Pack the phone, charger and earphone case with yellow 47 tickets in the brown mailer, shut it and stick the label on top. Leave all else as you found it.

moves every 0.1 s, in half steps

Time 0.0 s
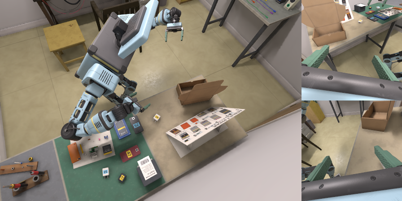C564 R499731365558549565574501433110e397731309 L555722487495540409406529518110e509752566

R500500500500500500496
R497504482498506504500
R489510453499514508491
R483516427499522514500
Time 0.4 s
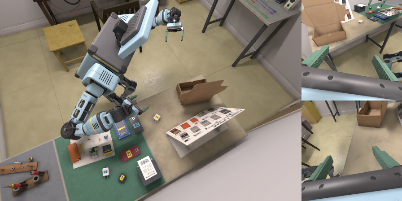C564 R497733358560551561569504428101e395734311 L555722487495540409406529518110e509752566

R480522411497528518494
R480522403495530518500
R478522403495530518495
R476524401495530520500e479500513
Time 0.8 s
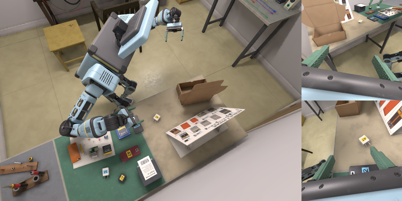C564 R492738337564561546551510415090e389739316 L555722487495540409406529518110e509752566

R476524401495530520494
R478522401495530518500
R477522399495530518494
R475524397495530520500
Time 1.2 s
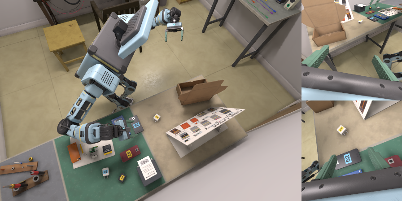C564 R487743315563572530529514405078e386739317 L555722487495540409406529518110e509752566

R475524397495528520496
R475522397495528520500
R475522397495530518497e501478492
R475524399495530518500e503474490
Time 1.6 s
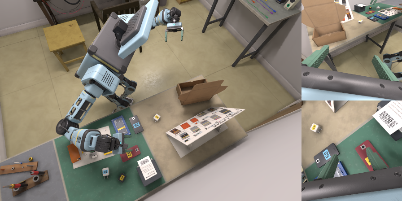C564 R481748293557581515505514401071e386735316 L555722487495540409406529518110e509752566

R473524400495530520500
R473524400495530520500
R473522400495530518500
R474524402495530518500
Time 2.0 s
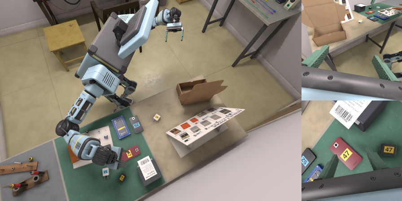C564 R475753271546589501481511402071e389730313 L555722487495540409406529518110e509752566

R474524402495530518500
R474524405493530520500
R474526407493530520500
R481528427495526516500
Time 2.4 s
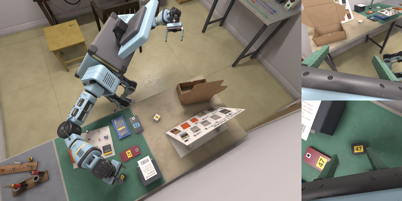C564 R469759251531594490459504409071e395724308 L555722487495540409406529518110e509752566

R487532457497520512500
R495524480497512508500
R498512494
hold
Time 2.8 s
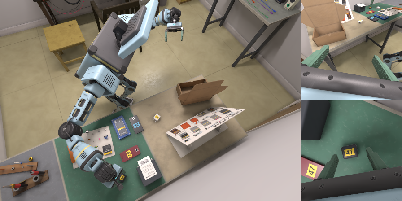C564 R467763247526596486452500412071e398722307 L555722487495540409406529518110e509752566

hold
R504502500500500500494
R512516501
R518530503500500500494
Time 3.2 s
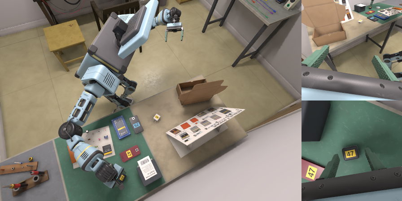C564 R469765247526596486452500412061e398722307 L555722487495540409406529518110e509752566

R514534503
R504528502500500500494
R500516502
hold
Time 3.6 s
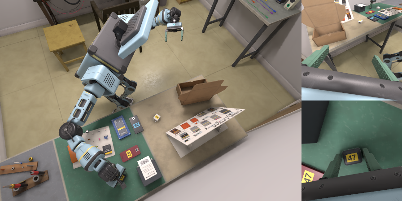C564 R470770247526596486452500412055e399722307 L555722487495540409406529518110e509752566

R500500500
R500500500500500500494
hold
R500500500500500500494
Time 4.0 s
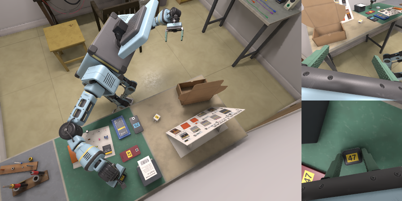C564 R470770247526596486452500412046e399722307 L555722487495540409406529518110e509752566

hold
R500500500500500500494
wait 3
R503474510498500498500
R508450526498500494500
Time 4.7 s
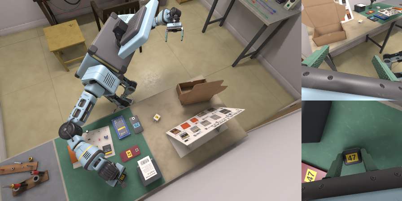C564 R471766249527595485452500412046e398723307 L555722487495540409406528518110e509752566

R520458557493500488500e467516516
R528482584491498483500
R532494598491498481500
R541494600491498481500
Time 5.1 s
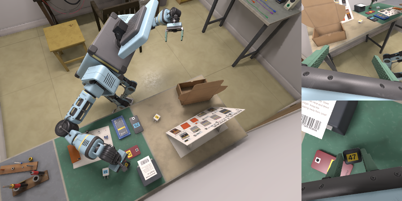C564 R477762267538590479453499412045e389728312 L555722487495540409406529518110e509752566

R550496593493498482500
R560498586495498486500
R571498578497498492500
R581498569498496496500 L500502496502500500497
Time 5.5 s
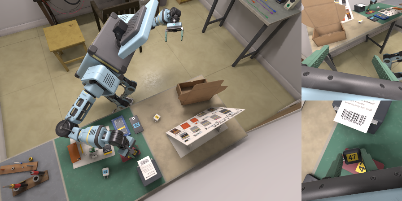C564 R489761283546586476454500411045e390729312 L555722487495540409406529518110e509752566

R586500565 L500508470510496501500
R586500561500496500500 L500516440518492505496
R582498563502496502500 L499522418526492506500
R577494571502496504500 L500526406533490508497
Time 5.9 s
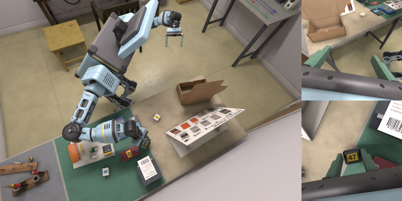C564 R509761299545586477456499410045e405718304 L554726473497554416404522517100e515746565

R569490578502494504500 L500526400533488508500
R562488584502494506500 L498526400532488506496
R552486589505494508500e588446494 L498526400534488506500
R546482593505492508500e588452502 L498526400535488508496
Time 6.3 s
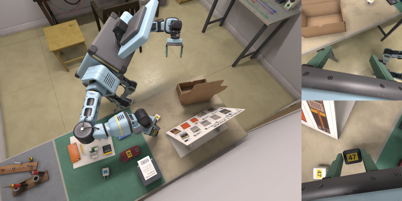C564 R522758318542589481460499408045e425705301 L554732451500574433402512513092e533740548

R538482596505492510500e587452508 L496524400533488508500
R532480598505492510500e585454515 L496524404532488506496
R531478600505490510500 L496524404532488506500
R528478596505490510500 L496524406532490506500
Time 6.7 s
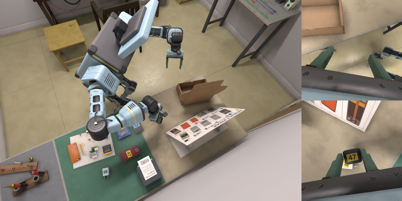C564 R530754340536592486467499406045e444694304 L553737430500588453400504507088e547734522

R523482581505492510500 L497518422526492504500e526452402
R518486559504496506500 L498514444520492503500e514456437
R510492533502498504500 L500506470
R503496510 L499502490502500502497
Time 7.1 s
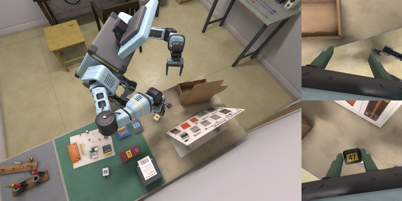C564 R533752350532594489469500405045e456688309 L553740420500593465400501503087e550727506

L500500500500500500497
hold
hold
R500500500
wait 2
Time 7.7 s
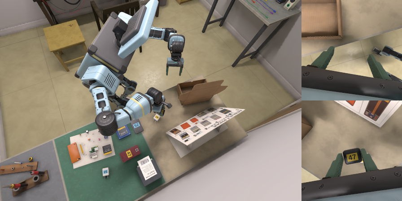C564 R533752350532594489469500405045e455688309 L553740420500594465400501503085e550727506

B500500498
B499499492
B499499483
B498498473
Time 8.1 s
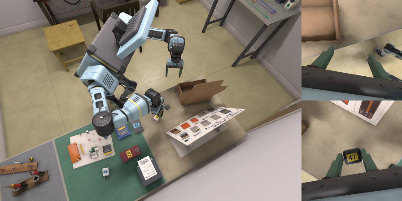C564 R529752346532594488466500406045e452688308 L551740415499593465400501507085e551727503

B498497464
B497497456
B497497449
B496496442
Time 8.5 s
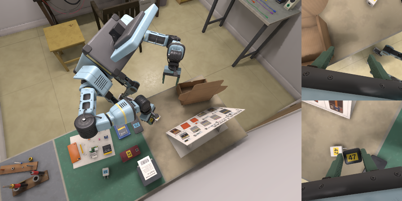C564 R515752334530594485455500411045e432688305 L545740400494594465402501518085e555727486

B495495435
B495495430
B495495426
B495495423
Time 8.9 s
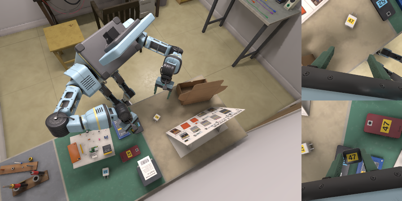C564 R486752318526594479437500422045e398688307 L529740376487594467408501539085e557727457

B495494421
B495494419
B494494419
B494495420
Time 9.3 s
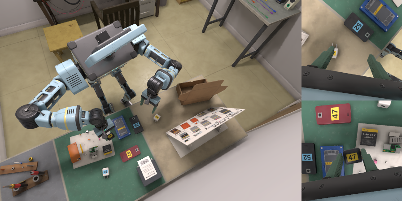C564 R444752306520594472418500442045e361688317 L502740350479594472422501562085e552727424

B494495422
B495495425
B495495429
B496495433
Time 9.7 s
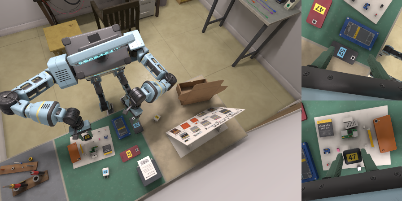C564 R408752305513594469408500462045e330688335 L474740335473594477438501578085e540727396

B496496439
B496496446
B497497454
B498497462
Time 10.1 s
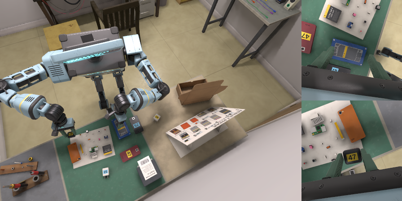C564 R384751309508594467403500477045e310688352 L454740328470594482451501587085e527727377

B498498470
B499498479
B499499488
hold
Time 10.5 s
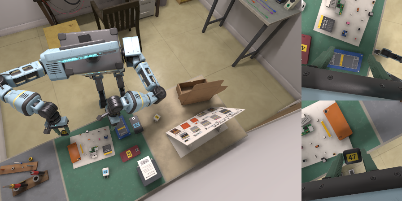C564 R375752311506594467402500482045e302688360 L446740326469594483456501590085e521726370

hold
hold
hold
hold
R475502512500496500500 L517514477
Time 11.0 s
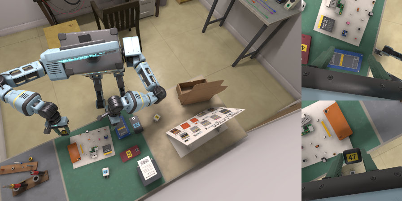C564 R376752311506594467402500482045e303688360 L446740327469593483456501590085e521727370

R450504525498494500500 L535528452
R430504535498492498500 L544538435502500498500
R420506539500490500500 L549542427
R417506541500488500500 L553544422502498498500
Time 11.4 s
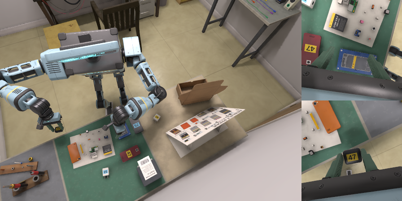C564 R362752318508594466403500476045e289695373 L455747313469594484456500590085e522728370

R417506541498488500500 L555546422
R415506542498490500500 L553544424500500498500
R415508542500490500500 L553544422500500498500
R416508539500490500500 L553542422500498498500
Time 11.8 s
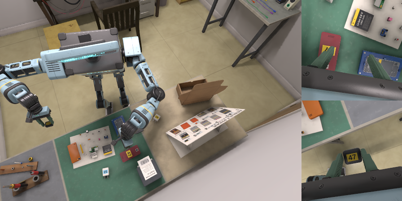C564 R343754328512593466405500468045e277711395 L467757296470594485455500589085e518729369

R420506537500490500500 L551544427500498498500
R434504532500492500500e489560579 L537544448
R452504525498494500500 L522540469
R475502514 L511526485
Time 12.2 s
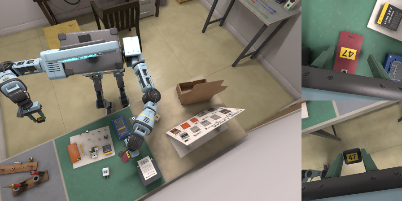C564 R329755335515593465408500462045e274725412 L475767284470594485454499589085e512728365

L502508496500500498500
R500500500
hold
R500500500 L502500500500500500493
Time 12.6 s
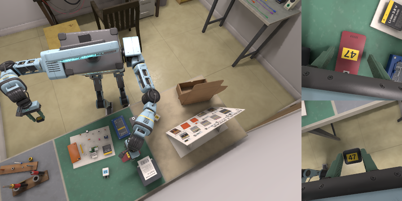C564 R328755335514593465408500462045e274726413 L475768284471595486454500589085e511728365

L504502500
L506506500498500500493
L506508500498500500494
L506508502500500500494
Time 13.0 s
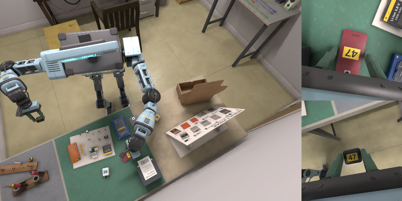C564 R328755335514593465408500462045e274726413 L476769284471594485454501589072e512729366

L504510502
L502512500
L500510500
L498510500
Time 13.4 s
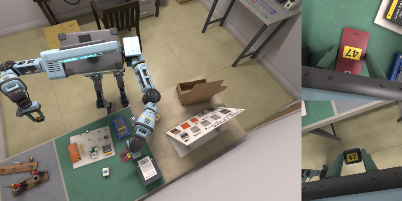C564 R328755335514593465408500462045e274726413 L477771284471595485454500589071e512730366

L500510500
L500500500
hold
hold
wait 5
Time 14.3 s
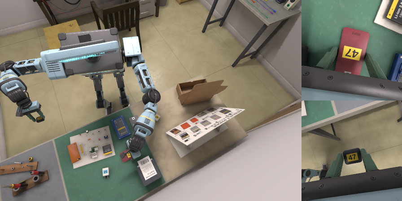C564 R328755335514593465408500462045e274726413 L477772284471595485454500589071e512730366

L500498500500500500493
hold
L500498500500500500493
hold
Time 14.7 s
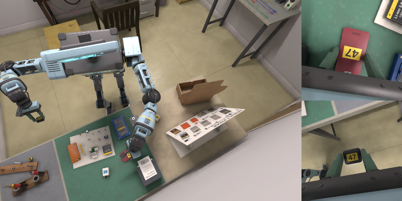C564 R328755335514593465408500462045e274726413 L477772284471595485454500589064e512730366

L500500500500500500493
hold
L500500500
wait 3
Re502516498
Re504528496
Re506532494
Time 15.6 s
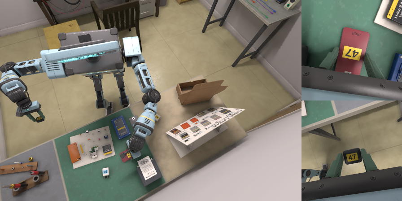C564 R328755335515593465408500462045e275729412 L477772284471595485454500589064e512730366

Re507530491
Re507530491
Re509532489
Re511534487
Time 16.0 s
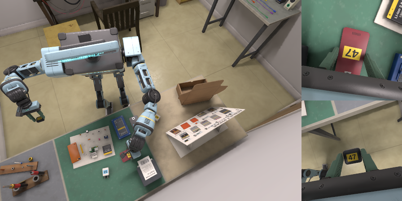C564 R328755335515593465408500462045e277736410 L477772284471595485454500589064e512730366

Re513536487
Re515540487
Re517542485
Re521544481 L500500500
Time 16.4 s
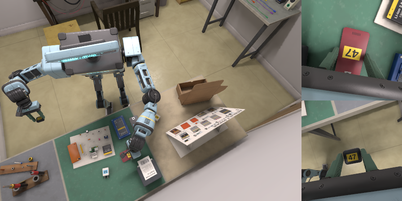C564 R328755335515593465408500462045e280744407 L477772284471595485454500589064e512730366

Re523544480
Re525544478
hold
hold
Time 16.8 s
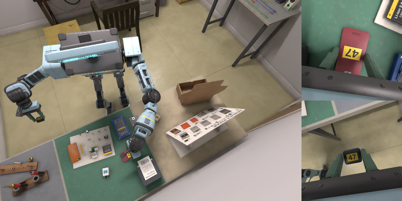C564 R328755335515593465408500461045e284752403 L477772284471595485454500589064e512730366

hold
R525498478500502500500 L496468506
R547496459500504500500e479434459 L495440514
R549496457500506500500 L494442526500502500500
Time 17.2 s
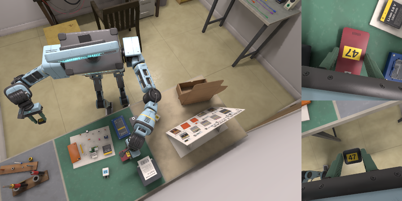C564 R333755331514593466407500463045e282745398 L476765285471595485455500589064e514727366

R544498465 L491466541500504500500
R540498467498504498500 L487476545500506500500
R538496467e507468455 L489476545
R544496467500504500500e524500440 L487476551500506502500
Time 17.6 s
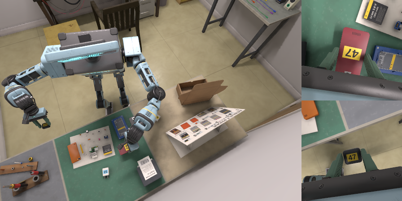C564 R341755323513593465406500466045e281734389 L474758295471595485457501590064e521728370

R554496464500506500500e547534425 L484476559500508502500
R562494464500506500500 L482476565502508502500
R574492467500506500500e563524416 L479472578502508500500
R588488470500506500500e563496414 L476466590502510500500
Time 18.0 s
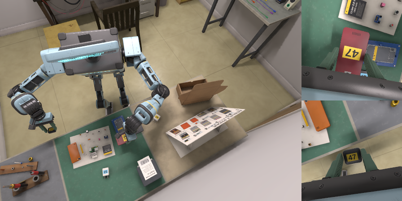C564 R355754316511593465405500470045e293741372 L470753309470595487463501593064e528729375

R599482478502506500500e565476414 L478464600500510502500
R603480485502506500500e567464420 L483464603500512502500
R602482495502504500500e566456430 L495468603502512502500
R602482501502504500500e568450435 L509468602502512500500e545486539
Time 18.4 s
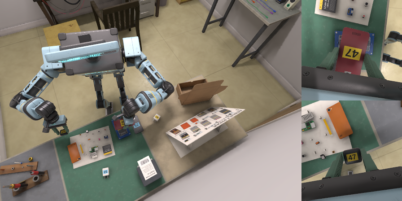C564 R377750312509594466403500474045e308734354 L467745331469594489470501596064e536729381

R603480505504504500500e570444441 L532476596502512500500e560474556
R603478509504504500500e575436447 L554482589502512502500e567478572
R603478513504504500500e575430453 L557488572502510502500e555488571
R601480513504504500500e582428461 L550492553502508500500
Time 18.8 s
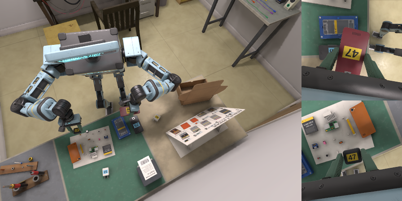C564 R399745314507595469403500478045e324720342 L477741350468594492478501598064e549725395

R599480512504504500500e580424471 L530496530
R599480512504504500500e589442476
R585480511e583464483
R565488510502502500500e562464492
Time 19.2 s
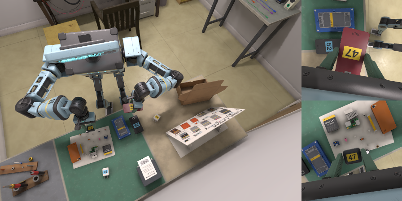C564 R420741316506595471402500481045e342708336 L481741354468595493480500598064e552725399

R538490506e534464500
Re512484501 Le502498504
R500504500500500500500
L500500500
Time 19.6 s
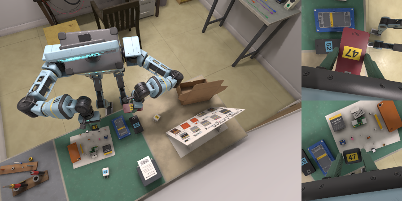C564 R425741317505596471402500481045e347704336 L480741354468595493480500598064e552725400

hold
hold
hold
B499502500
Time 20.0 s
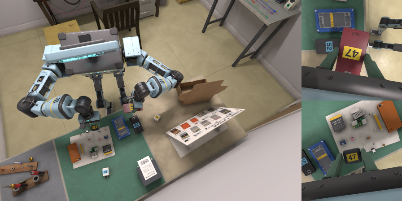C564 R425740317506596471402500481045e347703336 L481741354468595493480500598064e552725399

B498504500
B497506500
B497509500
B496511501
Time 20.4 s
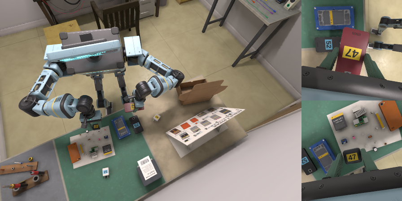C564 R427740319506596471402500481045e349703338 L483741356468595493480500598064e554725401

B494513501
B493515500
B493518500
B492520501
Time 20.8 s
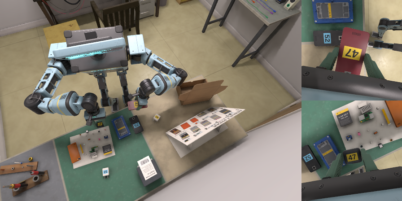C564 R433740322506596471402500481045e355703342 L489741360468595493480500598064e560725405

B491522501
B490524501
B489525501
B488527501
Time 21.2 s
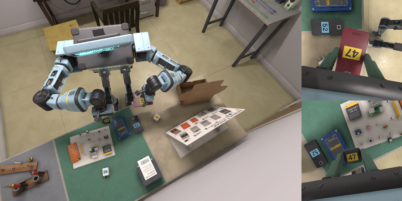C564 R443740329506596471402500481045e365703347 L499741366468595493480500598064e570725412

B488529501
B487531501
B487532501
B486533501
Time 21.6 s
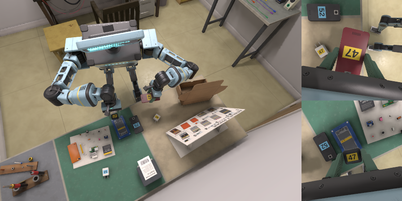C564 R456740337506596471402500481045e377703355 L511741374468595493480500598064e582725420

B486534501
B485536501
B485537501
B484537501
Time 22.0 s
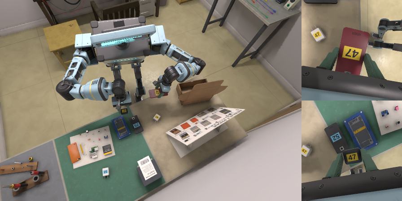C564 R470740346506596471402500480045e392703364 L525741384468595493479500598064e596725430

B484538501
B483539502
B483540502
B483540501
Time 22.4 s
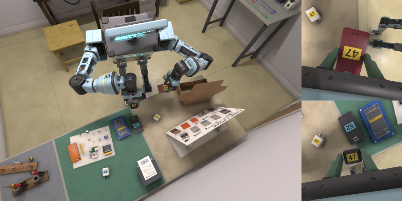C564 R486740356506596471402500480045e407703375 L541741395468595493479500598064e612725441

B484540501
B483540501
B483540501
B483540501
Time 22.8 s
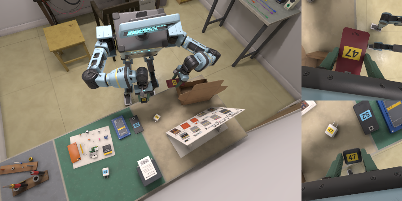C564 R502740367506596471402500479045e424703385 L557741405468595493478500598064e627725452

B483540502
B484539502
B484538501
B484537501
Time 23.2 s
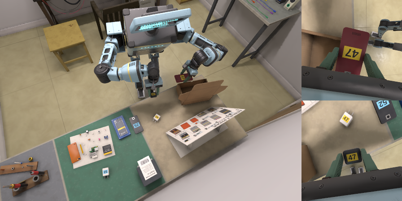C564 R518740378506596471402500479045e439703395 L573741416468595493478500598064e643725463

B484537501
B485536501
B486535501
B486533501
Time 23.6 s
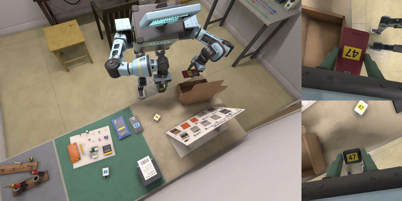C564 R533740388506596471402500479045e454703405 L587741426469595492478500597064e657725473

B487532501
B487531501
B488529501
B488527501
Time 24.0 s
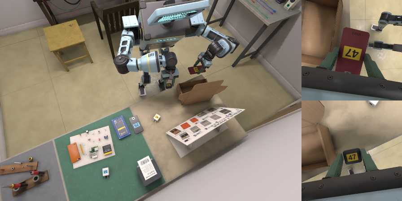C564 R546740396506596471402500478045e466703413 L600741435468595492477500597064e670725482

B489525501
B490524501
B491522501
B492520501
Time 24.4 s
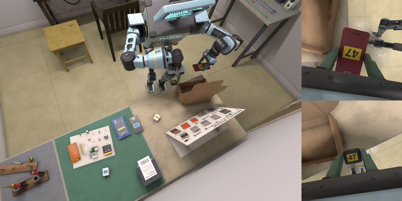C564 R555740403506596471402500478045e476703419 L609741442469595492477500597064e679725489

B493517501
B493515500
B494513500
B495511500
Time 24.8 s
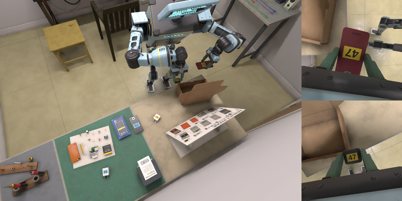C564 R561740407506596471402500478045e482703424 L616741446469595492477500597064e685725494

B497509501
B498507500
B498504500
hold
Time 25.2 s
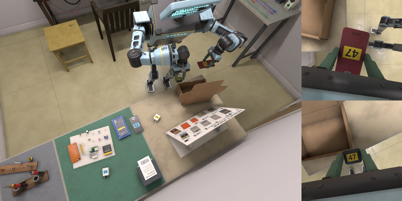C564 R565740409506596471402500478045e485703425 L619741448469595492477500597064e688725496

hold
hold
hold
hold
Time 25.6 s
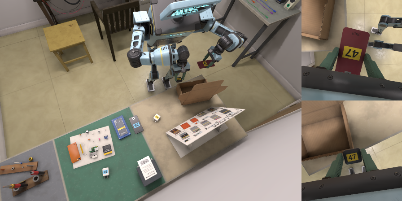C564 R564740409507596471402500478045e485703426 L618741448469595492477500597064e688725496

hold
hold
R523504488 L514496471
R550508475 L532494442
R570514467 L551494427
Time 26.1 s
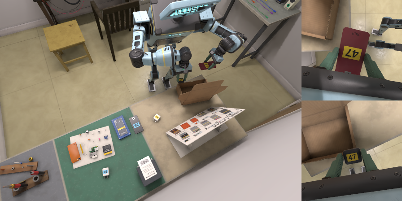C564 R569741406506596472402500478045e490704425 L621740442468595492477500597064e687725494

R576514465 L567492425
R566512472 L578492431
R549510479 L582492441e504474502
R527506488 L573494451500500498500e504468500
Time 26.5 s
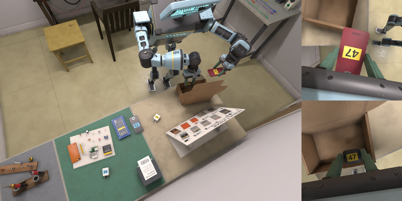C564 R583744400506596472402500478045e504704426 L637739427468594493477500597064e686722492

L556494464
R500498500 L529498482
hold
L502498500
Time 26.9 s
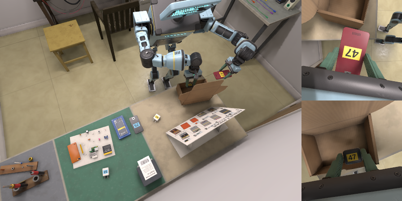C564 R584744399507596471402500478045e505705426 L645738422468595493477500597064e686719491

hold
R500504496
R499522482
R498544468502498500500
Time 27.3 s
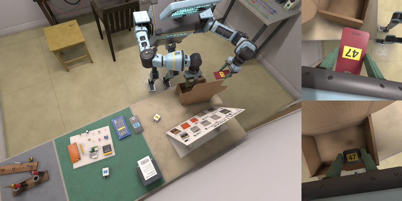C564 R584746398506596471402500478045e506706426 L645738422469595493477500597064e686719491

R496562470
R495572482
R491570493
R490558497
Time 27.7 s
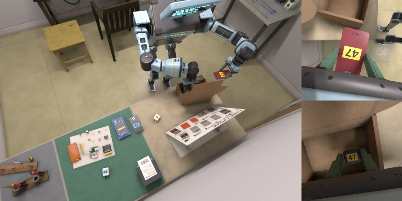C564 R583760393507596472403500477045e504714425 L645738422469595493477500597064e686719491

R492544499
R496532500
R498524500
R498518500500500500510
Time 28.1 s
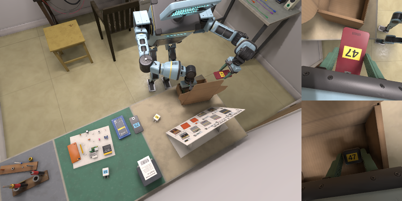C564 R582768393507596472403501477045e503718425 L645738422469595493477500597064e686719491

R498516502500500502509
hold
R502498500 L500500500
hold
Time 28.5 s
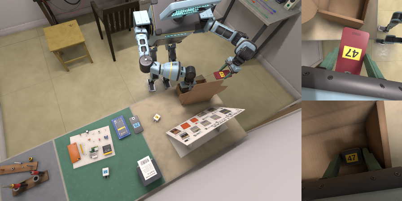C564 R582770393506596472403500477054e503718425 L645738422469595493477500597064e686719491

hold
hold
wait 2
R500474500 L471506482
R502448500 L442512464
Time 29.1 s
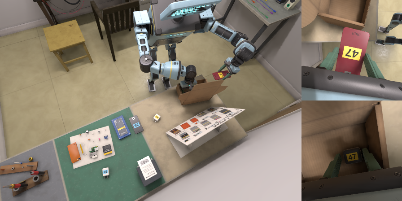C564 R582766393506596472403500477054e503717425 L641739420468595493477500597064e685720489

R508428499 L421516451
R512418501500504500500 L416518447
R502416502498512500500 L425516455
R480428497496522500500 L442512466
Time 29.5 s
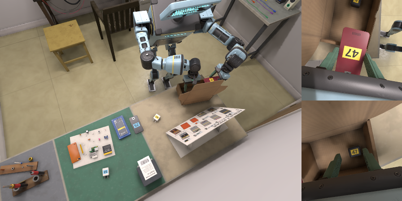C564 R583749393505595471401500483054e506708426 L624743409468595493477499597064e675721477

R443460490498524500500 L469506482498500500500
R413490484498520500500e427492493
R398510479498518500500e410500496
R400516474498518500500
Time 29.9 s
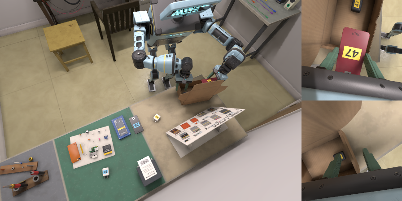C564 R564746389500595468400500499054e492706425 L621743408468595492477500597064e672721475

R404518468498520500500
R407524460498522502500
R411522450498526502500
R416522441498528500503 L500498500
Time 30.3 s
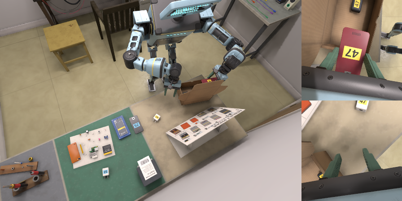C564 R546751382495594468401499514054e477709426 L622743408468595492477500597064e672720475

R427522431498530500500
R435520424496532500500
R445520417496534502500
R452518411496534502500
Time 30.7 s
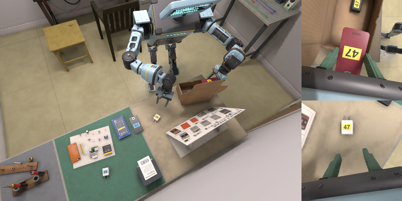C564 R530756363485594468409499541057e475711427 L621743408468595492477500597064e672720475

R460518410496532502500
R466520416496530500500
R474524436496524500500
R483528457496514500500
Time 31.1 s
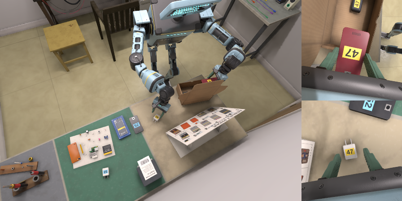C564 R522761347479593470419500558057e487712425 L622743408468595492477500597064e672720475

R493522478498506500500
hold
R502500498498500500500
hold
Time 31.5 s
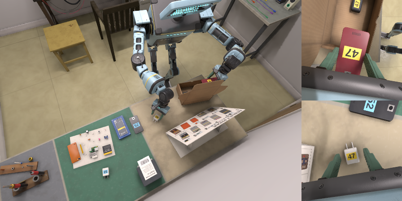C564 R522763345478593470420500560057e490714425 L622743408468595492477500597064e672720475

hold
hold
R506516500500498500494 L475504490
R510534497500496502500 L447508479
R506538498500498502494 L424512471
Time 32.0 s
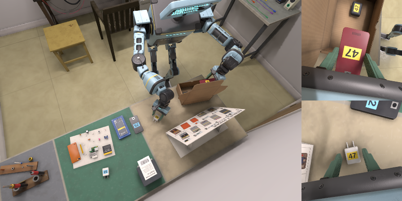C564 R523765345478593469419500559051e491715425 L618744407468594493477500597064e669721472

R500530498500500500494 L420516467
R500516500500500500494 L428530473
R500506500500500500494 L445548480498500500500
R502500500500500500494 L473566490
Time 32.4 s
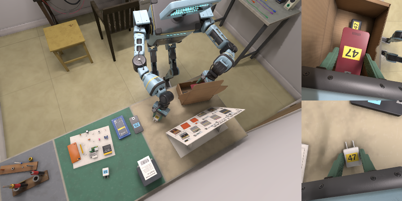C564 R523770345478593469419500558039e492718425 L601751400468595493477500597064e658723465

R502500500500500500494 L498572498
R502498502500500500494 L510566503
L512556505
R498500500500500500494 L510540503
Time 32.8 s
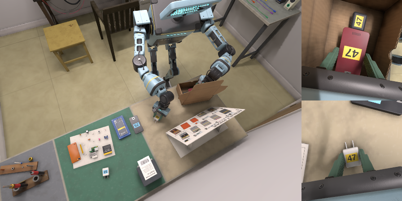C564 R523770345478593470419500558037e492717425 L601765400468594492477500597064e660730467

L508530501
L504522500
L500518500500500500510
L500510500500500500509
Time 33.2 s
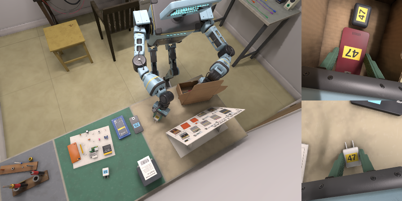C564 R523770345478593470419500558036e492718425 L602770400468594492477500597064e660733468

hold
hold
hold
hold
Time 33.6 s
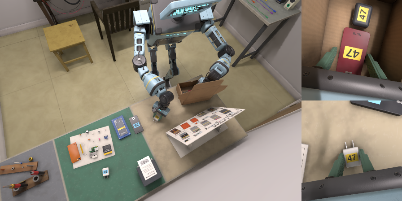C564 R523770345478593470419500558036e492718425 L602771400468594492477500597073e660733468

hold
hold
L494474500
R500494502500498500500 L488442499
R505472514500494500500 L486414497
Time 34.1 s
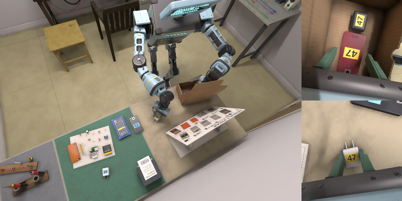C564 R523770345478593469418500557036e491717425 L601763400468594492477500597073e660730467

R510448529500488500500 L488402497500500498497
R519442553500480500500 L500410504495500490500
R525452573500472500500 L515426509491500483496
R532456586502468500500 L529442514488498477500
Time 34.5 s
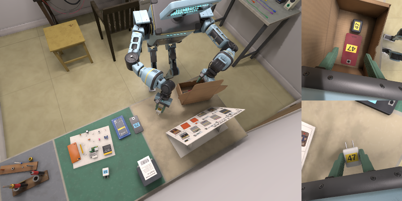C564 R527759355482592466411500545036e480713426 L601746401475596489477505597066e659720465

R536458592502464500500e447478509 L535454518484496471496
R546460591502464500500e464474508 L539464519482496469500
R556462587502466500500e488480505 L539464519482496469495e523456515
R571462578502466498500 L541460517482496467500e521448517
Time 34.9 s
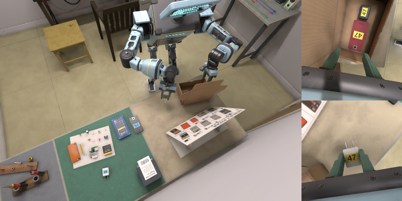C564 R537750375492592463402500521036e472708427 L609737405497597476478523595057e663711467

R581472571502468500500 L541464517484498467494e519442519
R592476556500472500500 L543458513484498469500
R599482548500474500500 L549452511484496469494e516428527
R603488541502474500500 L556444498486496475500
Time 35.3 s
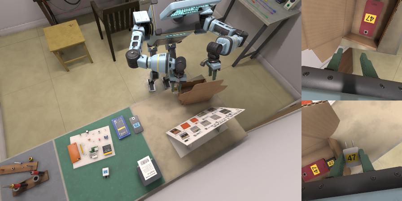C564 R559745389501593463400500496036e482706426 L621727408523590462484542589045e667698472

R605490539500472498500 L561432480489498485494
R605494537500470498500 L556446468500502504500
R607498537500468500500 L546466463509504521494
R607500537500466500500 L536484466514504531500
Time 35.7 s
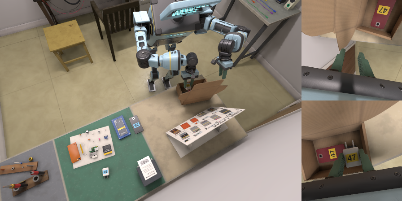C564 R583744397510593464404500473036e499705425 L631716401516592464483539590033e669693475

R605500537500464498500 L530494470514504533500
R590502532500470498500 L524500474514504533500
R572502523500476500500 L521502479516504533500
R541502513500486500500 L521502479516504533500
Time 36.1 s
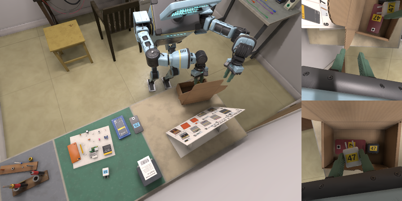C564 R601744403517593467411500453036e514705428 L637716395491597475478522595033e669695474

R514500505 L519502479514504531497
L519502479516502531500
L519500481516502531500
L517500483512502527500
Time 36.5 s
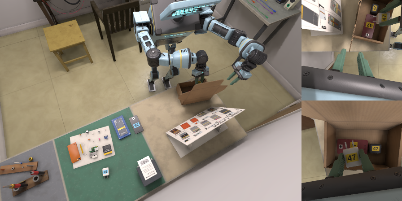C564 R601744403518593467412500453036e516705428 L641716391468594487477505597030e663696469

L515500487509502521500
L510498493507502512500
hold
hold
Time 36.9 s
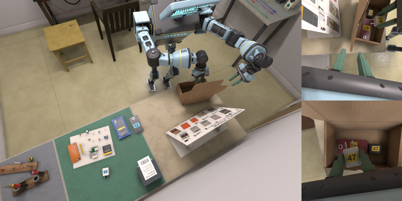C564 R601744403518593467412500453036e516705428 L642716389460591491478500598030e657694465

hold
hold
hold
R509520485500498500500
R520542475
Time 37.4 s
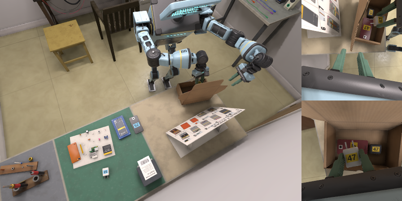C564 R601744403518593467412500453036e516706429 L642716389461592491478500597030e657694466

R521560477
R515568485
R505568492
R500558496
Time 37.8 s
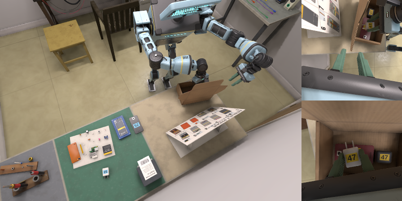C564 R605760398518593467412500452036e519714429 L643716389461592491478500597030e657694466

R498540500
R498528502
R498520500
R500518500500500500510
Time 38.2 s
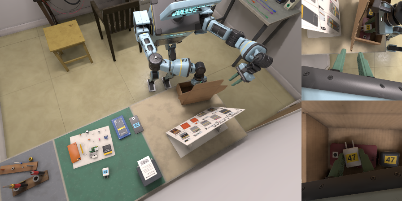C564 R605767399518593467412500452036e519717429 L643716389461592491478500597030e657694466

R500510500500500500509
R500502500
hold
hold
hold
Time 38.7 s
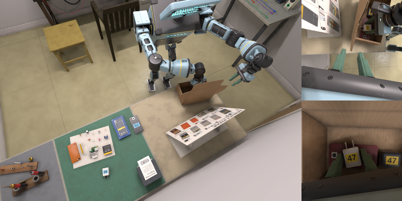C564 R605768399518593467412500452045e519718429 L643716389461592491478500597030e657694466

R500474500
R502446500
R502424500498500500500e504452502
R500418502498498500500
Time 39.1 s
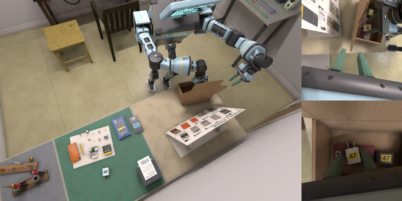C564 R605758398518593467412500452045e519712429 L642716389461592491478500597030e657694466

R500430502500484498500
R498454500500470496500
R482466499498466494500
R460472499498464494497
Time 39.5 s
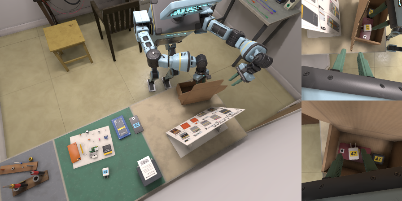C564 R604746399526592469422501437045e514707428 L643716389461592491478500597030e657694466

R436474498498464494500
R420478495498464494497
R407480492498464494500
R403480488500464494500
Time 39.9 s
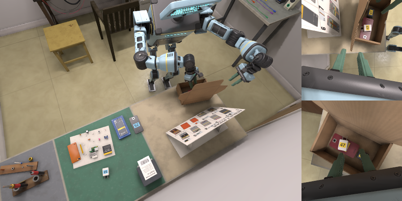C564 R587741398538589476442503419039e492709425 L643716389461592491478500597030e657694466

R405478480500464494500
R410478472498464494495
R413476460498464494500
R419474451498464496500
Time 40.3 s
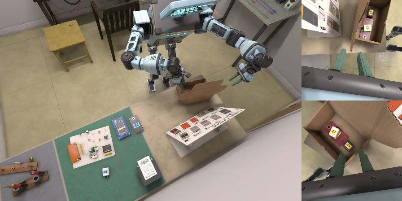C564 R567736392548587486466503406034e473711427 L642716389461592491478500597030e657694466

R424474443498464496500
R432474438500464494496
R444474436498464494500
R460474438498464496500
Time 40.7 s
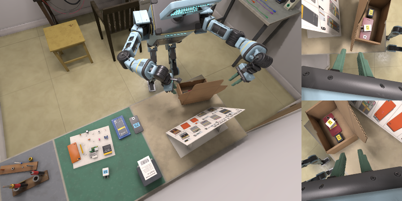C564 R552730379554584498492503400030e469711428 L642716389461592491478500597030e657694466

R487474447498464496500
R511478457496464494500
R526484468496470494500
R527490478498478496500
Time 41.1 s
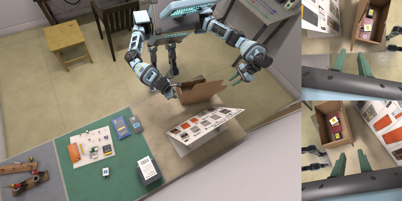C564 R552725369556582511518500402030e484706425 L643716389461592491478500597030e657694466

R517494489
hold
hold
hold
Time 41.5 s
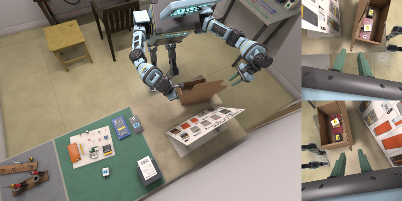C564 R554724368556582513523500403030e489704425 L642716389461592491478500597030e657694466

R508518505500500500494 L488520497500500502494
R519534511 L476540496
R523540509500500502494 L476546494
R524534506500500500494 L480540495498500500494
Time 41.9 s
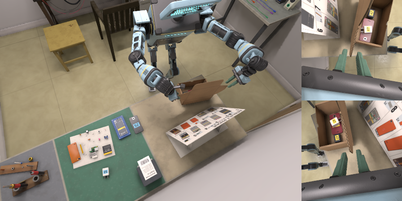C564 R557730369556582513523500403024e488708425 L639723389460591491478500597024e659699466

R524532506 L484536497
R520530505500500500495 L486532497500500500496
R512518503 L490520497
L496506498
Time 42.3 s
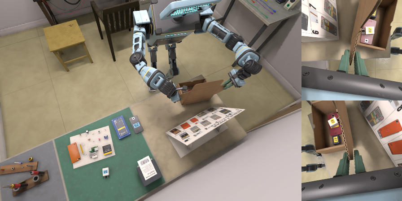C564 R562736370556582513523500403013e490711425 L636729388460591491478500597014e661703466

hold
R500500500500500500495 L500500500500500500495
hold
R500500500500500500497 L500500500500500500497
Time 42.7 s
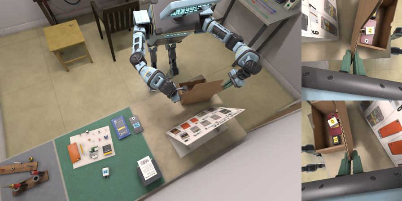C564 R562736370556582513523500403007e490711425 L636729388460591491478500597007e661703466

hold
L500500500500500500497
hold
R498500500500500500497
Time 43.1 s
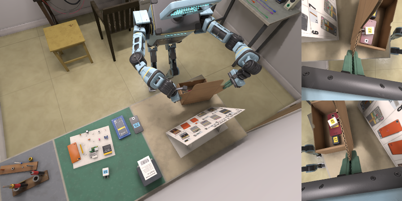C564 R562736370556582513523500403002e489711425 L636729388460591491478500597002e661703466

L500500500498500500504
hold
R500500500502500500504
hold
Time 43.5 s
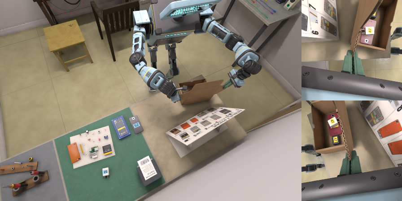C564 R562736370556582513523499403002e489711425 L635729388460591491478500597002e661703466

hold
R498500506500512500500 L500500504500490500500
R499500512500524500500 L497500508500478500500
R499500516502532500500 L495500512498470500500
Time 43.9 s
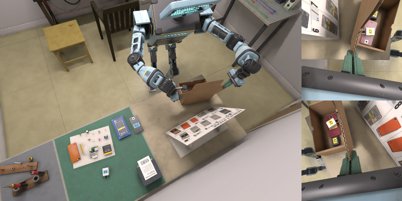C564 R561736371557582507514499401002e484713425 L635729389461591488470500595002e664704468

R501500518502536500500 L495500512498466500500
R501500520502536500500 L493500512500464500500
R503500520502536500500 L491500513500464500500
R505500520500538500500 L491500511498464500500
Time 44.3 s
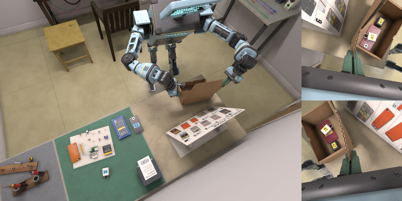C564 R561736375557582494490500400002e474715427 L634729392465591479449500586002e671706474

R505498520500538500500 L489500511498462500500
R507498518502538500500e478488505 L489500511498462500500
R509498517502536500500 L487500509500464500500
R509498517500536500500 L487500509498464500500
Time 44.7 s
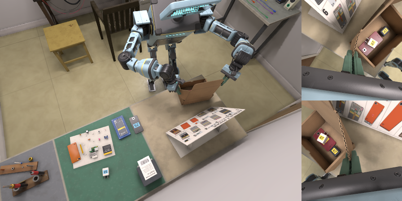C564 R562736379552582476459500409002e469713428 L632729394473591469424500565002e675707477

R511498517500536500500 L485500509498464500500
R513500517498538500500 L485500509496462500500
R513500517498536498500 L485500509494464500500
R513500517496536498500 L483502509494464500500e504492506
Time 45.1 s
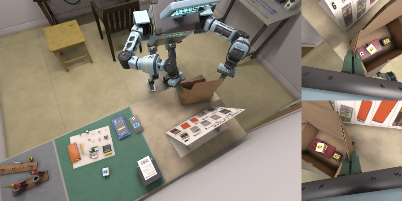C564 R564736383544581461435499424002e469711428 L629729397483591462409501541002e676706479

R515500517496536498500 L482502507492464501500e502488504
R517502515496536496500 L482502507492464499500
R517502515494534496500 L480502507490466499500
R517502515494534496500 L480502505490466501500
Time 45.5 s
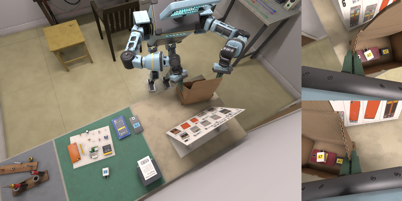C564 R567737385534579449418498442002e474710427 L626730399494589455402502517002e677704479

R517502515494534494500 L480504505488466501500
R519504515492534495500 L480504505488466501500
R519504515490532493500 L480506507486468501500
R517508515485530491500e538502496 L481510509482470499500
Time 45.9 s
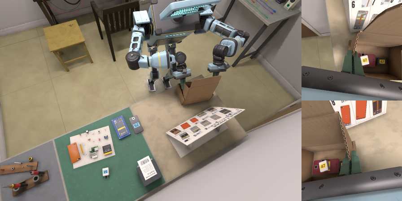C564 R570738388521574436406499467002e483710425 L623731400506586449401501490002e675704478

R515512515481526491500e538502498 L481514511476474500500
R511516515475518490500 L483518515470482496500
R507520518469508490500 L487522519465492492500
R503524518465500492500e506518500 L489528521463500490500
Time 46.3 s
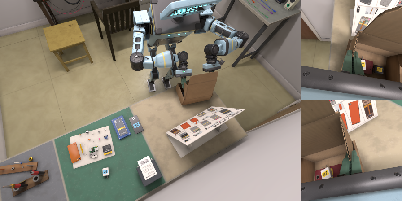C564 R571742392513558419401503485002e488713425 L620735404518572433404497472002e676708478

R503522514466496494500e504496500 L491526519465502490500
R503518512470494496500e506482500 L493524514471504490500
R503514510478494497500e512478501 L493518510477506491514
R504508506488496499500e506484500 L494512506488504495500
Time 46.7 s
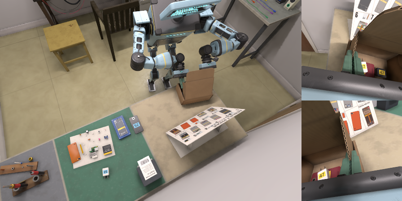C564 R571746394516540410401504484002e489711425 L619739408521556420404496473002e679714481

L498504500496502496500
hold
hold
hold
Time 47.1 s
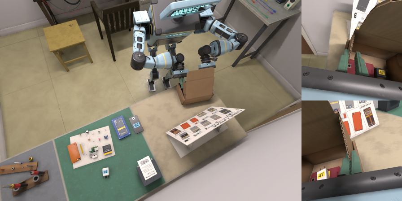C564 R571747395517537409402503483002e489710425 L618740408520553418404497474016e679714481

hold
L492482527
L487464551502502500500e504476506
L495462550506516498500e522468531
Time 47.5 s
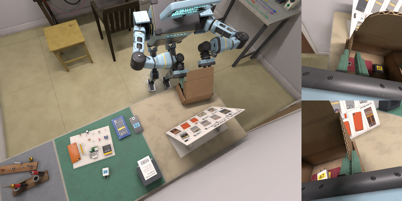C564 R572747395518537409402504482002e489710425 L617735415519554418403498476016e679712482

L506470538510528497505
L509472521512534497500
L505470510514536497507
L498462498514536497500
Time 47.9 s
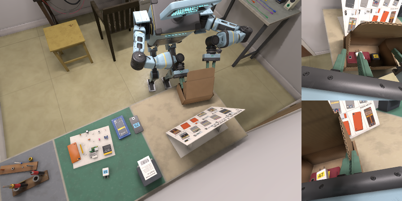C564 R572747395518537409402503482002e489710425 L618728419499561421400501502028e687707493

L494456494512536497507
L493454492512534495500
L493454490512534495509
L489452487512536497500
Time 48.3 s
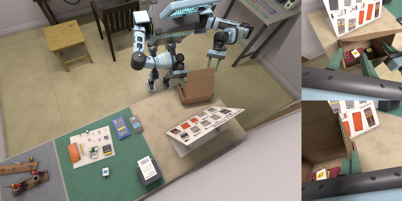C564 R572747395517537409402503482002e489710425 L616719417481568429404503528044e689703497

L489452487512536497509
L487454483512536497500
L487458479512534495511
L486460471512534495500
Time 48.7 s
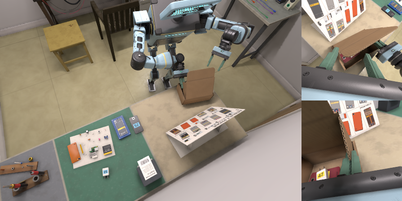C564 R572747395517537409402503482002e489710425 L614710414467573440413501550064e686699493

L486462465512536495513
L483466455514536495500
L480470445512534495513
L476480437512534495500
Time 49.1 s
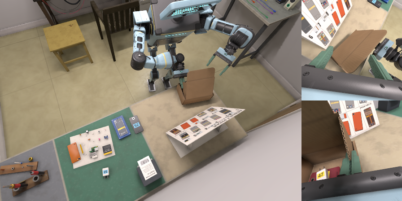C564 R572747395517537409402503482002e489710425 L609701402454580461432497574090e676695480

L476490437512534497507
L476500445512534497500
L479510455512534495500
L480524467512534495500
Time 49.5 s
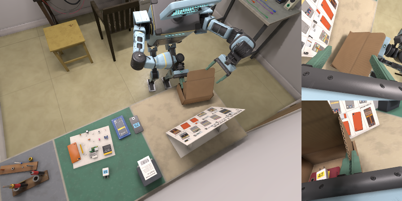C564 R572747395517537409402503482002e489710425 L604702391448584482455491589097e658692467

L478534477512534495500
L481540487510532495500
L482540495510530497500
L485540513508520497500
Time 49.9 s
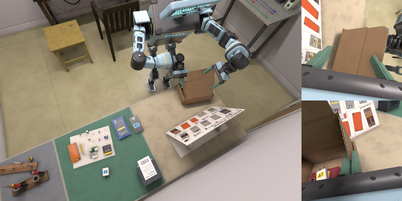C564 R571747395517537409402503482002e489710425 L599710389448585501476484596097e642692459

L486540531504510500500
L492544537504502502500
L494548532508500501500
L495556520514500503500
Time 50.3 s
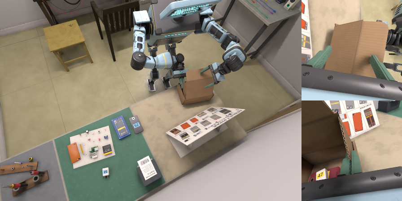C564 R572747395517536408402503482002e489710425 L598719397447585507479479595098e650699461

L499562510518500503500
L502564500522498505500
L501562492524498504500
L501550490522500505500
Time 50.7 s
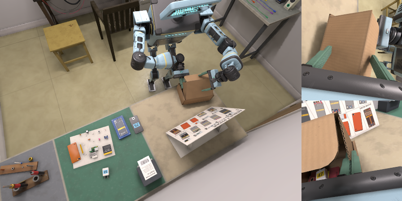C564 R572747394517536408402503483002e490710425 L598731397443579522480461590098e646706458

L501536490518500503500
L501522492510498499500
L502512496
hold
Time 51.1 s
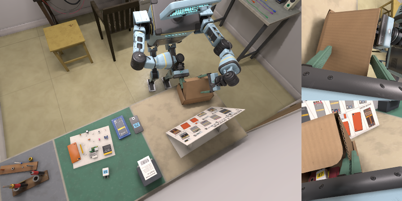C564 R571747394517537409402503483002e490710425 L598734396442577528481454587098e639706456

hold
L500504504498502498494
R500498502500500498511 L499502510498506498500
L499500508498504500494
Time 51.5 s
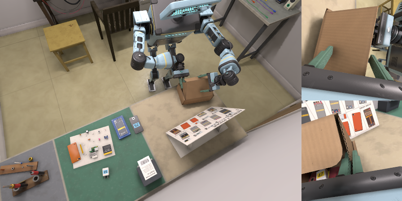C564 R571746395517537408402503483013e490710425 L597734398444577529483454587092e640707456

R500500500e500488500 L500502502498500500496
Re500486500
hold
Re500492500
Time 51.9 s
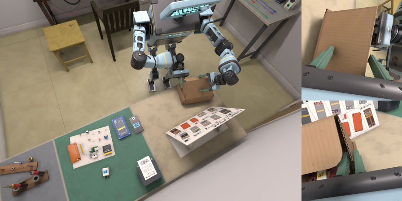C564 R571747395517536409402504483013e490708425 L597734398443577529483455588089e641707456

R500502502e506484502
R497500516498498500500e506476502
R492498533e510468503
R489498547e518456505
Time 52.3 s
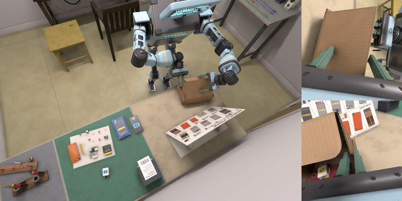C564 R570746399518535408402503482013e491703425 L597734398443577529483455588089e641708456

R485494547e523444511
R472494530e501450510
R454494509e468464508
R433480492500500500500
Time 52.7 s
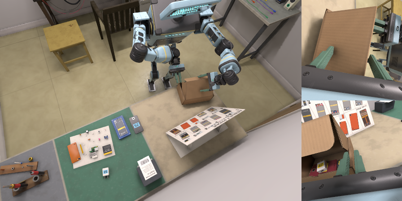C564 R563744405518535408402503482013e490693427 L598734398443577528483455588088e641707456

R423472487 L500504498500500498494
R433472488 L500510496492500497500
R455478491e443482516 L500516496482500495494
R480486495 L502522502476500496500e560514526
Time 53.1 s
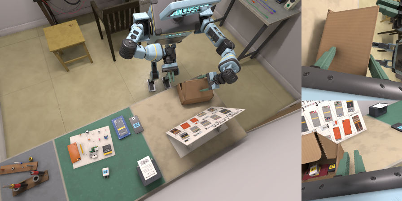C564 R550739403519535408402503481013e474689431 L597735397445580523482462591079e645708458

R494496498 L501526512470500494495e572516531
L499528516468500494500e570520534
L497528516470500494500e560518534
L497524512476500494500
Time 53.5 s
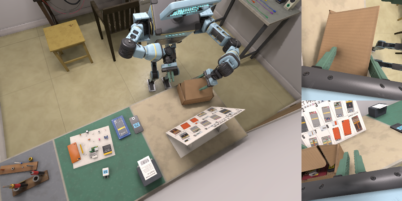C564 R550739403518535408402503482013e472688431 L597740401449586501480487597074e660712465

L499518508482502495500
L500512504
hold
hold
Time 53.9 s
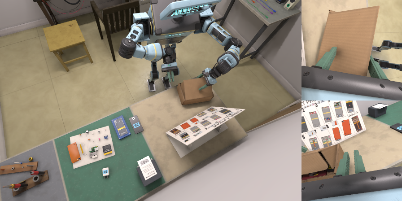C564 R550739403518535408402503482013e473688431 L597741402450587496481494598074e663713467

L498516506496500500500
L497528514490500499507
L497534516490500499500
L497532516494500498516
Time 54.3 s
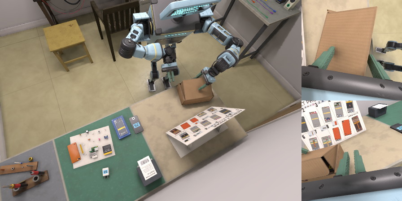C564 R550739403518535408402503482013e473688431 L596744404450586488480502598090e667715470

L497534522
L495522522500500500504
L495520520
L497524514
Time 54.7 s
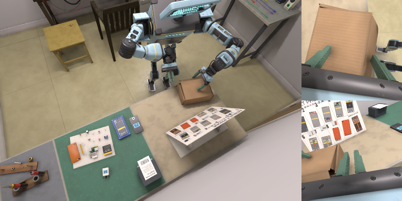C564 R550739403518535408402503482013e473688431 L595749408451586487480504598101e670718473

L498524506
L500522502
L500522502
L500526502
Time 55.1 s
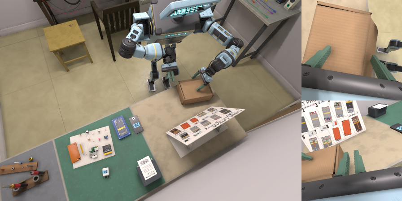C564 R550739403518535408402503482013e473688431 L595751409451586486480505598101e671719474

L500526502
hold
L500524502510500497500
hold
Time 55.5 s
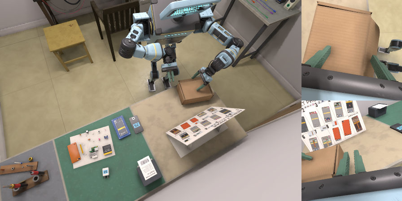C564 R550739403518535408402503482013e473688431 L595752409451586484480507598101e672719474

hold
R506504496502490504500
R512506493505480508503
R513508491507472510500
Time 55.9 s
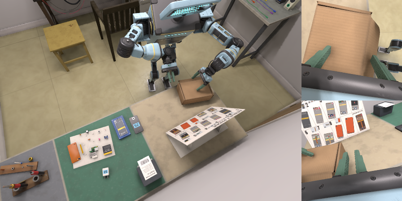C564 R551739403524537410403501475016e470688432 L595752409451586484480507598101e672719474

R515510491509468511494
R516512493509466511500
R516512493509466511496
R516512493509468511500e461508515
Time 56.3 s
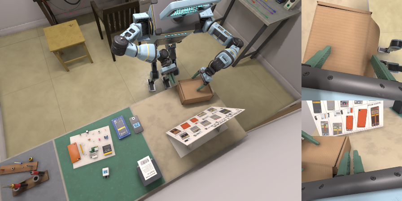C564 R554741401543546423414495449009e460687435 L595752409451586484480507598101e672719474

R514510493509468511500e461520513
R514510495509466511500e463518512
R514510495509466511500e473514510 L500518502
R514514495509466513503 L500490502508500499500
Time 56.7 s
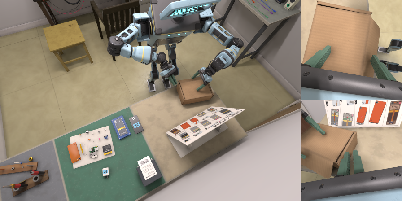C564 R557743401555554436428492431009e453691438 L595752409451586485480506598101e671719474

R514512495509466513503e489488509 L504456504504500502494
R512510497509466511496e496490506 L523432515499498510500
R510510499509466511500e502486504 L550436529495498518494
R512508499507466512500e510480501 L573466539496498526494
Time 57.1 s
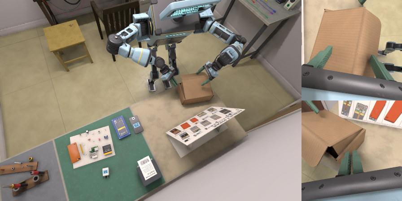C564 R560746399565564458451492413007e452688439 L603739413444581483479506598089e677716479

R512510499507466514500e516484497 L587496548496496530500
R512510497507468512500e516496493 L589508550496496530494
R510510499509468511497e513516487 L585512549496496530500
R508510499509466511500 L569532542496496532494
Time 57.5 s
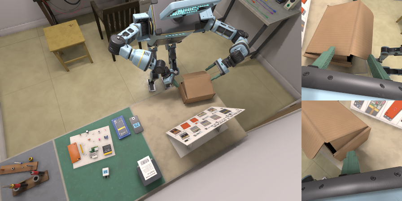C564 R562747399567571477474493404000e455688438 L621741423428565478474504597078e691723501

R508510499509464511500 L550556535494496536500
R508510499509464511500 L521580521494498536494
R508508501509466511500 L495594508496498532500
R506508502507472510500 L484586501498496526494e493544514
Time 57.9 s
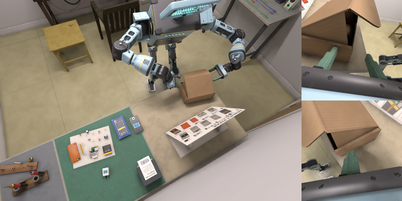C564 R564749399564577499499499400000e460695433 L625758427414544474471501596066e694733515

R504506500505478508500 L484574501499498520500
R504502500502488504500 L492540501499500510494
L496514500
L498500500500500500494
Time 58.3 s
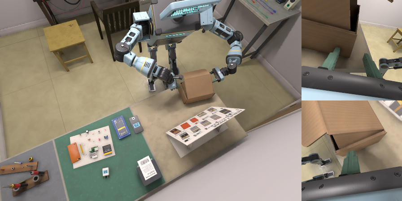C564 R565750398561579505507500400000e463698432 L624765427411537473470500596059e692738516

hold
L500500500500500500494
hold
L500500500500500500494
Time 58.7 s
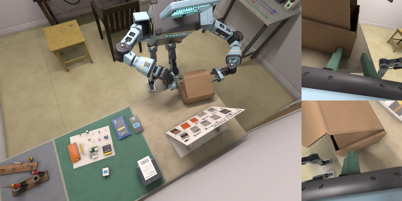C564 R564750399561579504507500400000e463697432 L623765427411537473470499596042e692738516

hold
L500500500500500500494
hold
L500500500500500500494
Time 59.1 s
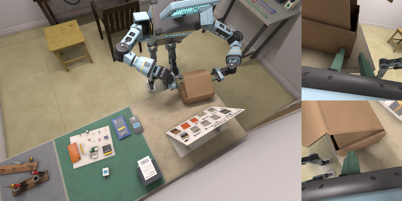C564 R564750399561579504507500400000e463697432 L623765427411537473470499596030e692738516

hold
L500500500500500500494
hold
L500500500500500500494
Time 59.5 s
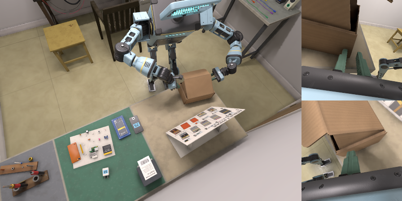C564 R564750399561579504507500400000e463697432 L623765427411537473470500596018e692738516

hold
L500500500500500500494
hold
L500500500500500500496
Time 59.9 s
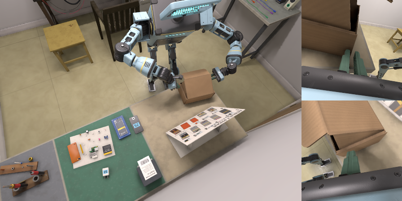C564 R564750399561579504507500400000e463697432 L623765427411537473470500596005e692738516

hold
L500500500500500500495
R512504501500494500500 L505482512
R528508504500490500500 L508456526
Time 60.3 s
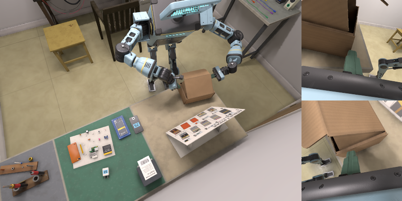C564 R566750399561579506510500400000e464698431 L624762429411537473470500595000e693738517

R528512506500490500500 L500430526
R514516505 L483414513500498500500
R504518500498498500500 L467420492500496500500
R500518498 L456442471500494500500
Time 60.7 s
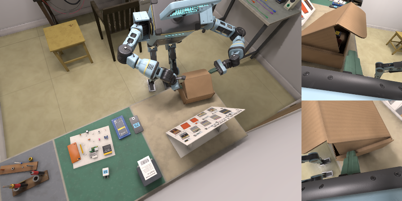C564 R569752399561579508513499401000e468700430 L619746430412538471468500595000e695732519

R500518500 L457460461500492500500
L467470458500492500500
R498518500 L482466465e494488466
L496458474
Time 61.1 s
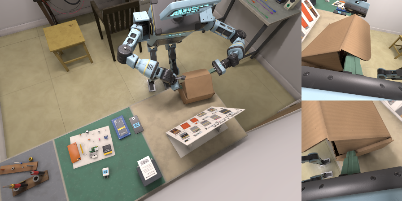C564 R569753399562578507513499401000e467700430 L614738423413538467464500593000e693730510

L505452482
L503452484
L501454486
L501456490
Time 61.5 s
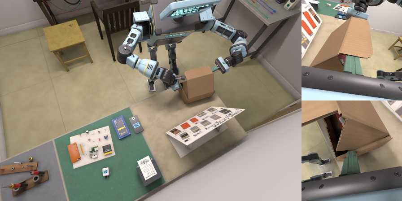C564 R570753399562578507513499401000e467701430 L614728420413538467465500594000e692727506

L501470492
L502488496
hold
hold
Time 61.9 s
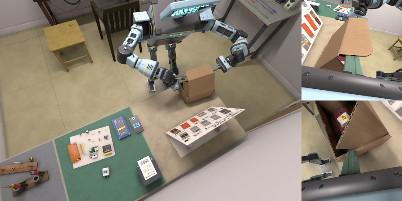C564 R570753399562578508513499401000e467701430 L614725419413538467465500594000e692726504

R484492501500504500500e484488507 L519510509
R472470502498508496507e467474516 L539516519500500498524
R478466503493520492500e459472521 L556494524504500494500
R491482509491530491508e465472520 L560464522511502487540
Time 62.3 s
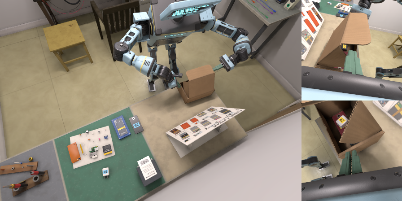C564 R566748400565576499502496400007e461697432 L623725423415541468465499594000e694725510

R497492510491534489500e469464522 L543442509519502479540
R497496508493534486503e479458521 L516438493522502474540
R494494506493532486500e485462519 L491450481522504473540
R495494508493528488500e485476515 L478464475520504475540
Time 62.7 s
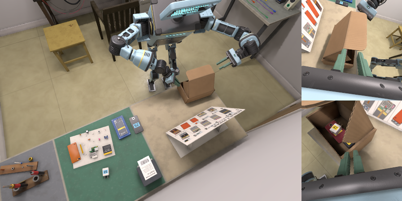C564 R565746402569568478478491403010e456689437 L626713421423561479466491594035e691715500

R495496510493528488500e482506507 L462484468521502477540
R497494508493530488500e478538499 L445500459521502477540
R494494506493532488505 L431510450518502475540
R492492505493534486500 L424518445518502475528
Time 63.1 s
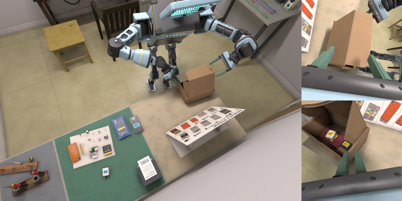C564 R563746404568561459456489411015e452694438 L613713412435576490466483592092e680706483

R495490508491534485503 L427518449518502475500
R493490509491534487500 L439516456517502479500
R493492509491534487500 L458510469511502485500
R495492510491534485500e523524484 L481504485e473492480
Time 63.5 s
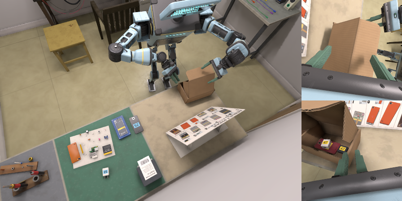C564 R562744407560552439434490426018e452703436 L601716404446584500465477591099e662700468

R499492510491536485505 Le496496498
R505492510493534486500
R512494505493534486500
R522496503493534486500 L500502500
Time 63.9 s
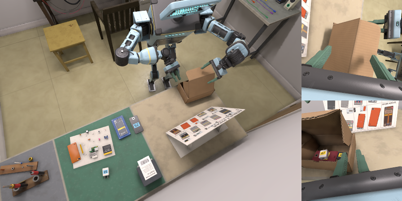C564 R563742408547542422416494446023e462707431 L601716404446584500465478591099e662699467

R528498500493532488503
R524498500493526490500
R518498501493520492500
hold
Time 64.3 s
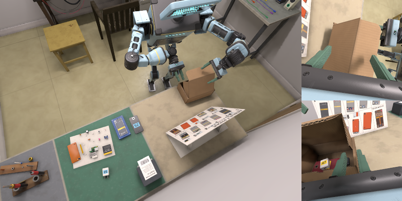C564 R568742408535535413408498461026e478712426 L601716404446584500465478591099e662699467

hold
hold
R500500500
R505502492502500500495e502494500
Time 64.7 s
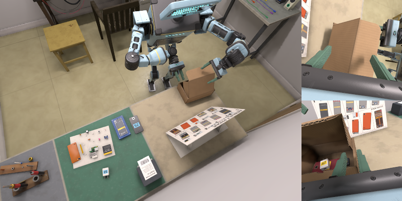C564 R568742408535535413408498461025e479712426 L601716404446584500465478591099e662699467

R512508473502498502500e500494500
R519514459502498502496e502500500
R519516459
R516516463502500500497
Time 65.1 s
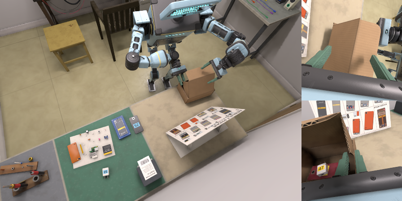C564 R572745400536537414408498461014e479712426 L601716404446584500465478591099e662699468

R514516467
R512512471
hold
hold
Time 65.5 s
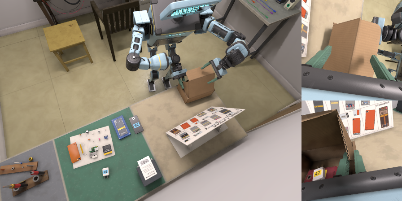C564 R574747395536537414408498461014e480714426 L601716404446584500465478591099e662699467

R500500500500500500495
R500500500
R500500500500500500497
hold
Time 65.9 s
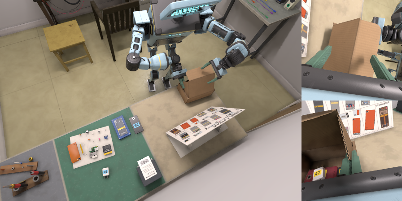C564 R574747395535537414408498461003e480714426 L601716404446584500465478591099e662699467

R500500500500500500497
hold
hold
R500500500500500500504
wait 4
R502500502500504496500e514486499 L496520506
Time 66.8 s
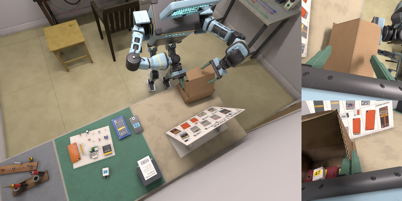C564 R574747395536537414408498461002e480714426 L601716404446584500465478591099e662699467

R504498502499510492500e522474497 L493542512502502500500
R504498502 L495552512508502503500
L498548506514500505500
R500498500500500498500 L500548500520500507500
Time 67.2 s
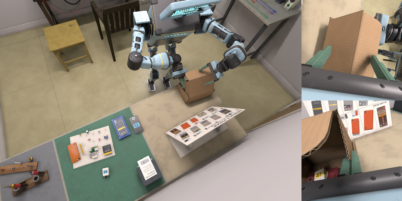C564 R575747396533536413406500465002e483711425 L601726406445583505466472590099e664705468

L502548496523500509500
R500498500500500498500 L503540492521500509500
L503530492516500507500
L502516496
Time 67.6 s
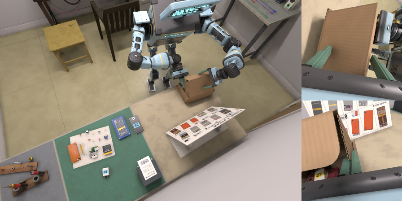C564 R575747396533536413406501465002e483711425 L601733404440578517468457585099e659711464

L500506498502500500500
L500502500
hold
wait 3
R500496502
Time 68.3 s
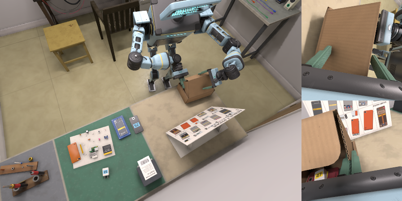C564 R574747396533536413406501465002e483711425 L601735404439577519469455583099e659711464

hold
hold
hold
L498500502498500498494
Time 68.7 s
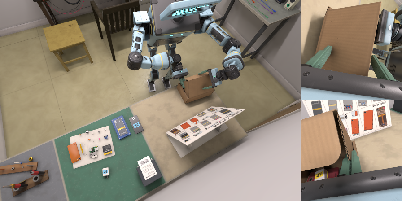C564 R574747396533536413406501465002e483711425 L601735404439577519469455583099e659711464

R502498500500500498511 L496498504
L496496504498500500494
hold
hold
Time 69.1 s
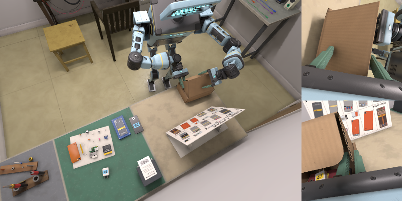C564 R575746396533536413406501465013e484711425 L601734405440578518468456584089e660711465

hold
L500500500
R498502502
R495500516500502498500
R492498533502506496500e510500499
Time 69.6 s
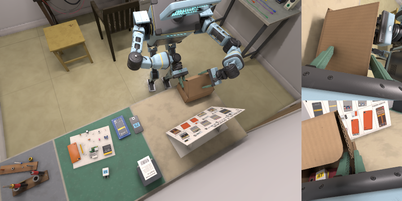C564 R574747398532535412406502466013e483711425 L601734405439578518468456584088e660711465

R487498545502504496500e506498500
R479496547e500498502
R466494526
R454490499
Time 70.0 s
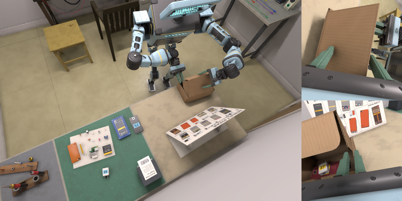C564 R568745405532536412406504467013e482711425 L601734405439577518468456584088e660711465

R437482482
R426472477e409478522 L500504500500500498494
R435472480e423474525 L500508498492500497500
R455478485 L502514498484500493494
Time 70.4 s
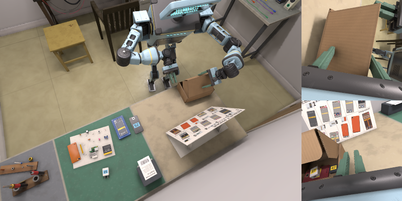C564 R554740401532535412406504467013e465707430 L601735404441580514467461586078e661710465

R479488491 L500520504477500489500
R494498496 L497524512473500490496
L495526514471500490500
L495526514471500488500
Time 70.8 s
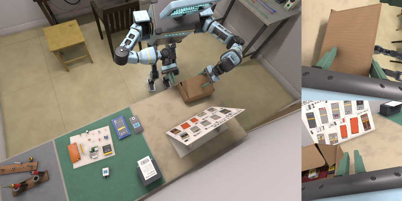C564 R552739401532536412406504467013e461706431 L600739407448585496465483592074e668711471

L495524512477500489500
R500500500 L497518510484502493500
hold
hold
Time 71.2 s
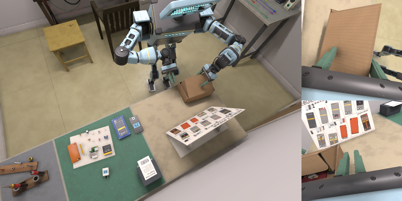C564 R552739401532535412406504467013e461706431 L599742408452587486464495593074e672712474

L500504500502500500500
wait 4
R502502498
hold
hold
hold
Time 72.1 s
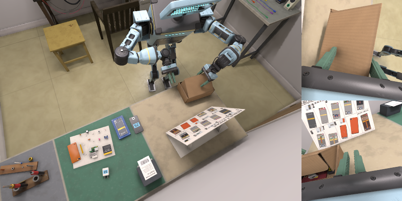C564 R553739401532535412406504467013e461706431 L599742408452587486464495593074e672712474

L498510506498500500500
L497516510496502498500
L497520512496502498500
L497522510496500498500
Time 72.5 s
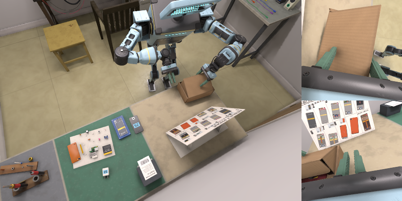C564 R553739401532535412406504467013e461706431 L599744410453586482465500594075e674713476

L497524510496500496500
L497524510498500498500
L497518508502500500500
L498514504
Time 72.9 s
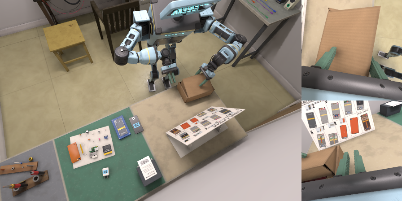C564 R553739401532535412406504467013e461706431 L598746411455586477465507593076e676714478

hold
hold
L497516508508500501503
L495518514510500501509
L495520514
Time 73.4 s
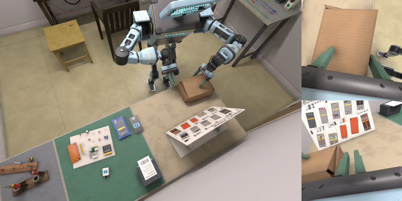C564 R553739400532536412406504467013e461706431 L598748413454586479465504593085e676715478

L495514510506500502507
L495514512
L497514512502500502506
L497516510
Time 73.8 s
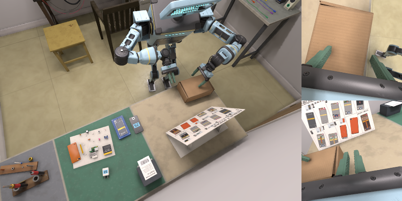C564 R552739400532535412406504467013e461706431 L597751415454586480465503594098e676716479

L497516508502500500503
L497516508
L496516506
L498518504
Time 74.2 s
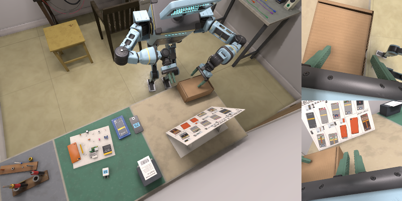C564 R552739401532535412406504467013e461706431 L596752416454586479465504593101e677717480

L498522502
hold
R500502498
hold
hold
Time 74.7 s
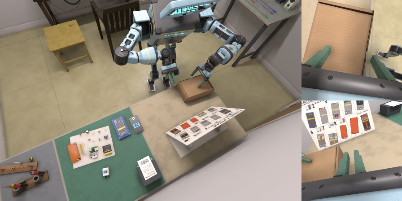C564 R552739401532535412406504467013e461706431 L596752416454586477464506593101e677718480

R471502486499494508500 L500500502
R442504472497488518505 L500480502506500502500
R419504463498484524500e399484557 L496460500502502502500
R411502462498482526503e396484567 L498450500500504500494
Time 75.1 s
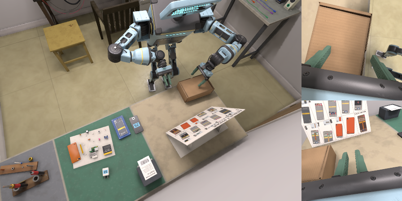C564 R542740396534538414408493460018e447704438 L596748416454586479465504594101e677716480

R405502460496482528500e401490577 L504448502500512498500e498486496
R405506458496482530503e411496580 L510454503504522498460e496478494
R405504458498482528500e425500579 L536460506506528498460
R405506458498482528503e437506574 L563472508506530498460
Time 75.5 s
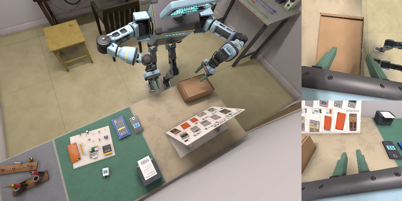C564 R521741387537544418418473449023e428703455 L600738417453587487479503598067e676711479

R407504458496482528500e450506567 L575478509506532498460
R407506458498482528503e458516559 L573482509506532498460
R405506460498482528500e469518552 L557484508504526498462
R405506460498482526500e477510544 L536486506504518498500
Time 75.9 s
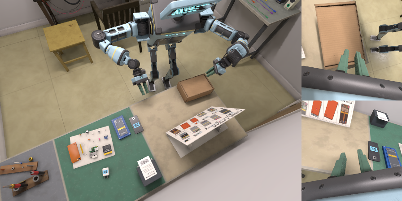C564 R500742378538550422433457439029e419706469 L615734419452588500501500600009e679710481

R405504460496482526500e484508533 L518494503502510498500
R405506458496482528504
R405508458498482528500
R405506460498482528500 L500502500
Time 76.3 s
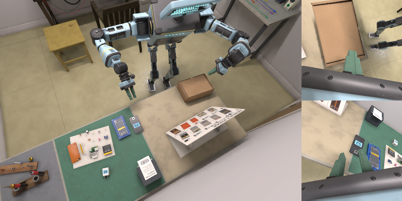C564 R479743369538555426451444433033e416708474 L617733419453588503506500600000e679709481

R405504462498480528500
R405506462498480528500
R405506460496480528500
R407504458496482528500
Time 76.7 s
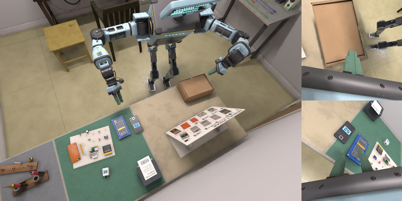C564 R458744360536561430474434429033e417707473 L617733419453588503506500600000e679709481

R405504458496482528500
R407504462496482526500
R422504467497484522500
R440504474497488518500
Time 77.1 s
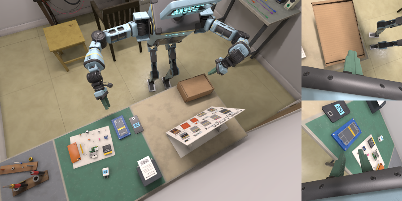C564 R438744352533566433496430429033e420706466 L617733419453588503506500600000e679709481

R469502486499494510500
hold
hold
hold
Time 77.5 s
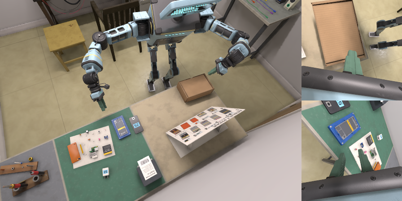C564 R434745350532567433501429429033e422706464 L617733419453588503506500600000e679709481

hold
B501497504
B504492510
B507487517
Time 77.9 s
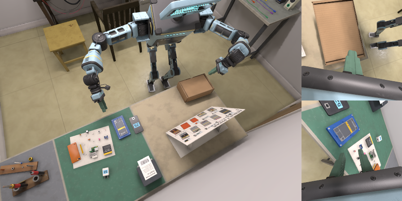C564 R436744348533567433502429429033e421706462 L618733420453588502504500600000e678709482

B509482524
B512477530
B514473536
B516470541
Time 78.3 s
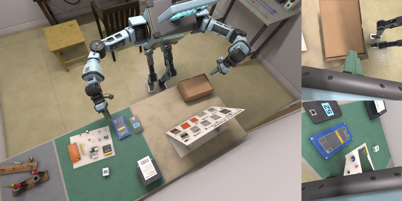C564 R447744329539567437509429430033e421706444 L620733419453588497494500600000e675709487

B517467544
B518465545
B518465547
B519465547
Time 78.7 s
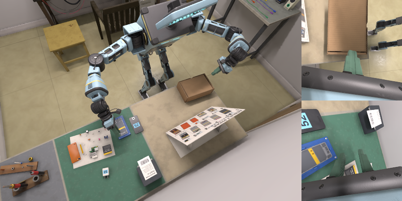C564 R465745305548567443519429432033e423706416 L624733419454588491480500598000e669709493

B518466546
B517468543
B516470540
B514473535
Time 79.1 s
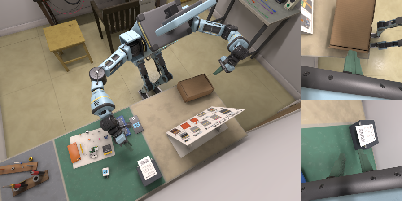C564 R484745286555567450527429435033e429706389 L628733419455588485468500595000e662709499

B512477530
B509482525
R500498502 B507487519
B504492511
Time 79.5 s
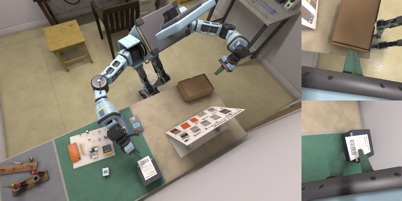C564 R496745276558567454532429437033e434706374 L630733419457588482461500592000e658709502

hold
hold
hold
hold
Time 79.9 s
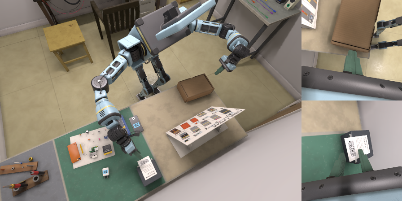C564 R496745276558567454532429437033e434706373 L630733419457588482461500592000e657709502

hold
hold
hold
R506524500e502514498
R514548499
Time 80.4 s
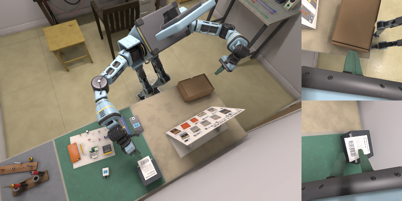C564 R496745276558567454532429437033e435707373 L630733419457588482461500592000e657709502

R519552489
R523538478
R522524473
R520506467500502500490
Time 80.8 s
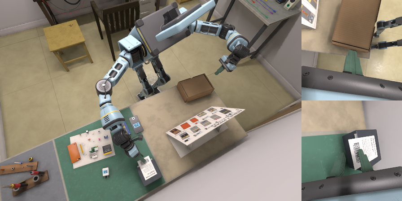C564 R501755272558567454532429437033e441710369 L630733419457588482461500592000e657710501

R512494475
R505488488500500500481
R500484498
R498488500
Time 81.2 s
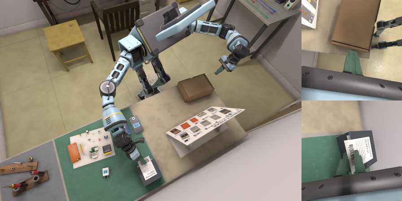C564 R503753269558567454531429437013e445710367 L630733419457588482461500592000e657710502

R498492502
hold
hold
hold
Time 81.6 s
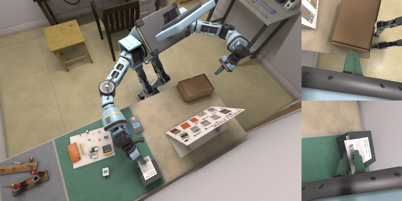C564 R502752269558567454532429437013e445709367 L630733419457588482461500592000e657710501

hold
hold
hold
R498492502500500500496
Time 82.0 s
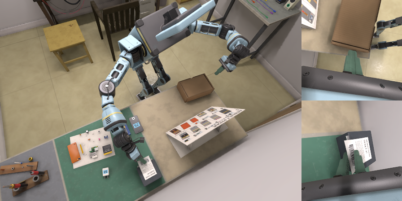C564 R502752269558567454532429437013e445709367 L630733419457588482461500592000e657710501

R498486502
R498490502498500500497
hold
R500500500500500502497
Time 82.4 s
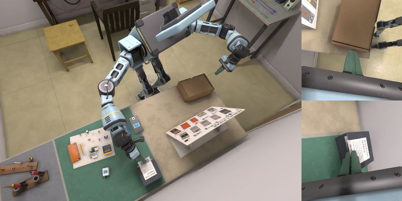C564 R502750269558567453531429437002e444709368 L630733419457588482461500592000e657710502

hold
hold
hold
R498480504502500498500
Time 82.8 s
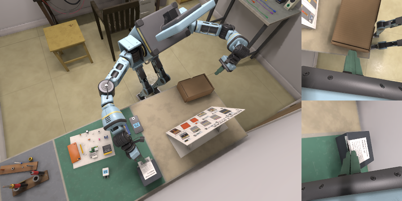C564 R502750269557567453532429437000e444709367 L630733419457588482461500592000e657710502

R496456506
R495444508
R497442508
R499434512500498500500
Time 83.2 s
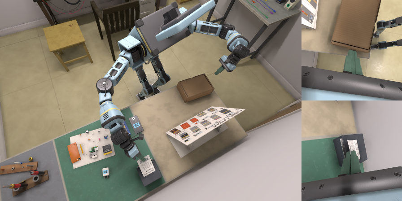C564 R501739271558567454531429437000e442705369 L630733419457588482461500592000e657710502

R504426524500494500500e489474509
R519440553500484500500e477478514
R535460580500474500500
R544472595500468500500
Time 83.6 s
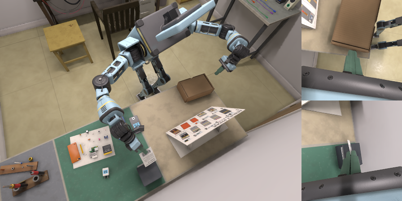C564 R505726282563567461538429441000e437702372 L630733419457588482461500592000e657710501

R547478601500466500500
R549480603500464500500
R551480603502464500500
R553482603502466500500
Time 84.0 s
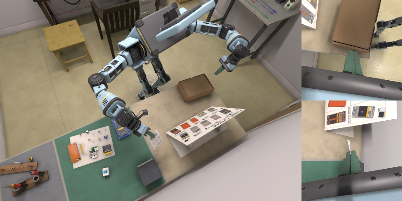C564 R516721304571567478552429452000e431703375 L630733419457588482461500592000e657710501

R555484601500466500500
R557486601500466498500
R560488598502468498500
R562490594502472500500
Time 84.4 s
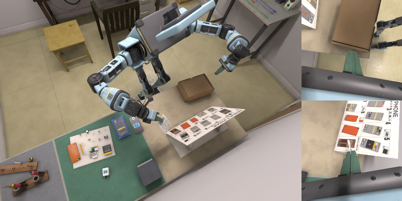C564 R528718326574567495562429467000e431703375 L630733419457588482461500592000e657710501

R566490592500472500500
R568494590500474500500e527480486
R570496588500474500500
R572496586500476500500
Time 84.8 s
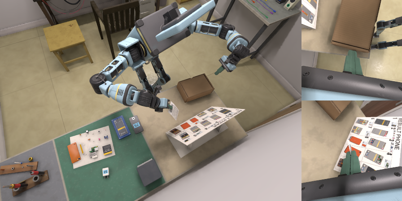C564 R544716345574567510567429480000e436700373 L630733419457588482461500592000e657710501

R574500583502476500500
R574502583502476500500e553480479
R574506583500476498500e555478480
R574508583500474498500e561482480
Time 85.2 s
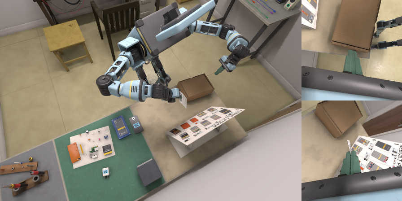C564 R560717364571567523570429492000e447696368 L630733419457588482461500592000e657710501

R571512582500474500500e569488480
R571514580500474500500e575486483
R573516581500474500500
R573518579500474500500
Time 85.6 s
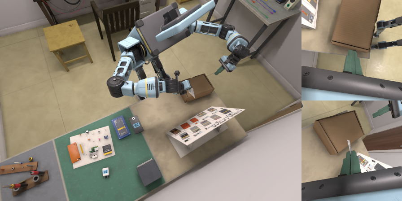C564 R576720382564567537570429506000e464693364 L630733419457588482461500592000e657710501

R571522580500472498500
R569524578502472498500e592502496
R569522576502474500500
R558520564500478500500
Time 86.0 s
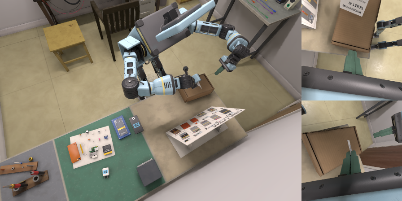C564 R592725399556567550568429520000e485693363 L630733419457588482461500592000e657710501

R543516549500484500500
R522506525500492498500
R507500508
hold
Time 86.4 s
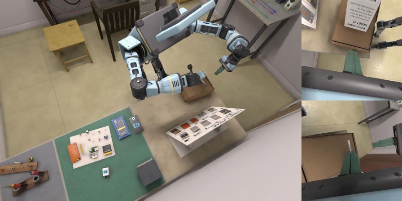C564 R598727405552567553565429525000e493695363 L630733419457588482461500592000e657710501

hold
R498524500500500502500
R492548501 L498504498
R482556495e486522493 L482518493
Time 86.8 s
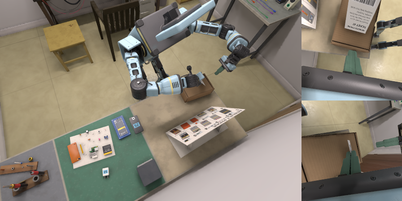C564 R597732406551567554566429525000e493697363 L630733419457588482461500592000e657710501

R475548490e478516493 L463536486
R473548490 L447548479
R475546492 L438550474
R484540493 L438540474
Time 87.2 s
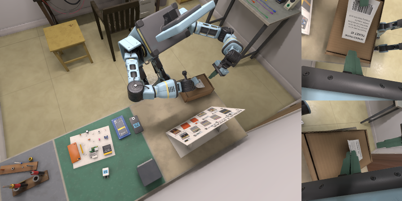C564 R592743404552567553566429525000e487702361 L619743415457588482461499592000e656715497

R490534495 L440530478
R496520498 L445522480e490504477
R498506500 L451520481498500500500
L465518486
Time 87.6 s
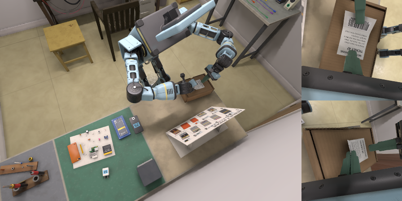C564 R590747403552567553566429525000e486704361 L608747411457588482461500592000e654716492

L484520493
L496516496
L500516500
L500510502
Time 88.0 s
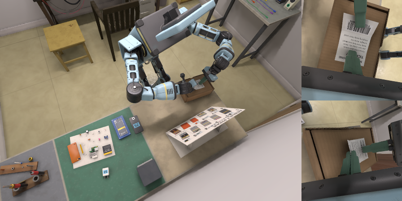C564 R590747403552567553566429525000e486704361 L604751409456588481461500592000e654718491

hold
R500500500500498502500
hold
R500500500
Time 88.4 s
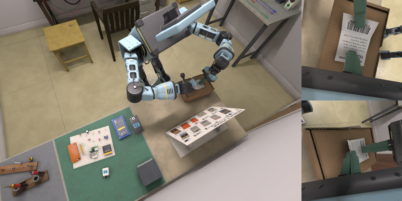C564 R590747403551568553566430526000e487703361 L604751409456588481461501592000e654718491

R500502500500500500514
hold
hold
hold
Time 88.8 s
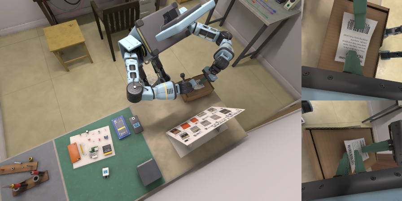C564 R590747403551568553566430526014e486704361 L604751409456588481461501592000e654718491

R498498498
R488492495
R473486490
R465482488502500500503
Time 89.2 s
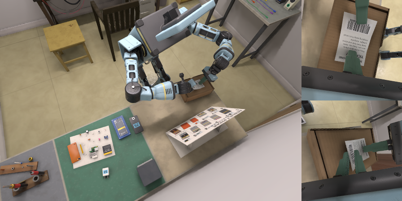C564 R587746402551568553566430526014e483703361 L604751409456588481461501592000e654718491

R463482490502500500511 L500508500
R453476491 L492496497
R441470492500500500510 L479486491
R429464493 L463486484
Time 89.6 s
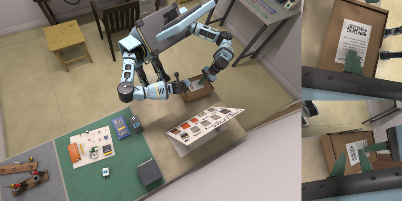C564 R577740400551567554566429525035e472702361 L602750409456588481461500592000e653718489

R425462493500500500505e423488511 L455498483
R437470494e437490512 L469512488
R458478497e459492511 L488520495
R478490499e480500505 L500518500
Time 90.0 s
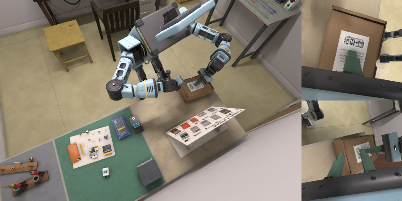C564 R563734399552567553566429525040e458701363 L596751406456588481461500592000e651718485

L500508500
L492498497
L482488493
L465486486
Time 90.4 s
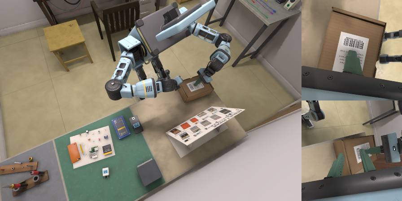C564 R563733399551567554566429525040e458701363 L594750405456588482461500592000e650717483

L455496483
L467512486
L488522495
L500516500
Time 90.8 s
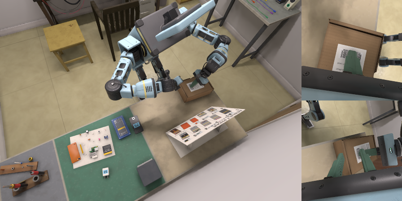C564 R562733399551567554566429525040e458701363 L587751403456588481461500592000e648718479

L502512502
hold
hold
L502490502
L506466502502500498512
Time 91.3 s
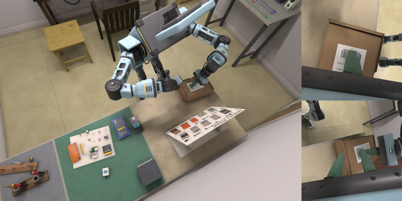C564 R563733399551567554566429525040e458701363 L587751403456588482461500592000e648718479

L518448507
L535446514500500500531e514468523
L553450521
L566452526500500500524
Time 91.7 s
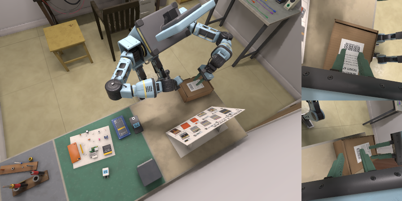C564 R563733399551567554566429525040e458701363 L594740405457588481461500592031e650711483

L568452528
L566454526500500500515
L553462521
L539474516
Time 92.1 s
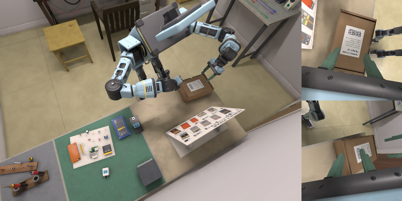C564 R563733399551567554566429525040e458701363 L608730411457588481461501592060e653708490

L521486509502500500500
hold
hold
hold
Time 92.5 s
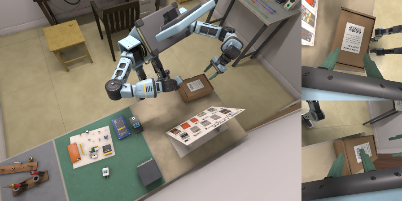C564 R563733399551567554566429525040e458701363 L611728412457588482461500592060e654707491

hold
hold
hold
hold
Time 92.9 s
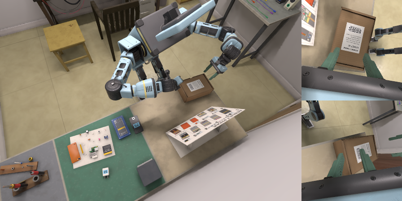C564 R563733399551567554566429525040e458701363 L611728412457588482461500592060e654707491

hold
hold
hold
hold
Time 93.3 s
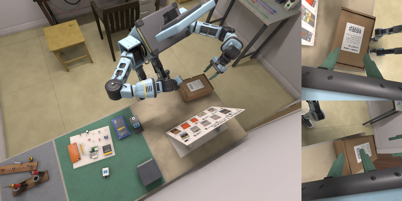C564 R563733399551567554566429525040e458701363 L611728412457588482461500592060e654707491

done
